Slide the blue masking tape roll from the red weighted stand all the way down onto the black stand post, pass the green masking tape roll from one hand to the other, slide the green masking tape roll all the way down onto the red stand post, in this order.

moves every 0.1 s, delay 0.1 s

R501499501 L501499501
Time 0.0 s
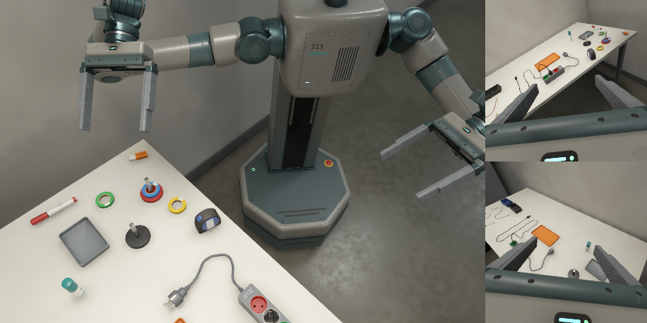C552 R433631368494557418403515517128e399658462 L586661362417547469474517595128e681697413

R501497501 L501497501
R501492502e500493500 L501493501e499494500
R501486502e500487500 L501487501e499488500
R501479502e500480500 L501480501e500481501
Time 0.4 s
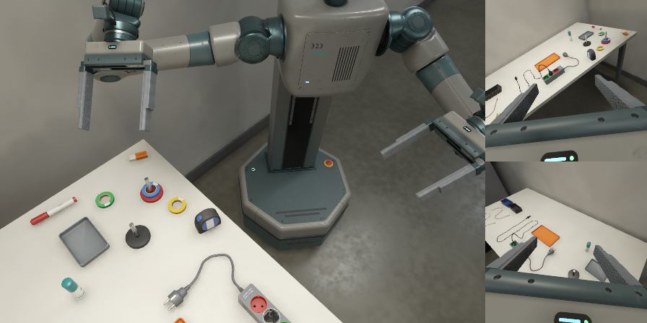C552 R433630368494557418403515517128e399657462 L586659361417547470475517595128e681697413

R501474502e500475500 L501474502e500476500
R501468501e500468500 L501468502e500471498
R501466501e499466500 L501467502e499470497
R501469501e500469500 L501470501e499472498
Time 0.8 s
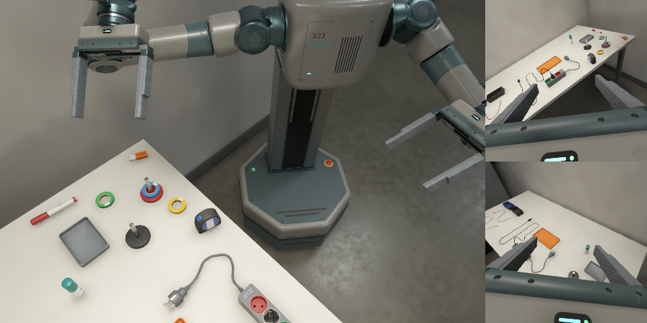C552 R433620368494557418403515517128e399648462 L586650362417547469474517595128e681688412

R501472502e500473500 L501473501e499474499
R501473502e500474500 L501474501e500475500
R501475502e500475500 L501475501e500476500
R502474501e500475500 L501475501e500476500
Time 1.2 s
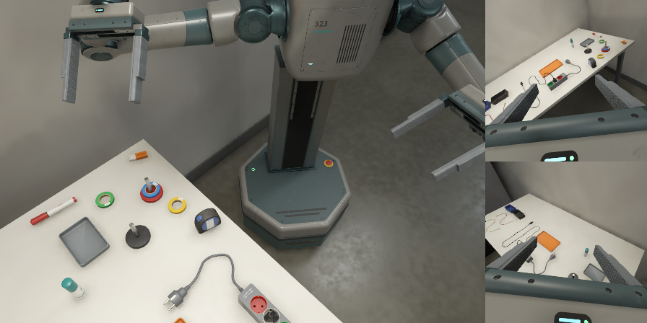C552 R433610368494557418403515517128e399638462 L586640361417547470475517595128e681678412

R502474501e500475500 L501474501e499476500
R501473501e500474500 L501474501e499475500
R501473502e500473501 L501473502e499475500
R501474502e500475500 L501474502e500476500
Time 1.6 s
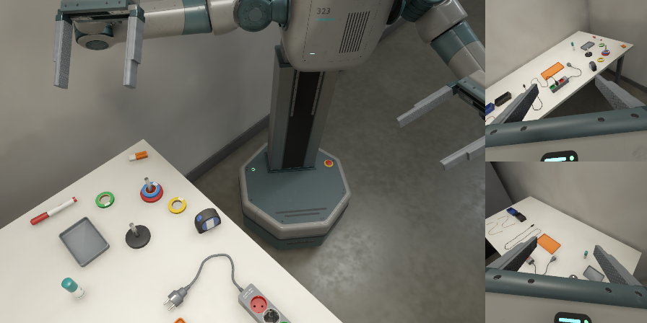C552 R433601368494557418403515517128e399629462 L586631361417547470475517595128e681669412

R501474502e500475500 L501474502e500476500
R501474501e500475500 L501475501e500476500
R501474501e500475500 L501475501e499476500
R501476501e500477500 L501476501e499477501
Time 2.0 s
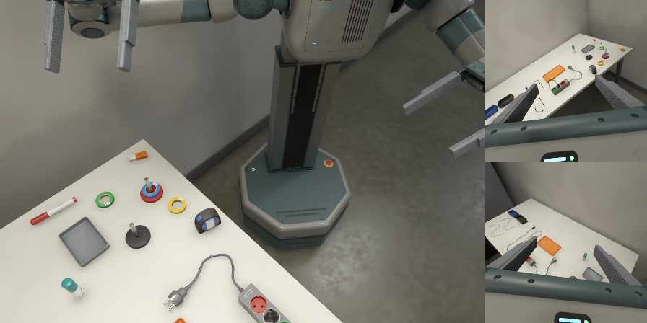C552 R433592368494557418403515517128e399620462 L586622361417547469475517595128e681660412

R501480502e500481500 L501480501e499480503
R501486502 L501486502e500487503
hold
hold
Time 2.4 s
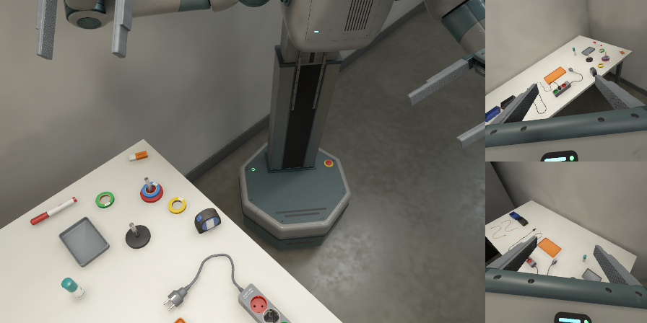C552 R433586368494557418403515517128e399613462 L586616362417547469474517595128e681653413

R502498501
hold
hold
R501498502
R502501501
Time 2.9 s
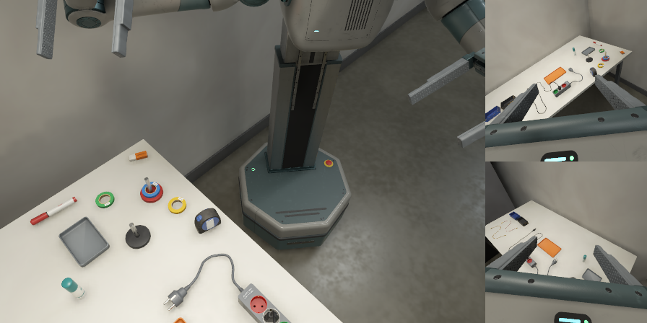C552 R433586368494557418403515517128e399613462 L586616362417547469475517595128e681652413

R504510497502500500500 L501499501
R507523493504500501493
R510539489506500501500
R512552487507499501495
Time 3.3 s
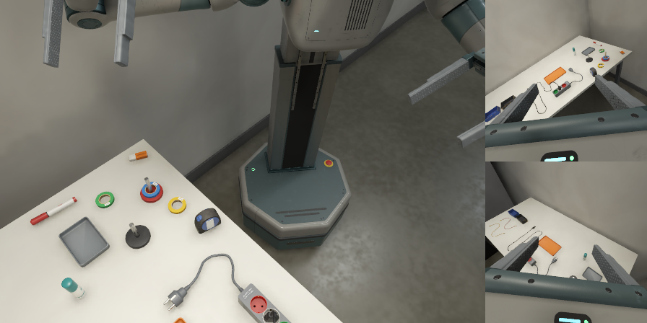C552 R435592366494560420403514518121e400613462 L586616362417547469475517595128e681652413

R511559489508499501500
R507561494509499501495
R504561499508499501500
R502562503508499500496e505533508
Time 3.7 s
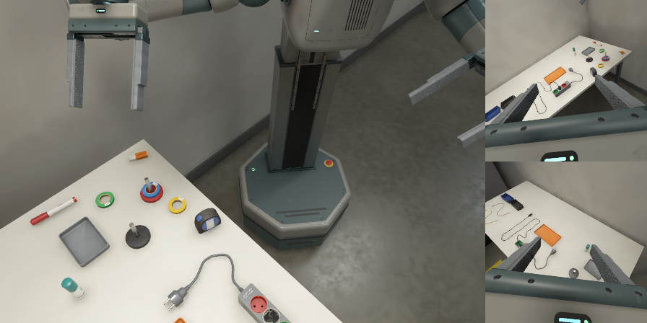C552 R438613362494567426402511518111e400620462 L586616361417547469475517595128e681652413

R500562507508499500500
R497562511509500501495
R495561515509500501500
R493560518509500501496
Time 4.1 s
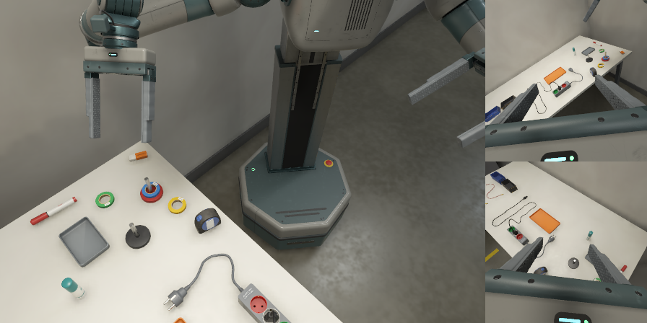C552 R437636364494575434402508518102e403634465 L586616361417547470475517595128e681652413

R492559521508499501500
R491558523508499501495
R491558525508500501500e514533529
R490557527508500501496
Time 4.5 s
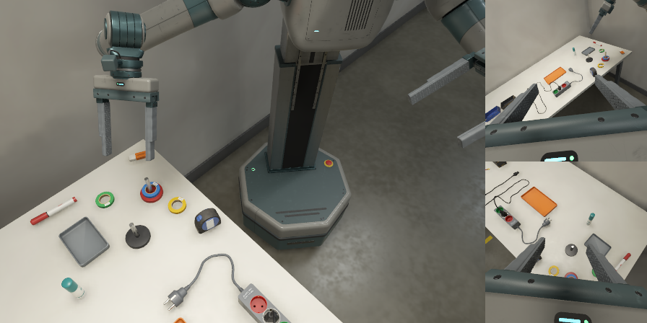C552 R434657371494581441402506518093e408649473 L586616361417547470475517595128e681652413

R490556528508500501500
R489555530509500501496
R489554530509500501500
R490554531508499501495
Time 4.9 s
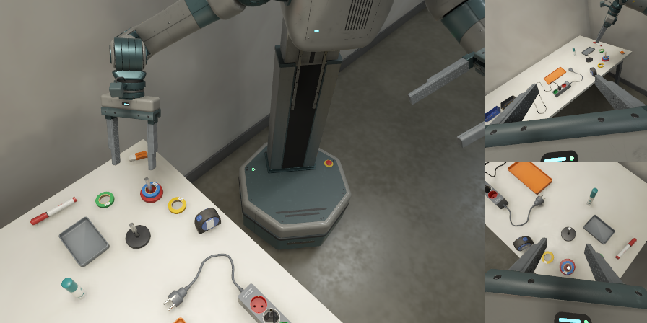C552 R430678381493586450402503518085e413660485 L586616362417547470475517595128e681652413

R490555531508499501500
R492552530507500501500
R494543524505500501500
R496532516
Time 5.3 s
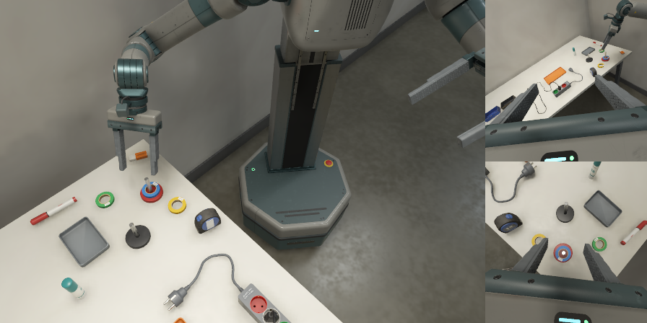C552 R426698391493591458402500517080e419666497 L586616362417547470475517595128e681652413

R498517508
R499506504501500500497
hold
R501499501
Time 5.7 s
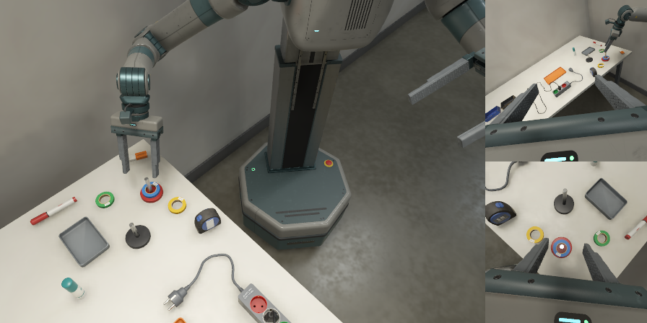C552 R425704394493591460401500517077e422669502 L586616361417547469475517595128e681652413

hold
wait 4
R501497501
R502497502
hold
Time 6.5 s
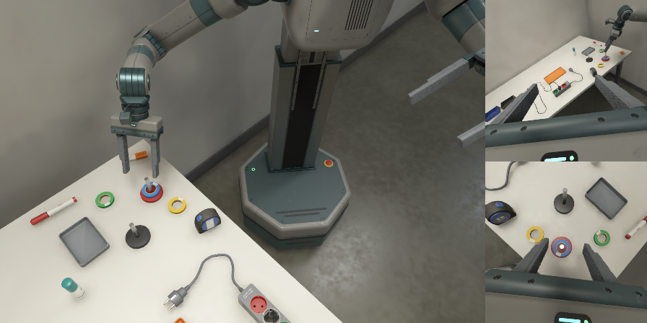C552 R425704394493591460402500517077e422668502 L586616361417547469475517595128e681652413

hold
hold
R501508500
R502519499
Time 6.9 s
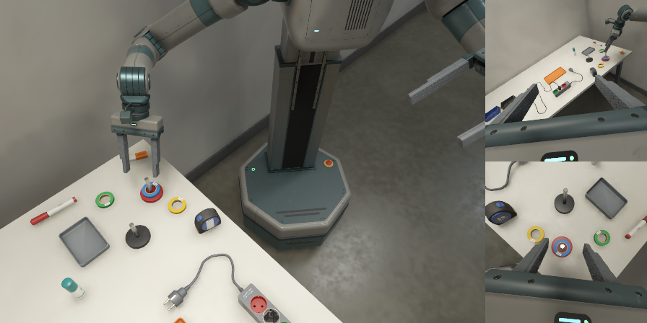C552 R425704394493591460402500517077e422668502 L586616361417547469475517595128e681652413

R504534499
R505543499
R505544499499500500500
R503537500
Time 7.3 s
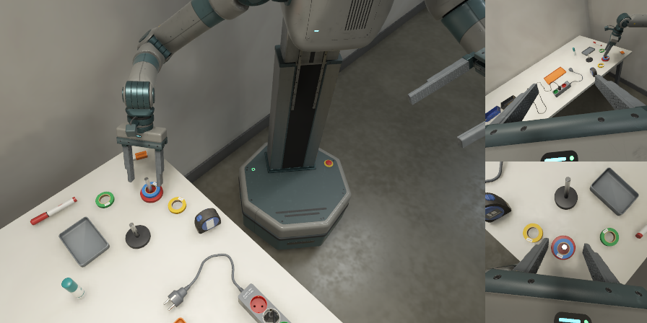C552 R426717393493592460402500517077e425672503 L586616361417547469474517595128e681652413

R502526501
R501515501
R501507501
hold
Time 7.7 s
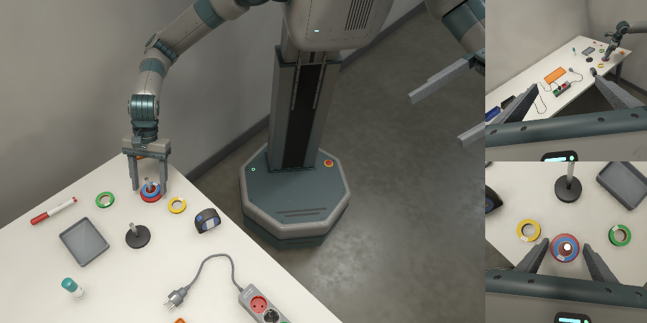C552 R427726393493591460402500517077e429676505 L586616361417547469474517595128e681652413

hold
hold
R500498501500500500460
R500498501500500500460
R500498501500500500460
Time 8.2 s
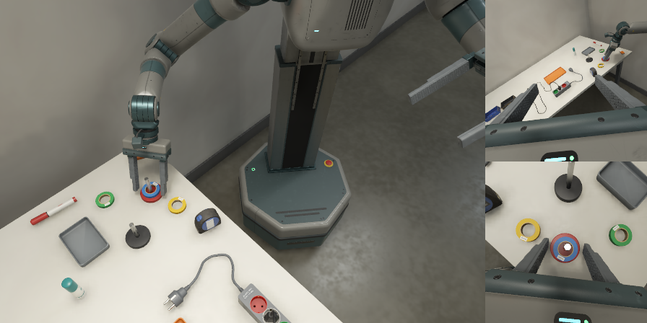C552 R427726393493591459402500517077e430676505 L586616361417547469475517595128e681652413

R501499501500500500460
R501498501500500500490
R501492501500500500490
R501484500500500500490
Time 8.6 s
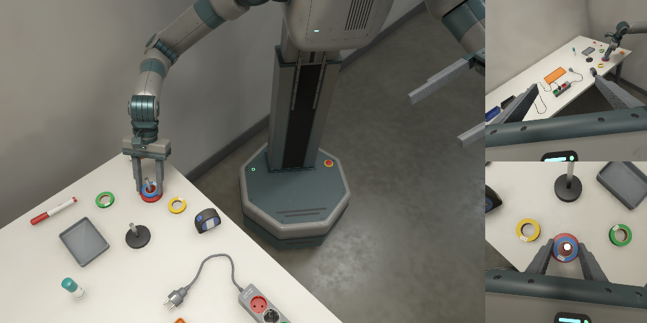C552 R427726393493591460402500517054e430676505 L586616361417547469475517595128e681652413

R501470500
R501458500
R500449497
R499448491
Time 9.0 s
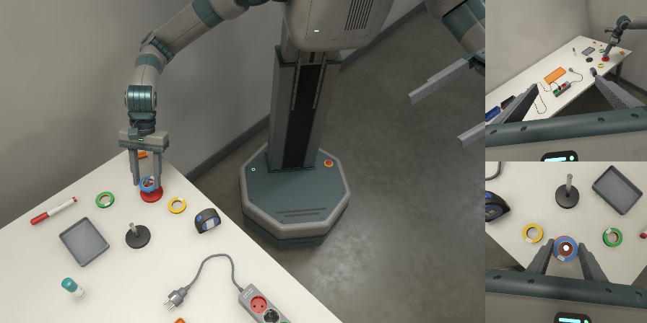C552 R427715393493591459402500517054e427673503 L586616361417547469475517595128e681652413

R498455478
R497465465
R496476455
R496485451
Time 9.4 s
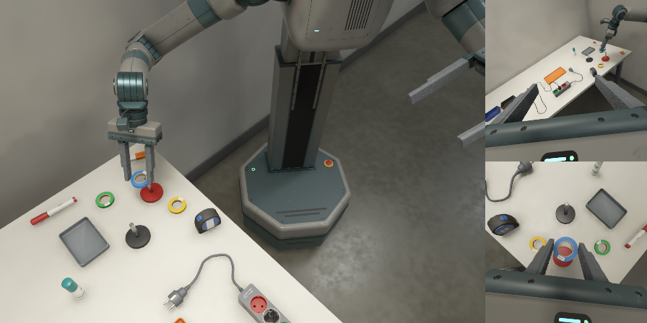C552 R426700384493591460402500517054e419667493 L586616362417547469474517595128e681652413

R496493451
R496499452
R496506455
R497512459499500501500
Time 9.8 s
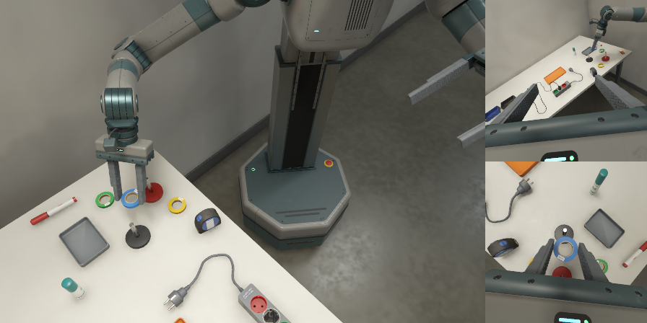C552 R424699366493592461402500517054e414661475 L585616361417547469474517595128e681652413

R498516470
R500517481
R501512492499500500500
R501505498
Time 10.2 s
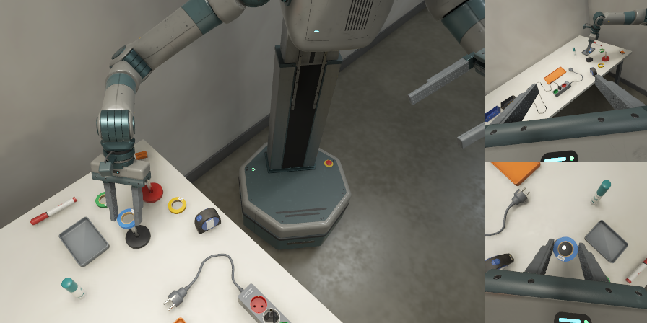C552 R423704355492592460402499518054e415661465 L586616361417547469474517595128e681652413

hold
hold
hold
R501503501
R502509501
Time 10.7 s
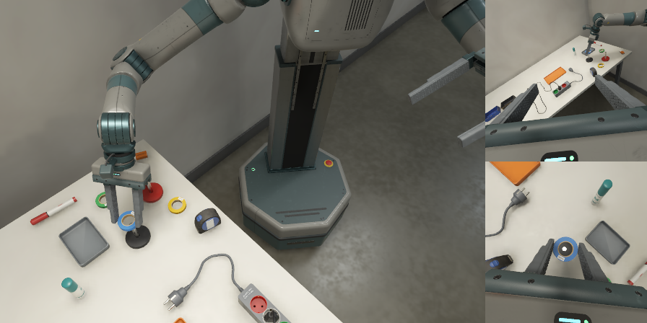C552 R423705355493591460402500518054e416662464 L586616361417547469474517595128e681652413

R502519501
R502526501
R502533501
R501535501
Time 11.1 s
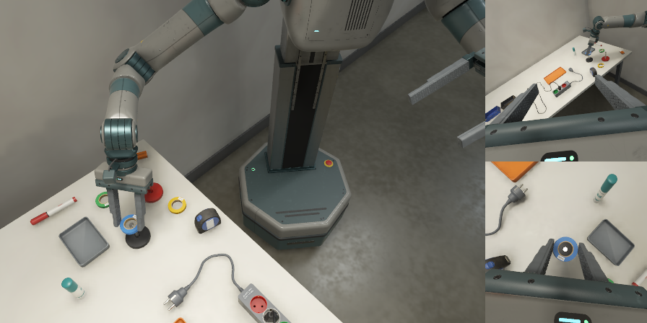C552 R423711355493591460402500518054e417665465 L586616361417547469474517595128e681652413

R501532501
R501527501
R501518501
R501510501
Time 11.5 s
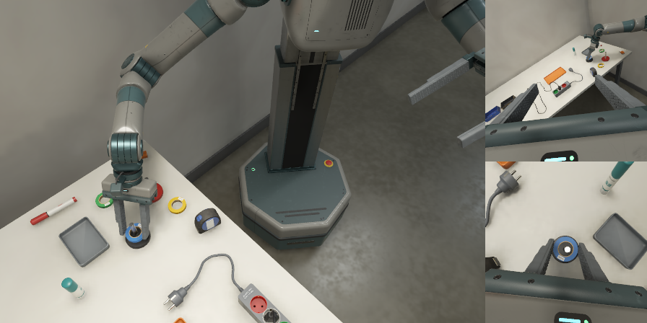C552 R423723355493591460402500518054e420669466 L586616361417547469475517595128e681652413

R501504502
hold
hold
hold
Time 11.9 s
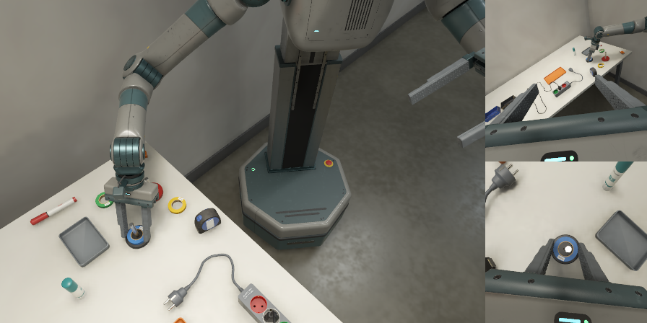C552 R424726355493591460402500518054e421670467 L586616361417547469475517595128e681652413

R500499501500500500524
hold
hold
hold
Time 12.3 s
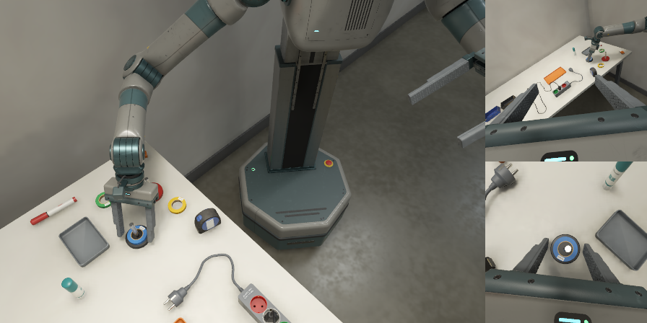C552 R423727355493591460402500518078e421670467 L586616361417547469475517595128e681652413

R501497500
R501491500
R501483501
R501468501e494491494
R500456502500501500495
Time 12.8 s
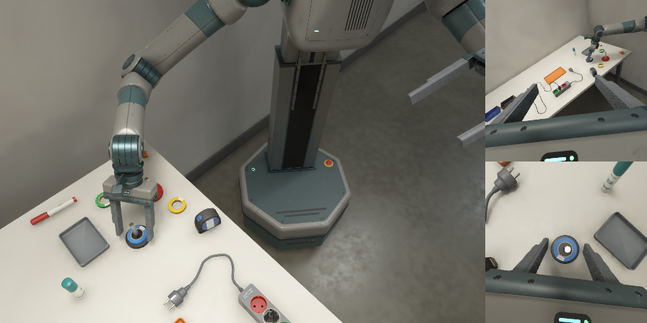C552 R423723355493591460402500518078e421670467 L586616361417547469475517595128e681652413

R493449507501502501500
R485450515502502503491
R475461525503503505500
R466472533504504506493
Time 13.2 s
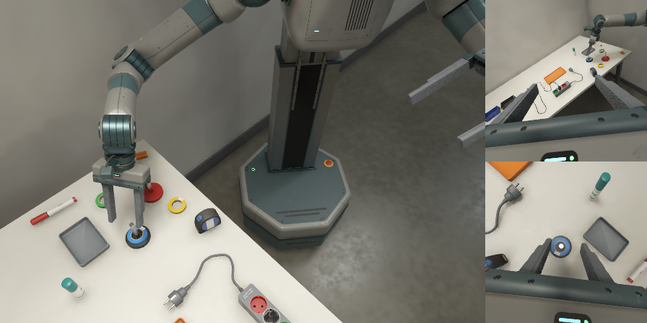C552 R420706358490592461402497520065e416663466 L586616361417547470475517595128e681652413

R461484539504505506500e489485526
R458491540504505507493e493491528
R459499540504505507500e497496528
R460504539504504507494e500499527
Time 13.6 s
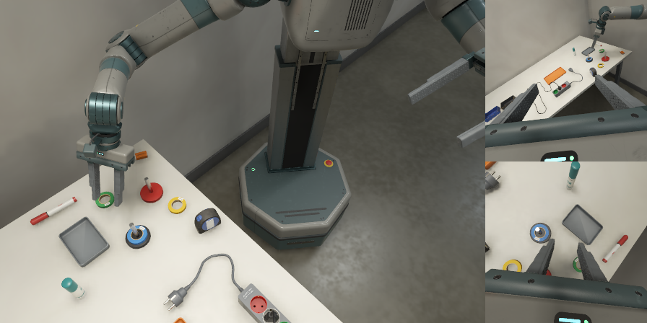C552 R406701371481592466404489525051e411657475 L586616362417547470475517595128e681652413

R462511537504504506500
R464517535504504506493
R469525530504505506500
R475530525504504506500
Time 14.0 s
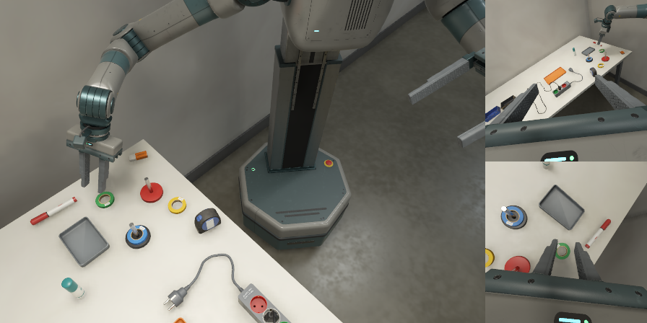C552 R392705383473592471406481529038e412657486 L586616361417547470475517595128e681652413

R484529517503504505500
R492524511502503504500
R497514505
R499506502500500502497
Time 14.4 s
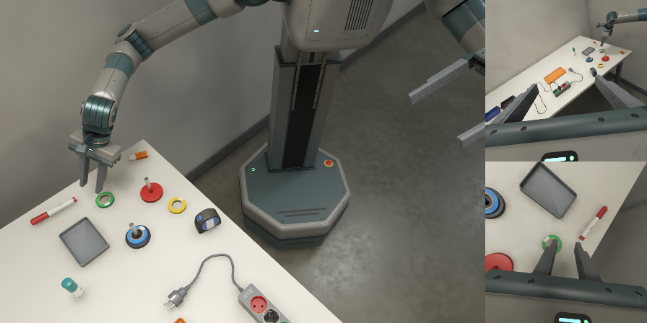C552 R386716389467591476409475532038e414660490 L585616361417547470475517595128e681652413

R500500501500500501500
hold
hold
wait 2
R501506501
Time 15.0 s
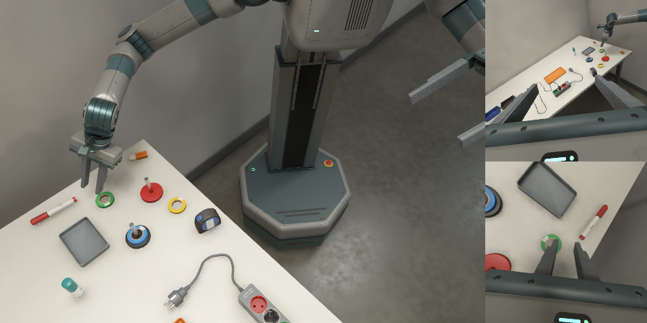C552 R386717389466591476409474532035e414660490 L586616361417547469475517595128e681652413

R501514501
R501523501
R501526501499499500500
R502522501
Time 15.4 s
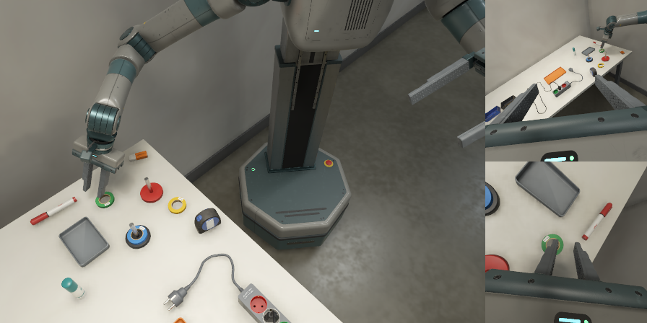C552 R386722389466591476409474532035e415662490 L586616361417547469474517595128e681652413

R503514499
R507505497
R512501494
R518499491500501500500
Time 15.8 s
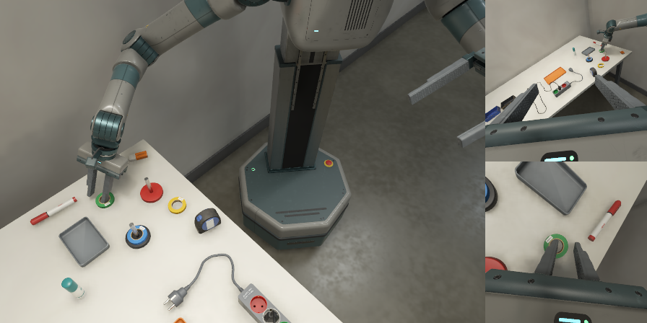C552 R387728388466591475409474532035e417664490 L586616361417547469475517595128e681652413

R524499488
R530500485
R535501483501501500500
R540502484
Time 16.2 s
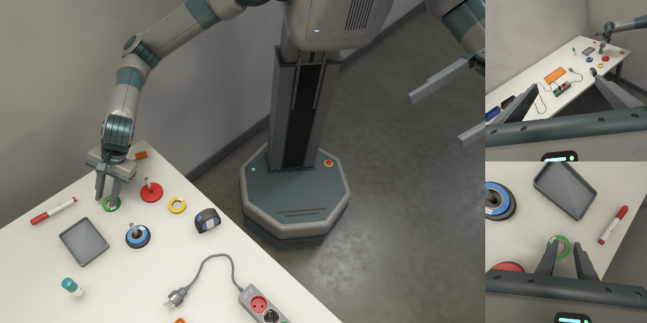C552 R396727383465590475409474533034e418667486 L586616362417547469475517595128e681652413

R545502486501502500500
R545501488
R547501490501502499500
R547501491e508509477
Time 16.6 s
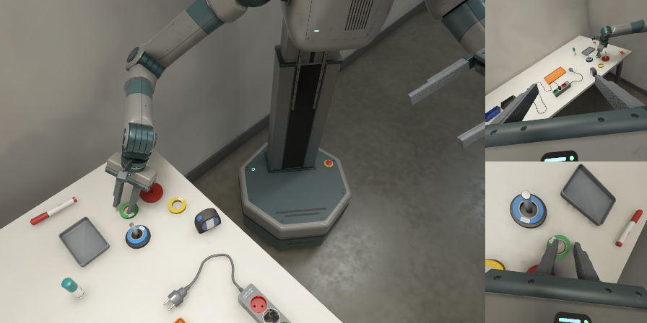C552 R411727378464591477410473534035e421671478 L586616361417547469474517595128e681652413

R546500490501501499500e500499473
R543501487e495490468
R541501484502500499500e495488463
R538502480503499499500e497488459
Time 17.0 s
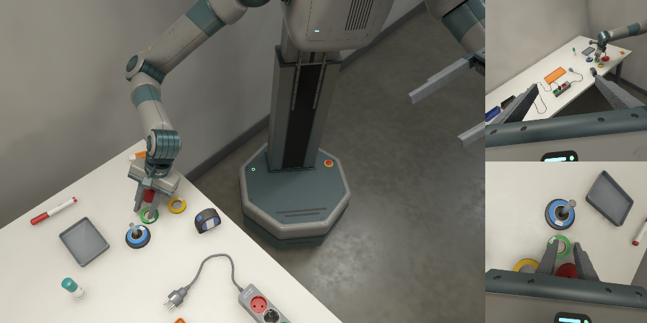C552 R427727374465591478410474535035e422672470 L586616362417547469474517595128e681652413

R534500475503497499500e500488456
R530501472503494500500e504491457
R528502470504491500500e511498460
R526503469504490500500e514502462
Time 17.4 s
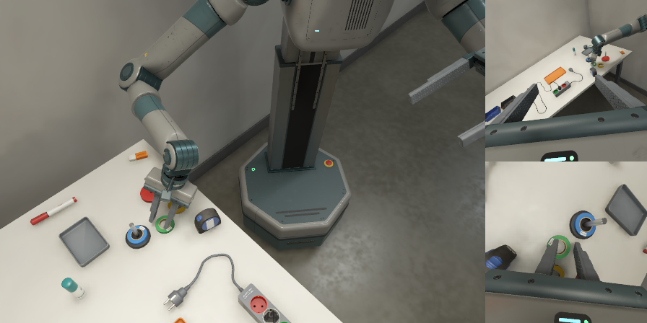C552 R439727365465592480409472530034e422668455 L586616362417547469474517595128e681652413

R526503470505489499500e513498462
R525504471505488499500e514499465
R525505474505487499500e516502469
R528505480505487500500
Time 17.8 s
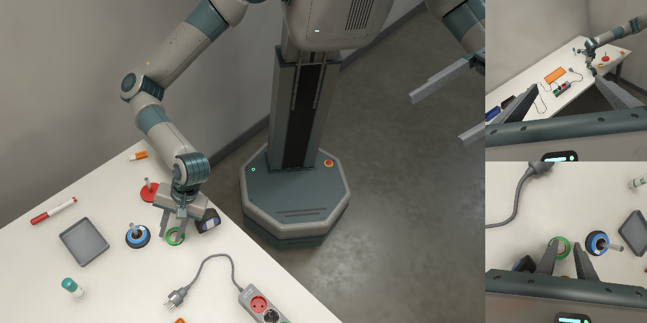C552 R448726354469593481405471516034e426667442 L586616362417547469474517595128e681652413

R531506486505487500500
R532506492504487500500e512501481
R533506498503487499500e507496485
R533506505503488499500e505498489
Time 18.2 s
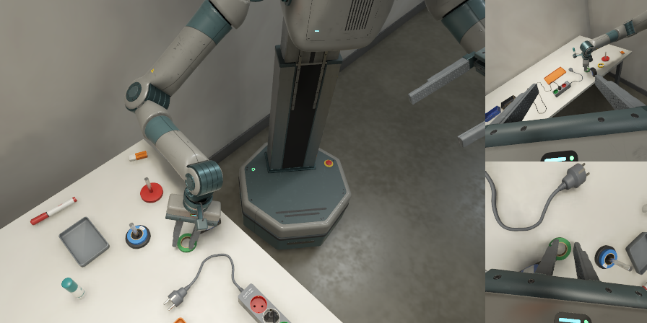C552 R458726349471594482404471499033e431667433 L586616362417547469474517595128e681652413

R533506509502490499500
R533506511502491499500
R533506512500492500500
R531504510499494500500e508504495
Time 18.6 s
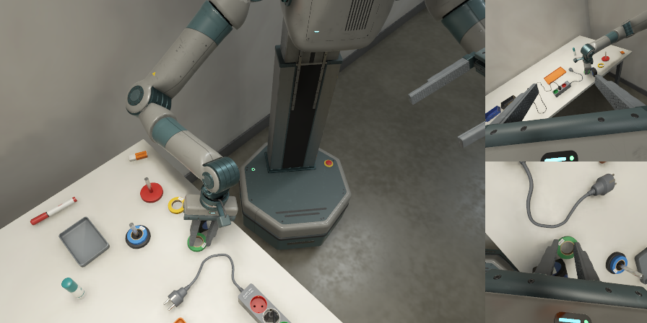C552 R470727351475595481405472486035e432667430 L586616361417547469474517595128e681652413

R532500509498495500500e506499492
R531497505497497499500e508499489
R531498501497497499500 L501499502
R531498495497498499500e515504485
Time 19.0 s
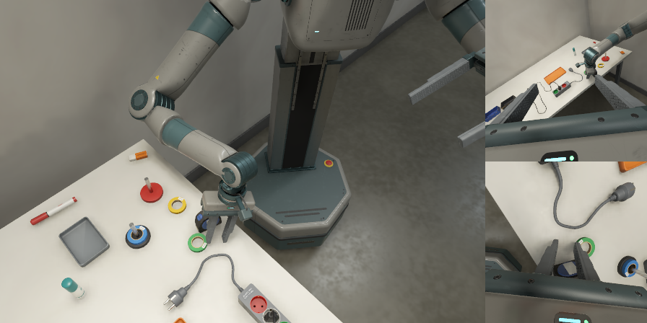C552 R481728354476594478406472481035e435668428 L586616362417547469475517595128e681652413

R529498489497499499500e516500481
R526499484497499499500e517499479
R523499480497499499500
R519499480
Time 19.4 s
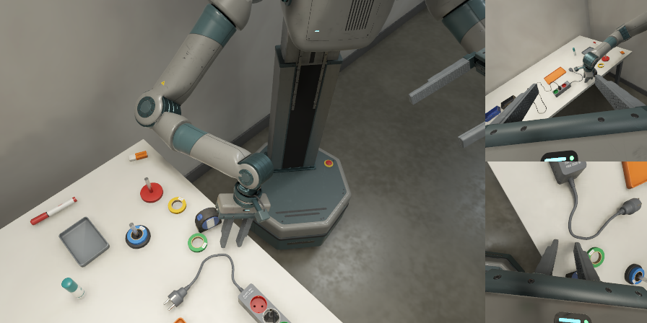C552 R491728350477594474406472481035e440668422 L586616361417547469474517595128e681652413

R514498480498500499500
R511498483
R508499486
R506499490499499499500
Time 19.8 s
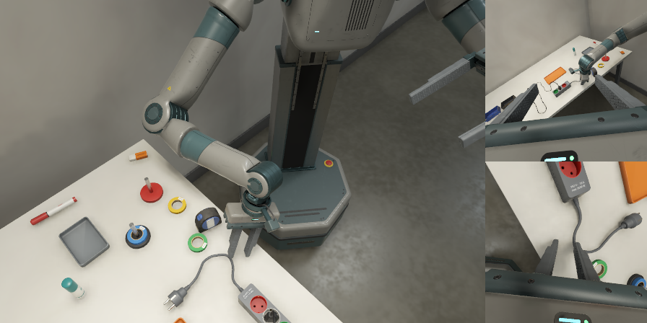C552 R496728343478594472406472481035e446669417 L586616361417547469474517595128e681652413

R504499493
hold
hold
hold
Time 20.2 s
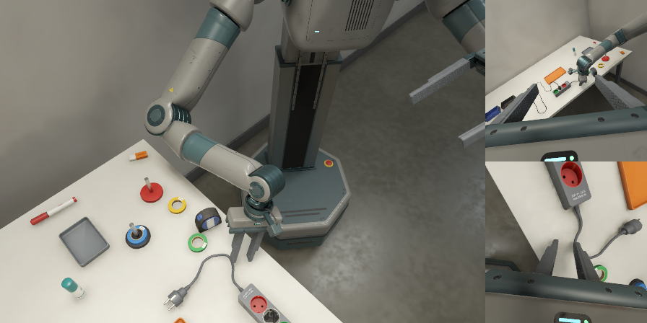C552 R498728340479594472406473480035e448669415 L586616361417547469474517595128e681652413

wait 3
R500500501
hold
hold
R500499501
hold
hold
R499493502
R497487503500500499500
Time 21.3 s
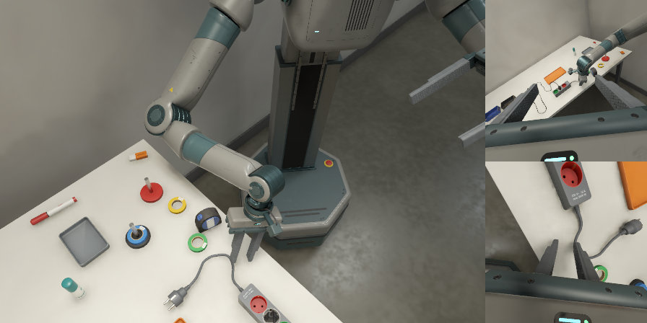C552 R497728340479594472406473480035e447669415 L586616361417547469474517595128e681652413

R490480506502500494500
R483478510503500489500
R475481515505499484500
R470487518506499481500
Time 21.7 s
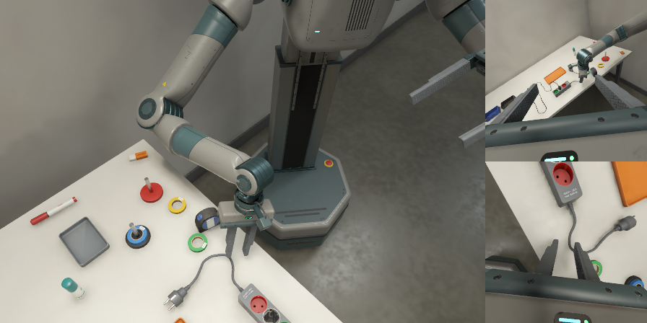C552 R494722342487596474404481480035e442666417 L586616361417547470475517595128e681652413

R467492519507498479500
R467495520507498478500
R467499519506499478500
R469502519506499480500
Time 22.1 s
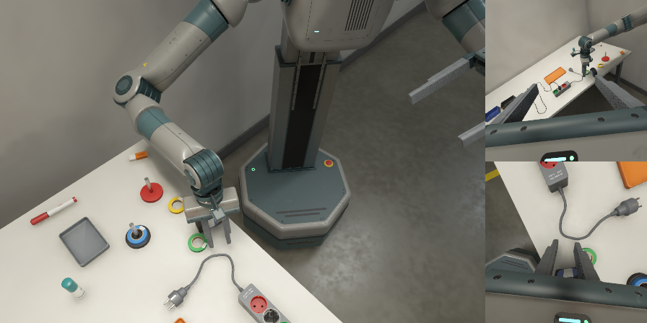C552 R482719349512598482403508477035e427659429 L586616361417547469475517595128e681652413

R474506515504499484500
R482507511503500489500
R490506506501500494500
hold
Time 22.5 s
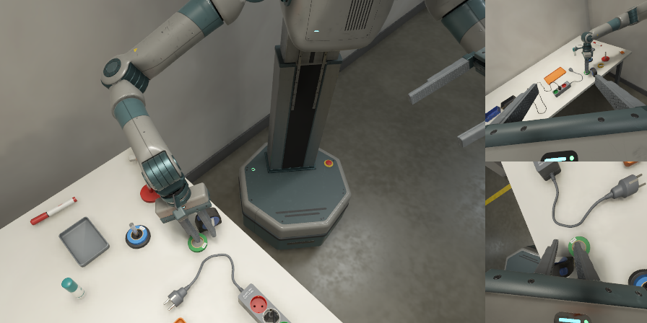C552 R473722354531594487406527477035e418653440 L586616361417547469475517595128e681652413

hold
hold
R501503502501500500500
R501507502
R502512502
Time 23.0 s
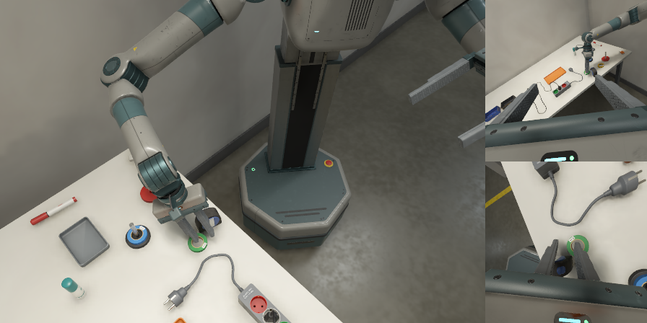C552 R472722354532594487407528477035e417653441 L586616361417547470475517595128e681652413

R501514501
R501512502
R502508501
R505504501
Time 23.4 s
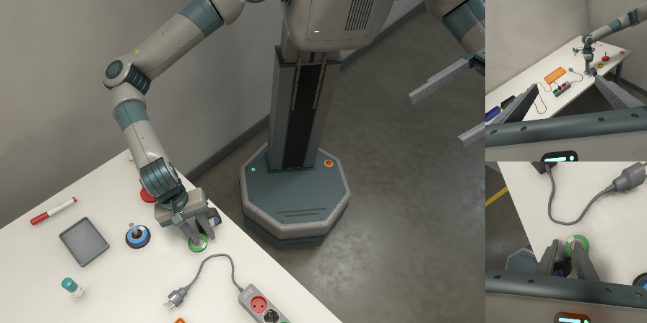C552 R473727354532594488407529477035e419655441 L586616361417547469475517595128e681652413

R508501500
R512499500500502500500
R517499500499503499500
R521499501499504499500
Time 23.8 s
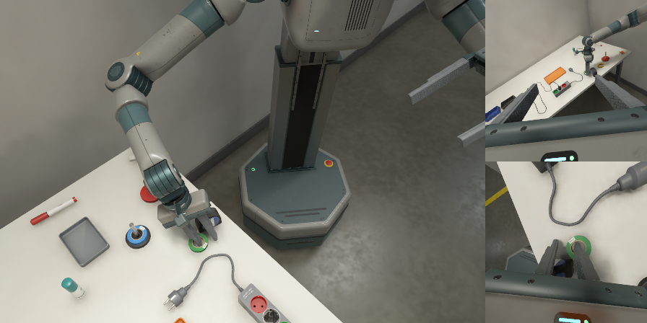C552 R475728354532594488407529478035e420657440 L586616361417547469475517595128e681652413

R523499503499504499500
R525499506499504499500
R526499507499504499500
R527499507499504499500
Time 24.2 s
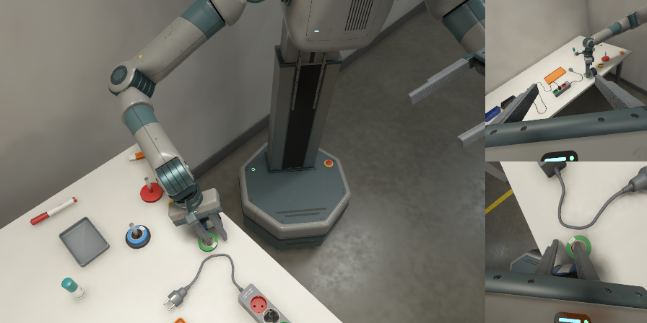C552 R482728354532594485406529482035e421659440 L586616361417547469475517595128e681652413

R527499506499505499500
R527499504499505498500
R527499501499505498500
R526499496499504499500
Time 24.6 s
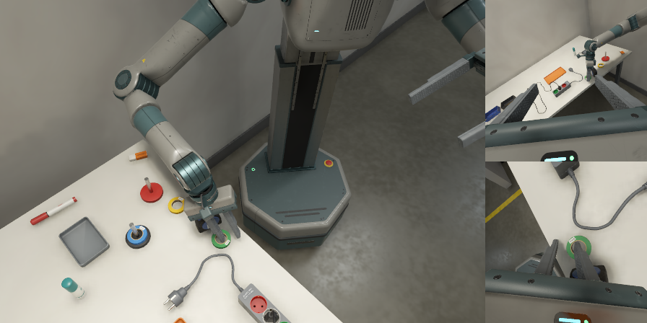C552 R492728356532593482405530487035e423663440 L586616361417547469475517595128e681652413

R526499493499504499500
R525499488499504499500
R522499484498505498500
R518499482498505499500
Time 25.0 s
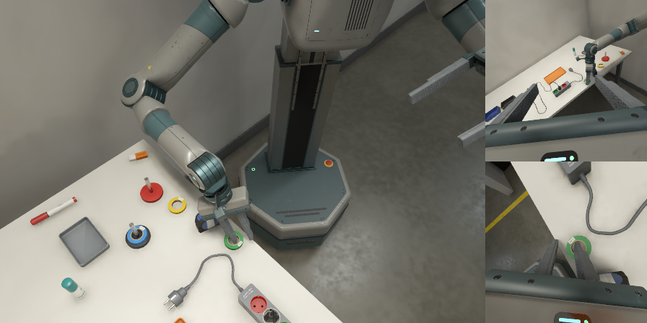C552 R500728354532593480405531492035e429667437 L586616362417547469475517595128e681652413

R515500482498504499500
R512499483498503499500
R509500486499503499500
R507500489
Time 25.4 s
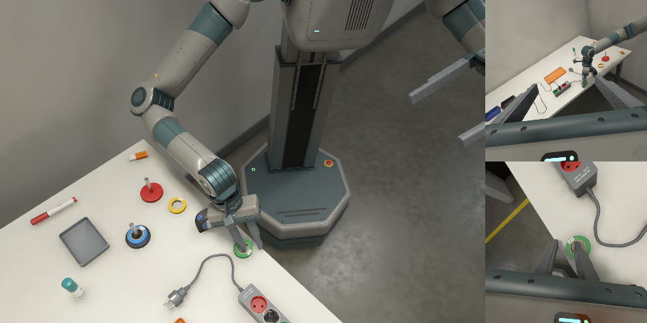C552 R506728348532592477405532497035e434670432 L586616362417547469474517595128e681652413

R505499492
R503499496499501500500
hold
hold
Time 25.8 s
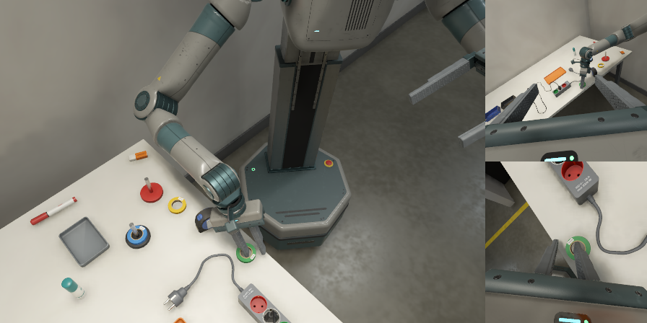C552 R508728345532592476405532499035e437671430 L586616361417547469474517595128e681652413

hold
hold
R499495502 L492508500501499499500
R497489503 L483518498502497497493
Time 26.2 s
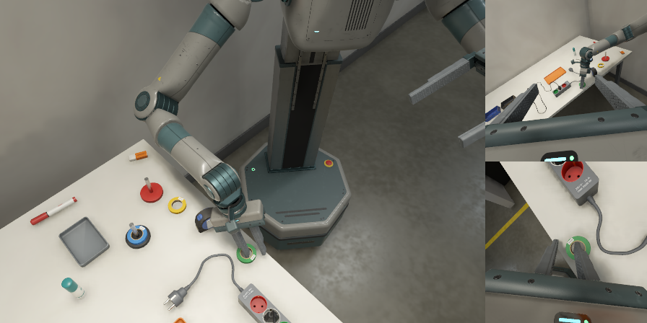C552 R508728344531592475405532499035e437672430 L586616361417547469474517595128e681652413

R493478504 L470531495504496495500
R490468505500500499500 L461539493505494494489
R488461506500500495500 L455545492506493493500
R486458505500500491509 L454546491506493493495
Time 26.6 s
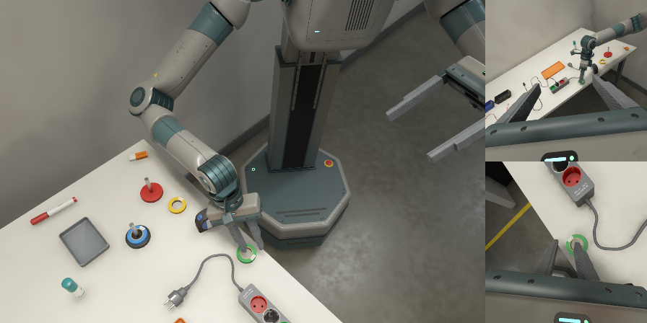C552 R505720346532591475406533499035e434669430 L575627359422554468470513594117e675655410

R484459505500500487500 L454546491506493493500
R481460505499501485517 L453546491507493493496e455513488
R478462506499501484500e477484523 L453546491507492492500e453513489
R476463506499501484509 L453545492506492492495
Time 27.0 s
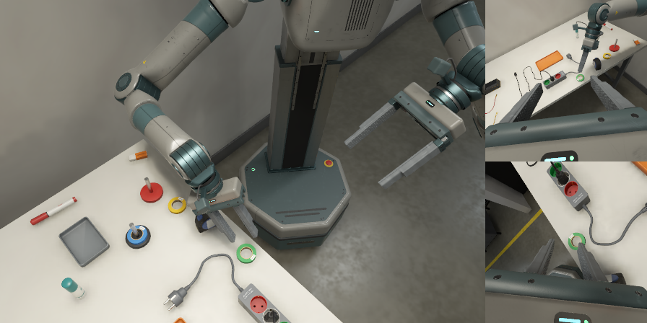C552 R499706347546585474412547500052e425661435 L558644355430563466463508593108e662660406

R474465506500501483500 L454545492506492492500
R473466505499501483508 L454545491506493493495
R472467505499501483500 L455545491506493493500
R471469506499501483509 L455546491506493493496
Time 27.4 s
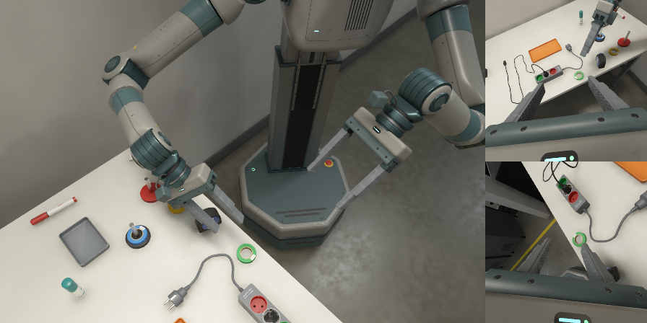C552 R489694349562574473423564500069e417655444 L540661351439572466456505589098e645663403

R469470506499501483500 L455546492506493493500
R468471506500501484500 L456547492506493493495
R467472505500501484500e498503512 L457548493506492493500
R467474504499500484500e501506509 L458549493506492493496
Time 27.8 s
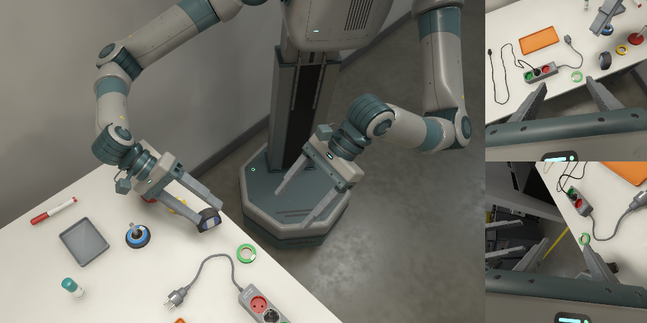C552 R478683350575559472438579501078e412651453 L524678348449580468449502586089e628665402

R472479503499500486500e502507505 L460551494506493493500
R479484502499500490500e502505501 L461552494506493493495e454492500
R488491502500500494500 L464554495505494494500e461486497
L468553494503495496500e466486498
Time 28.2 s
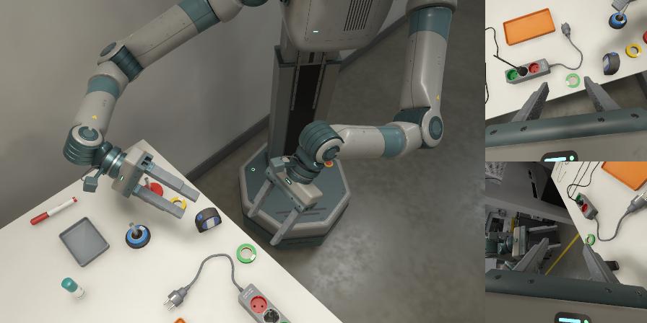C552 R467676351584546471452587500078e412653456 L509697346459586470441500581080e611665402

R500498502 L476546496e473493502
L483536498e481497503
L492521500500500500500e489498501
L498509500500500500497
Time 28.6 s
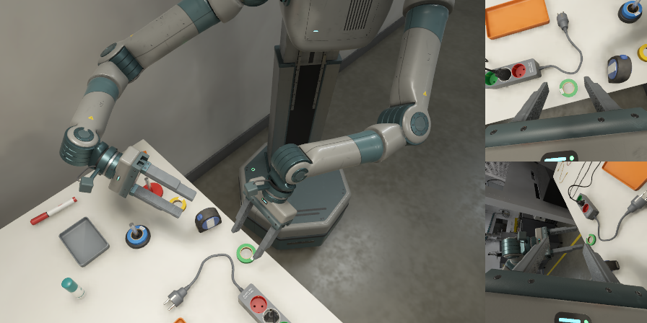C552 R467676351584545471453588500078e412653456 L500713344463588471439500579080e601661402

L501501500500500501497
hold
hold
L501498501500500500500
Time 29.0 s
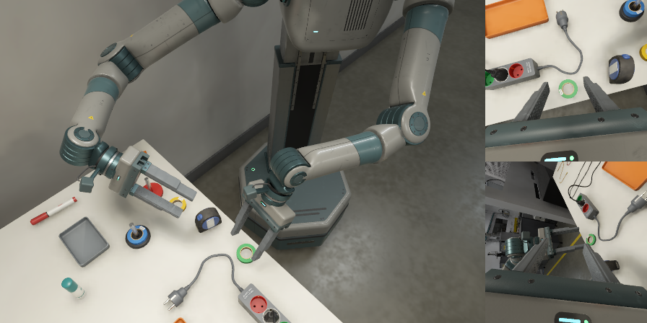C552 R467676351584545471453588500078e412653456 L500714344463588471439500579077e600661402

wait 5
R502498501 L501498502
hold
L502498502
hold
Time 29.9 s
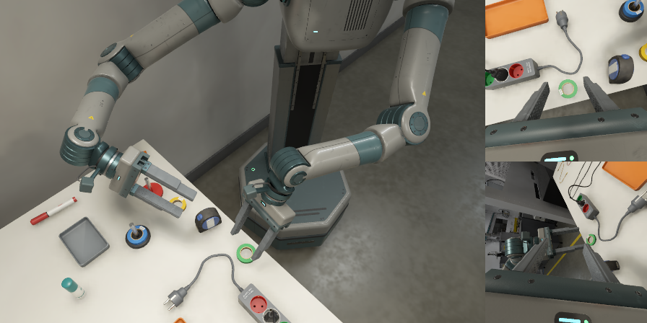C552 R467676351584545471453588500078e412653456 L500714344463588471439500579077e600661402

hold
hold
L500506501
L500514501
L500524501
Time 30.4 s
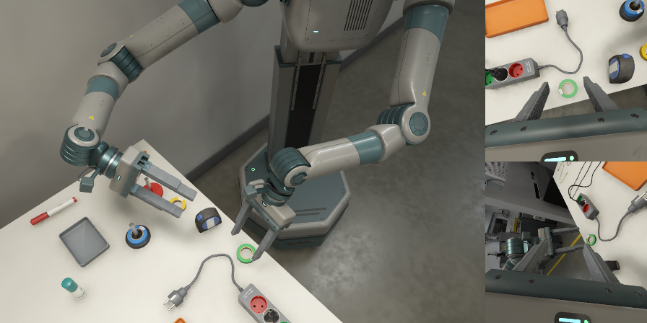C552 R467676351584545471453588500078e412653456 L500715344463588471439500579077e601661402

L501530501
L501529501
L501523501
L501515501
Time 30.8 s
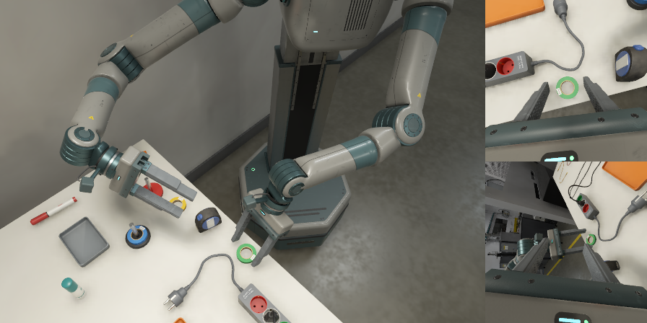C552 R467676351584545471453588500078e412653456 L500726344463588471439500579077e599665405

L500509501
L501504501
hold
hold
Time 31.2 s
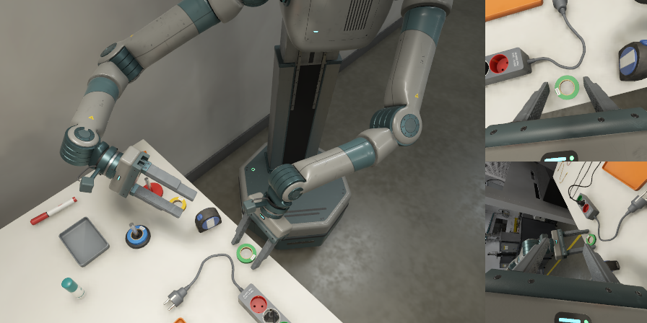C552 R467676351584545471453588500078e412653456 L500729344463588471439500579077e598666406

hold
L501498501500500500460
L501498501500500500460
L500498501500500500460
L500499501500500500490
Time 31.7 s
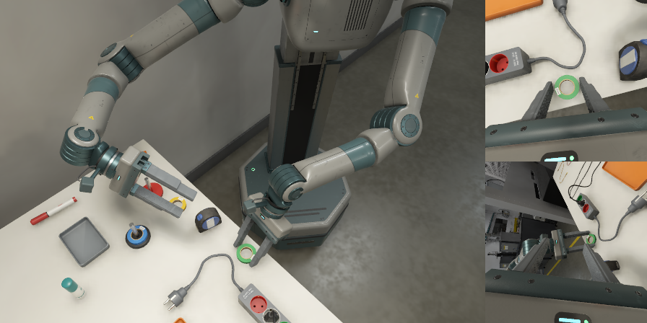C552 R467676351584545471453588500078e412653456 L500729344463588471439500579054e599666406

L501497501500500500490
L501492501500500500490
L501483501
L501468502
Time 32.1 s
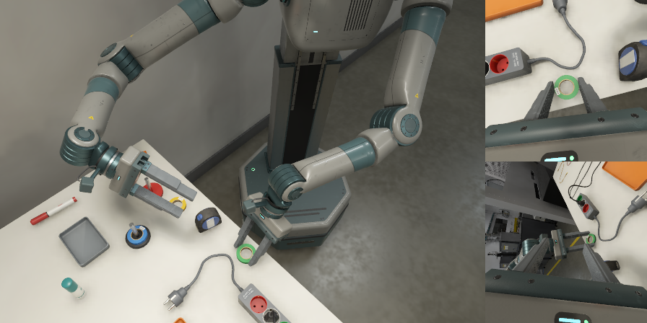C552 R467676351584545471453588500078e412653456 L500729343463588471439500579054e599666406

L501456502499500502500
L501452501497500506500
L501456500495500511500
L501462500493499516500
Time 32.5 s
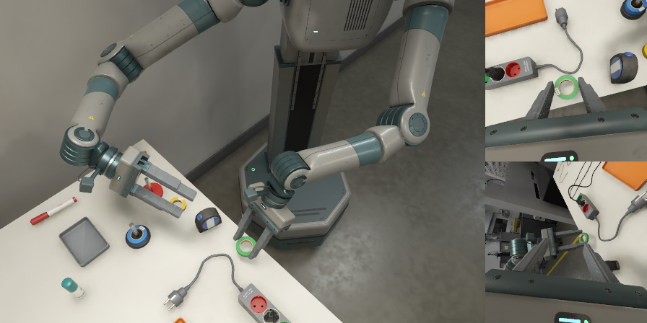C552 R467676351584545471453588500078e412653456 L499715344461587470439500579054e602662403

L501466501492499519500
L502468501491500521500e531525514
L503468501491500521500
L505469502491500521500
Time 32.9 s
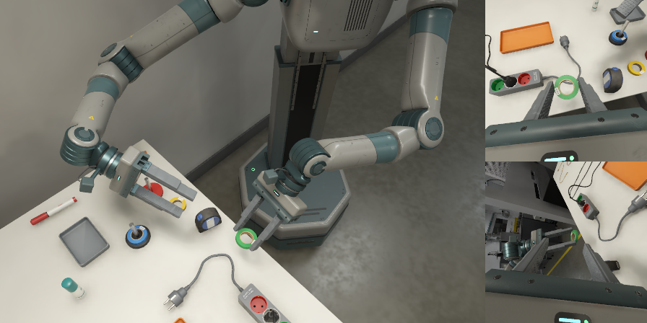C552 R467676351584545471453588500078e412653456 L500703343444574462439494579054e613668404

R502499501 L507469503491499521500
R508497500501499499500 L510470504490499521500
R515495499503498497500 L511470504490499521500
R524491498505497494500 L513471504490500521500
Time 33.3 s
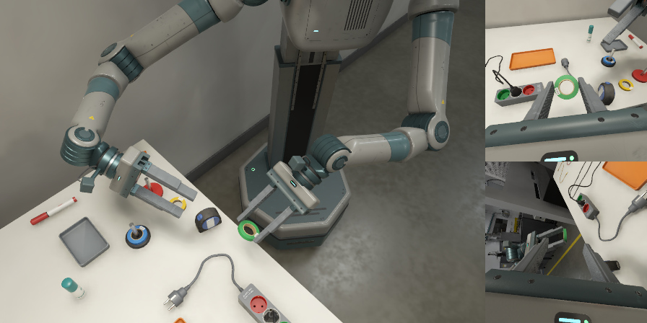C552 R468676351585545471453588500078e412653455 L502692344428553455440487579054e624677412

R531490497506496492500 L513471505490500521500
R536488496507495491500 L515472505490499521500
R538488496507494491500 L516472506490499521500
R538487496507494490500 L517473507491500521500
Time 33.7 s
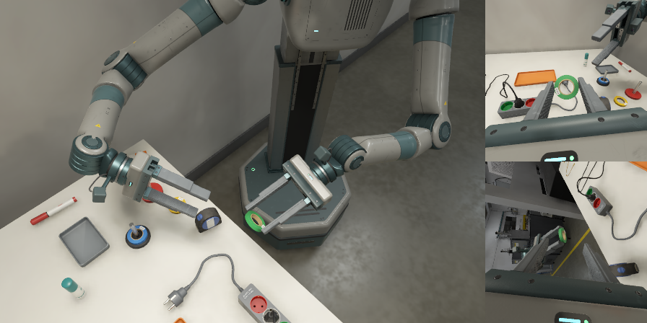C552 R477673349589539479461592505078e416656449 L506682345418528449444482581054e632686421

R537488496507494490500 L519474507491500521500e513519527
R537488495507494490500 L520475508491500522500e511518526
R537487495507494491500 L521476508490499522500
R537487495507494491500 L522476508490498521500
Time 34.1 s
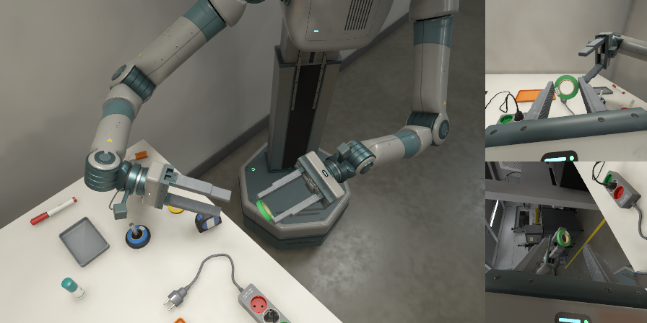C552 R491669347595530489472595511078e422661440 L512673348415501448449478583054e637693431

R537487496507494491500 L523476508490499521500
R537487496507495490500 L524478509491499521500
R535488495507495491500 L524478509491499520500
R530489496506495492500 L521482509492500517500
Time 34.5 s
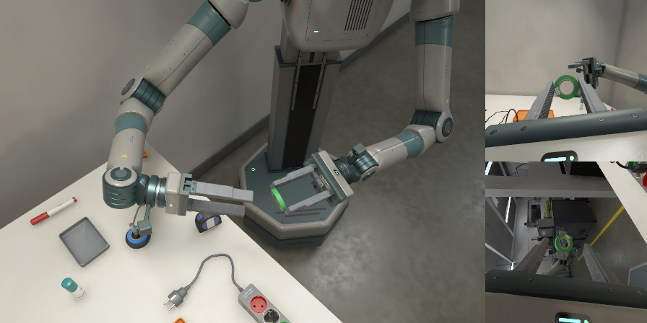C552 R504665345598519498482597518078e430665431 L520665350419473448454475585054e643694434

R523491498504496494500 L516486507493500513500
R514495499 L510492504496500508500
hold
hold
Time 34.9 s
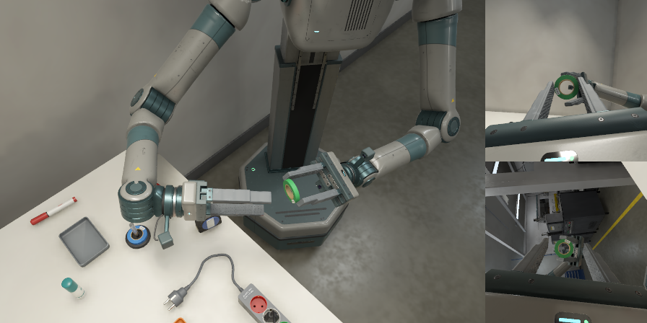C552 R512662344599511504488597523078e436667425 L526660352425456451458474587054e647693434

hold
hold
R507498505
R514498508501500500500
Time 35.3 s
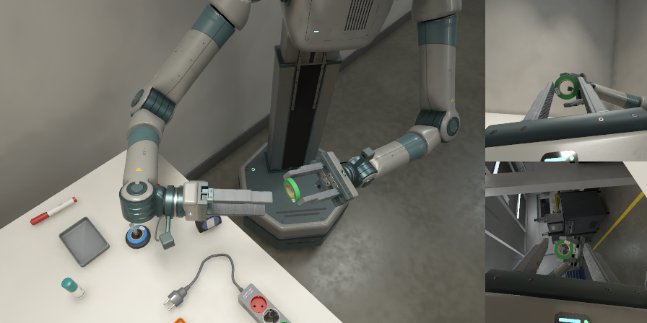C552 R513662344599511504489597523078e436667425 L526659352426455451458474587054e647693434

R523498513e505509505
R528498515e507511505
R528498514
R523498512
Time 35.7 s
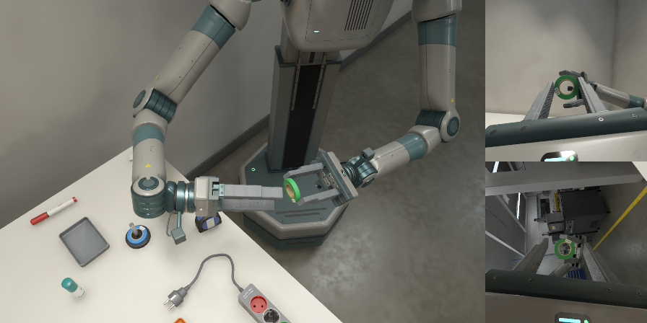C552 R519662347599511504489596524078e437670427 L526659352426455451458474587054e647693434

R515498508
R510499506
hold
hold
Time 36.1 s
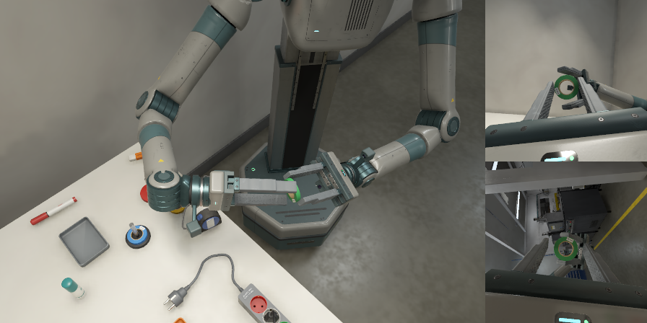C552 R525661350599511504489596524078e438672428 L526660352426455451458474587054e647693434

hold
R501498501500500500460
R501498501500500500460
R501498501500500500460
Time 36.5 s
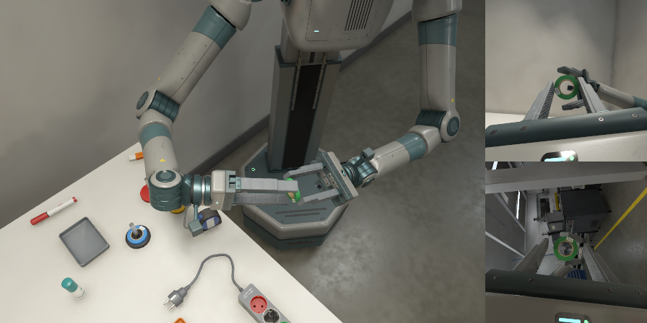C552 R526661351599511504489596524064e438672428 L526660352426455451458474587054e647693434

R501499501500500500490
R501499501500500500490
R501499501500500500490
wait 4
L501498502500500500524
hold
hold
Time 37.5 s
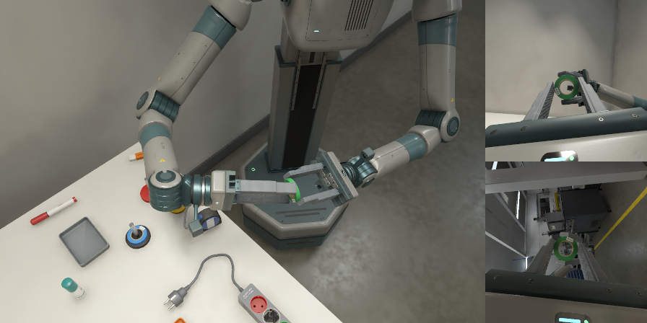C552 R526661350599511504489596524054e438672428 L526659352426455450458474587062e646693434

hold
L507499503
L516499508
R503503503499501502500 L529499513500497501500
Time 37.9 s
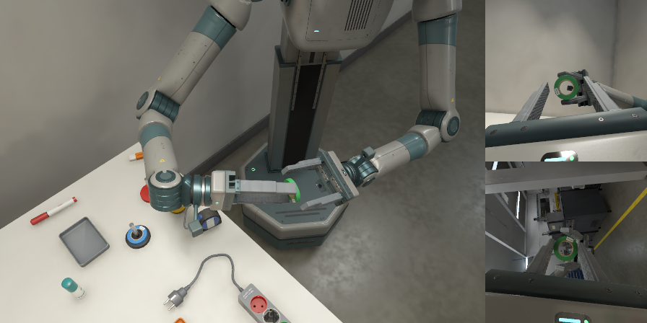C552 R526661350599510504489596524054e438672428 L527659353426455450458474587078e647693434

R506510506498501506500 L541498517500492501500
R507519511498503511500 L547497518499487501500
R505527516497504516500 L549496517499482500500
R498533519496505520500 L549495515499480500500
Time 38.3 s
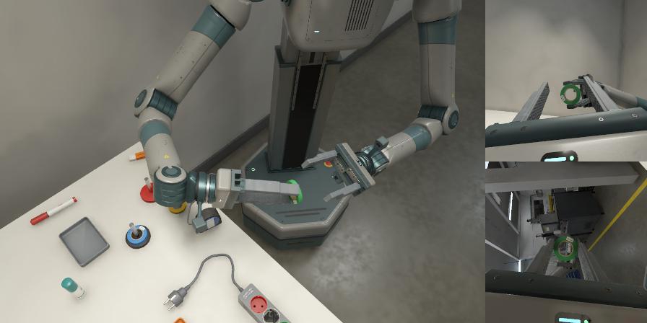C552 R528666352598519502481595523054e437671430 L541659358431455443449474582078e653698447

R490535521495505521500 L549495514500478500500
R481533522495505522500 L546495512500480501500
R474531522496505522500 L539496509500483501500
R467529522496505522500 L527497506500488501500
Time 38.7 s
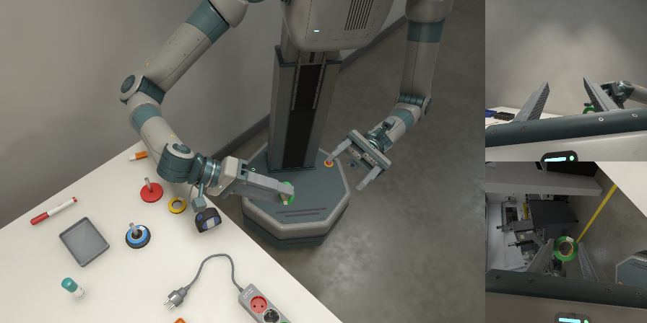C552 R523679360590544494458589519054e427666438 L558658363447455428430474567078e646709473

R462528521496505522500 L515498503
R457527520496505522500e470467527
R453524520496505522500e472464526
R449521520496505522500
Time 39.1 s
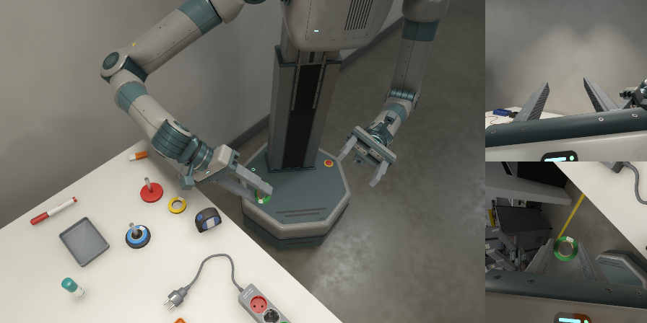C552 R509689367574565485437576519054e415654447 L563657364453455424425474561078e640711483

R446519520495505522500
R442517521495505522500
R439514521496505522500
R437511520496506522500
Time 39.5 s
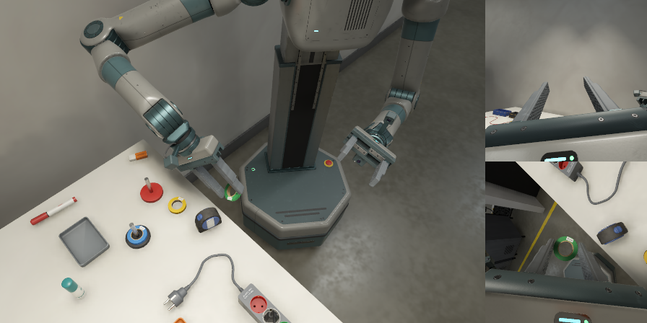C552 R489696373553581477420557519054e405637457 L563657364453455424425474561078e640711483

R438509519496505522500
R437506520496505521500e495401499
R435503521496505521500
R433501522496505521500
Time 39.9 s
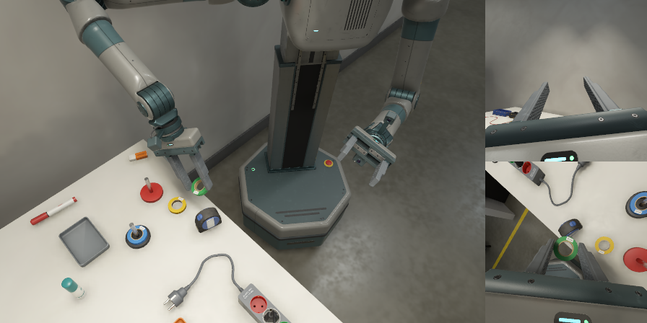C552 R466700380528591469409536523054e399605460 L563657364453455424425474561078e640711483

R432500523496505521500
R433501522496505520500
R434503522496505520500
R442507520497505518500
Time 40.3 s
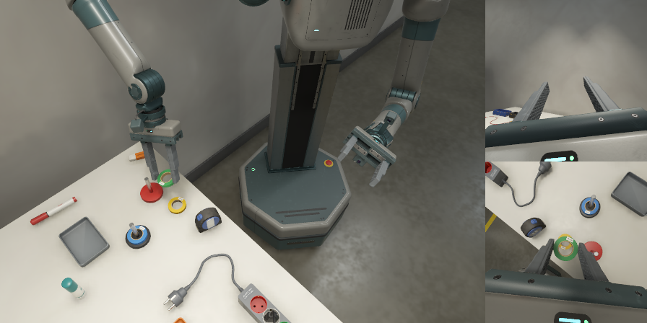C552 R442701387503593463405514527054e402581461 L563657364453455424425474561078e640710483

R458512517498503513500
R475512511499502508500
R489509506
R497503503
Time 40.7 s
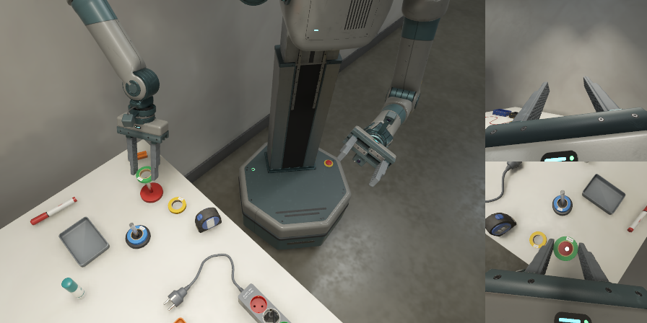C552 R427705393489591461405501530054e402580465 L563657364453455424425474561078e640710483

hold
hold
hold
R501503501
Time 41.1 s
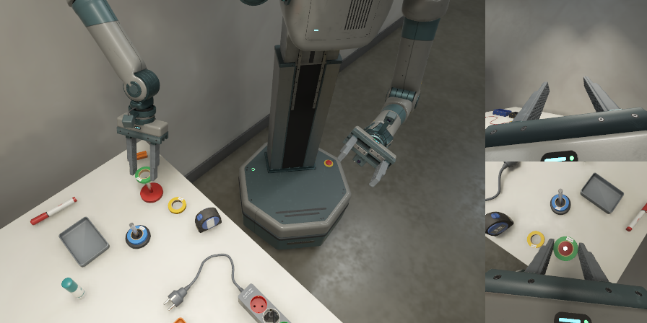C552 R427706393488591461405500531054e401581465 L563657364453455424425474561078e640710483

R501509501
R501519501
R500527501
R501533501
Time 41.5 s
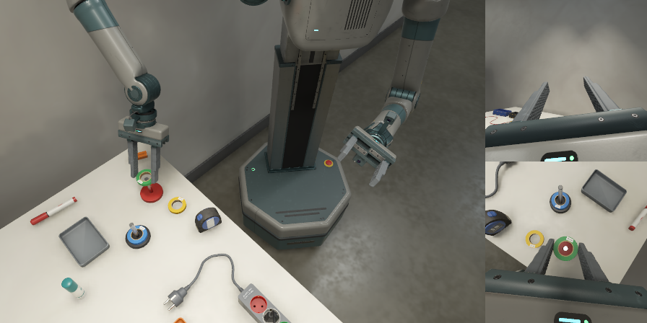C552 R427710393488591461405500531054e401584465 L563657364453455424425474561078e640710483

R500535501
R501531501
R501526501
R501517501
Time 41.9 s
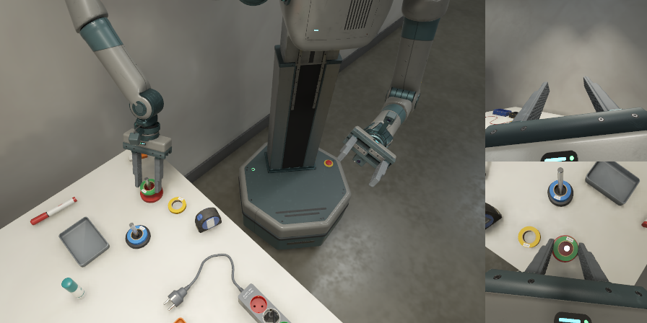C552 R427722393488591461405500531054e399597464 L563657363453455424425474561078e640710483

R501510501
R501504501
hold
hold
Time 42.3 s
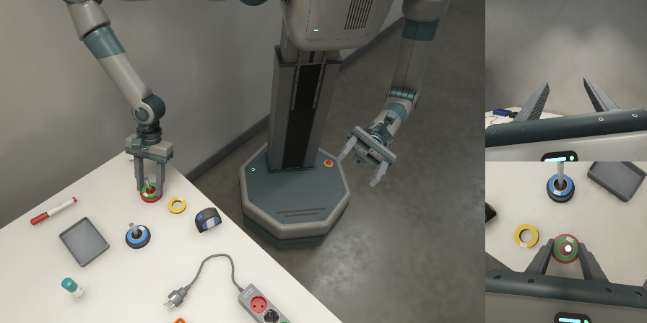C552 R427726393488591461405500531054e399602463 L563657364453455424425474561078e640710483

hold
R500499501500500500524
hold
hold
hold
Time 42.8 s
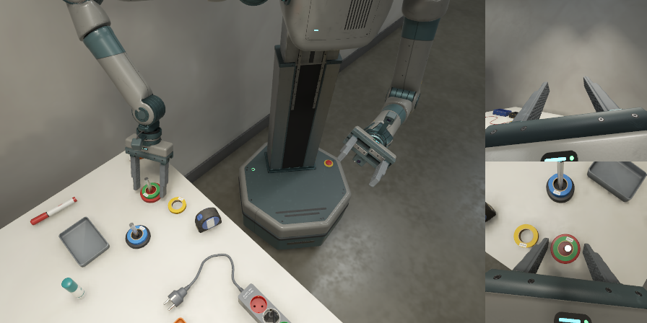C552 R427727393488591461405500531078e399602463 L563657363453455424425474561078e640710483

R501495501
R501488501
R501476501
R501464501
R501452501e506453500
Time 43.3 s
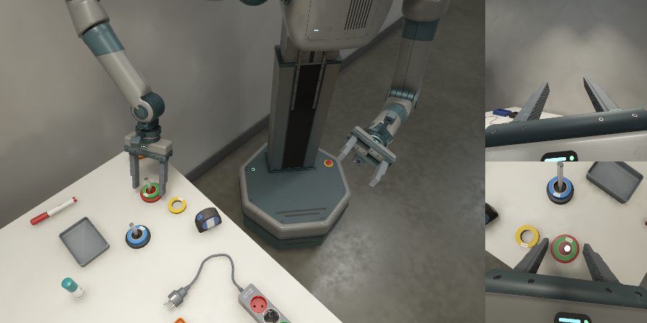C552 R427723393488591461405500531078e399599464 L563657363453455424425474561078e640710483

R501445501
R501440501
R502438501 L501499501
R502443501e519440505
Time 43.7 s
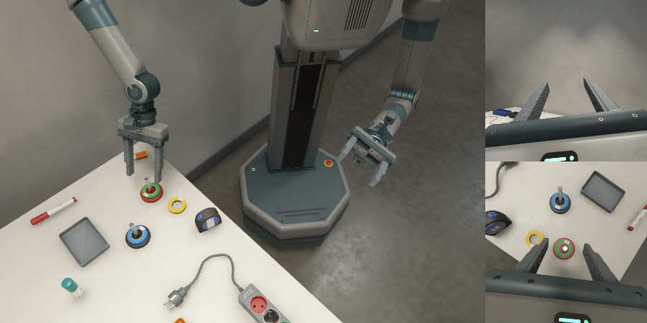C552 R427705393488591461405500531078e402580465 L563657363453455424425474561078e640711483

R502453502e519449503
R501469501e514465501
R500483501
hold
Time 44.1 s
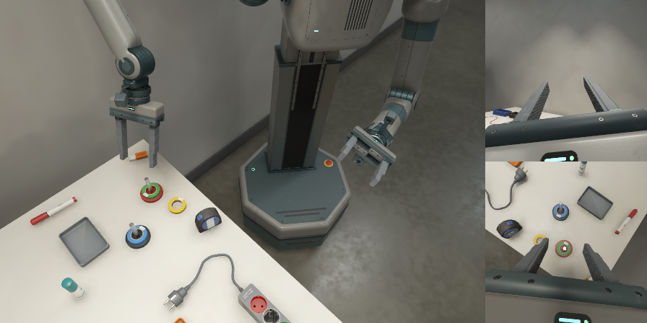C552 R427688393487591461405500531078e408561467 L563657364453455424425474561078e640711483

hold
R501499501
hold
hold
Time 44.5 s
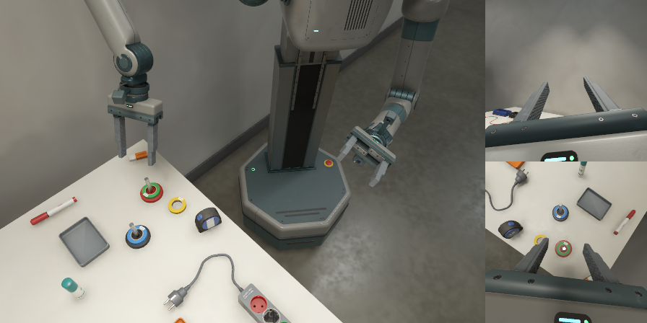C552 R427686393488591461405500531078e409559467 L562657363453455424425474561078e640711483

hold
hold
hold
hold
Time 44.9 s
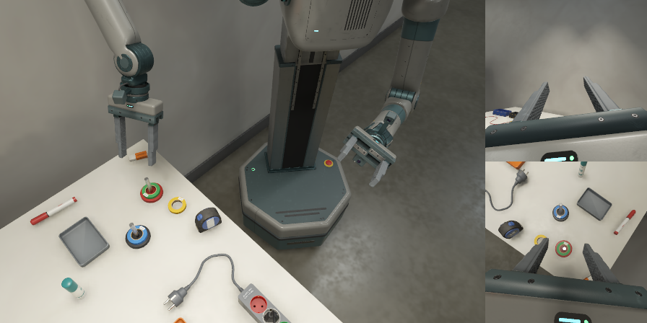C552 R427686393488591461405500531078e409559467 L563657363453455424425474561078e640711483

hold
hold
hold
hold
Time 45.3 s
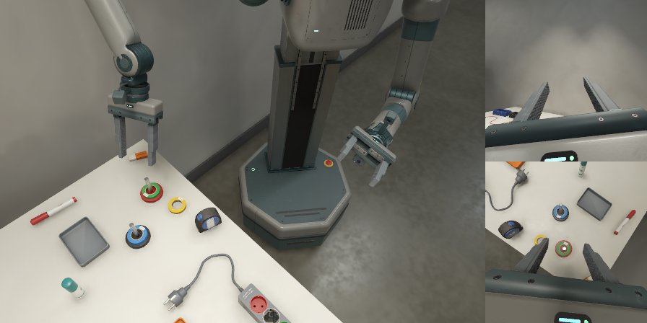C552 R427686393488591461405500531078e409559467 L563657363453455424425474561078e640711483

done
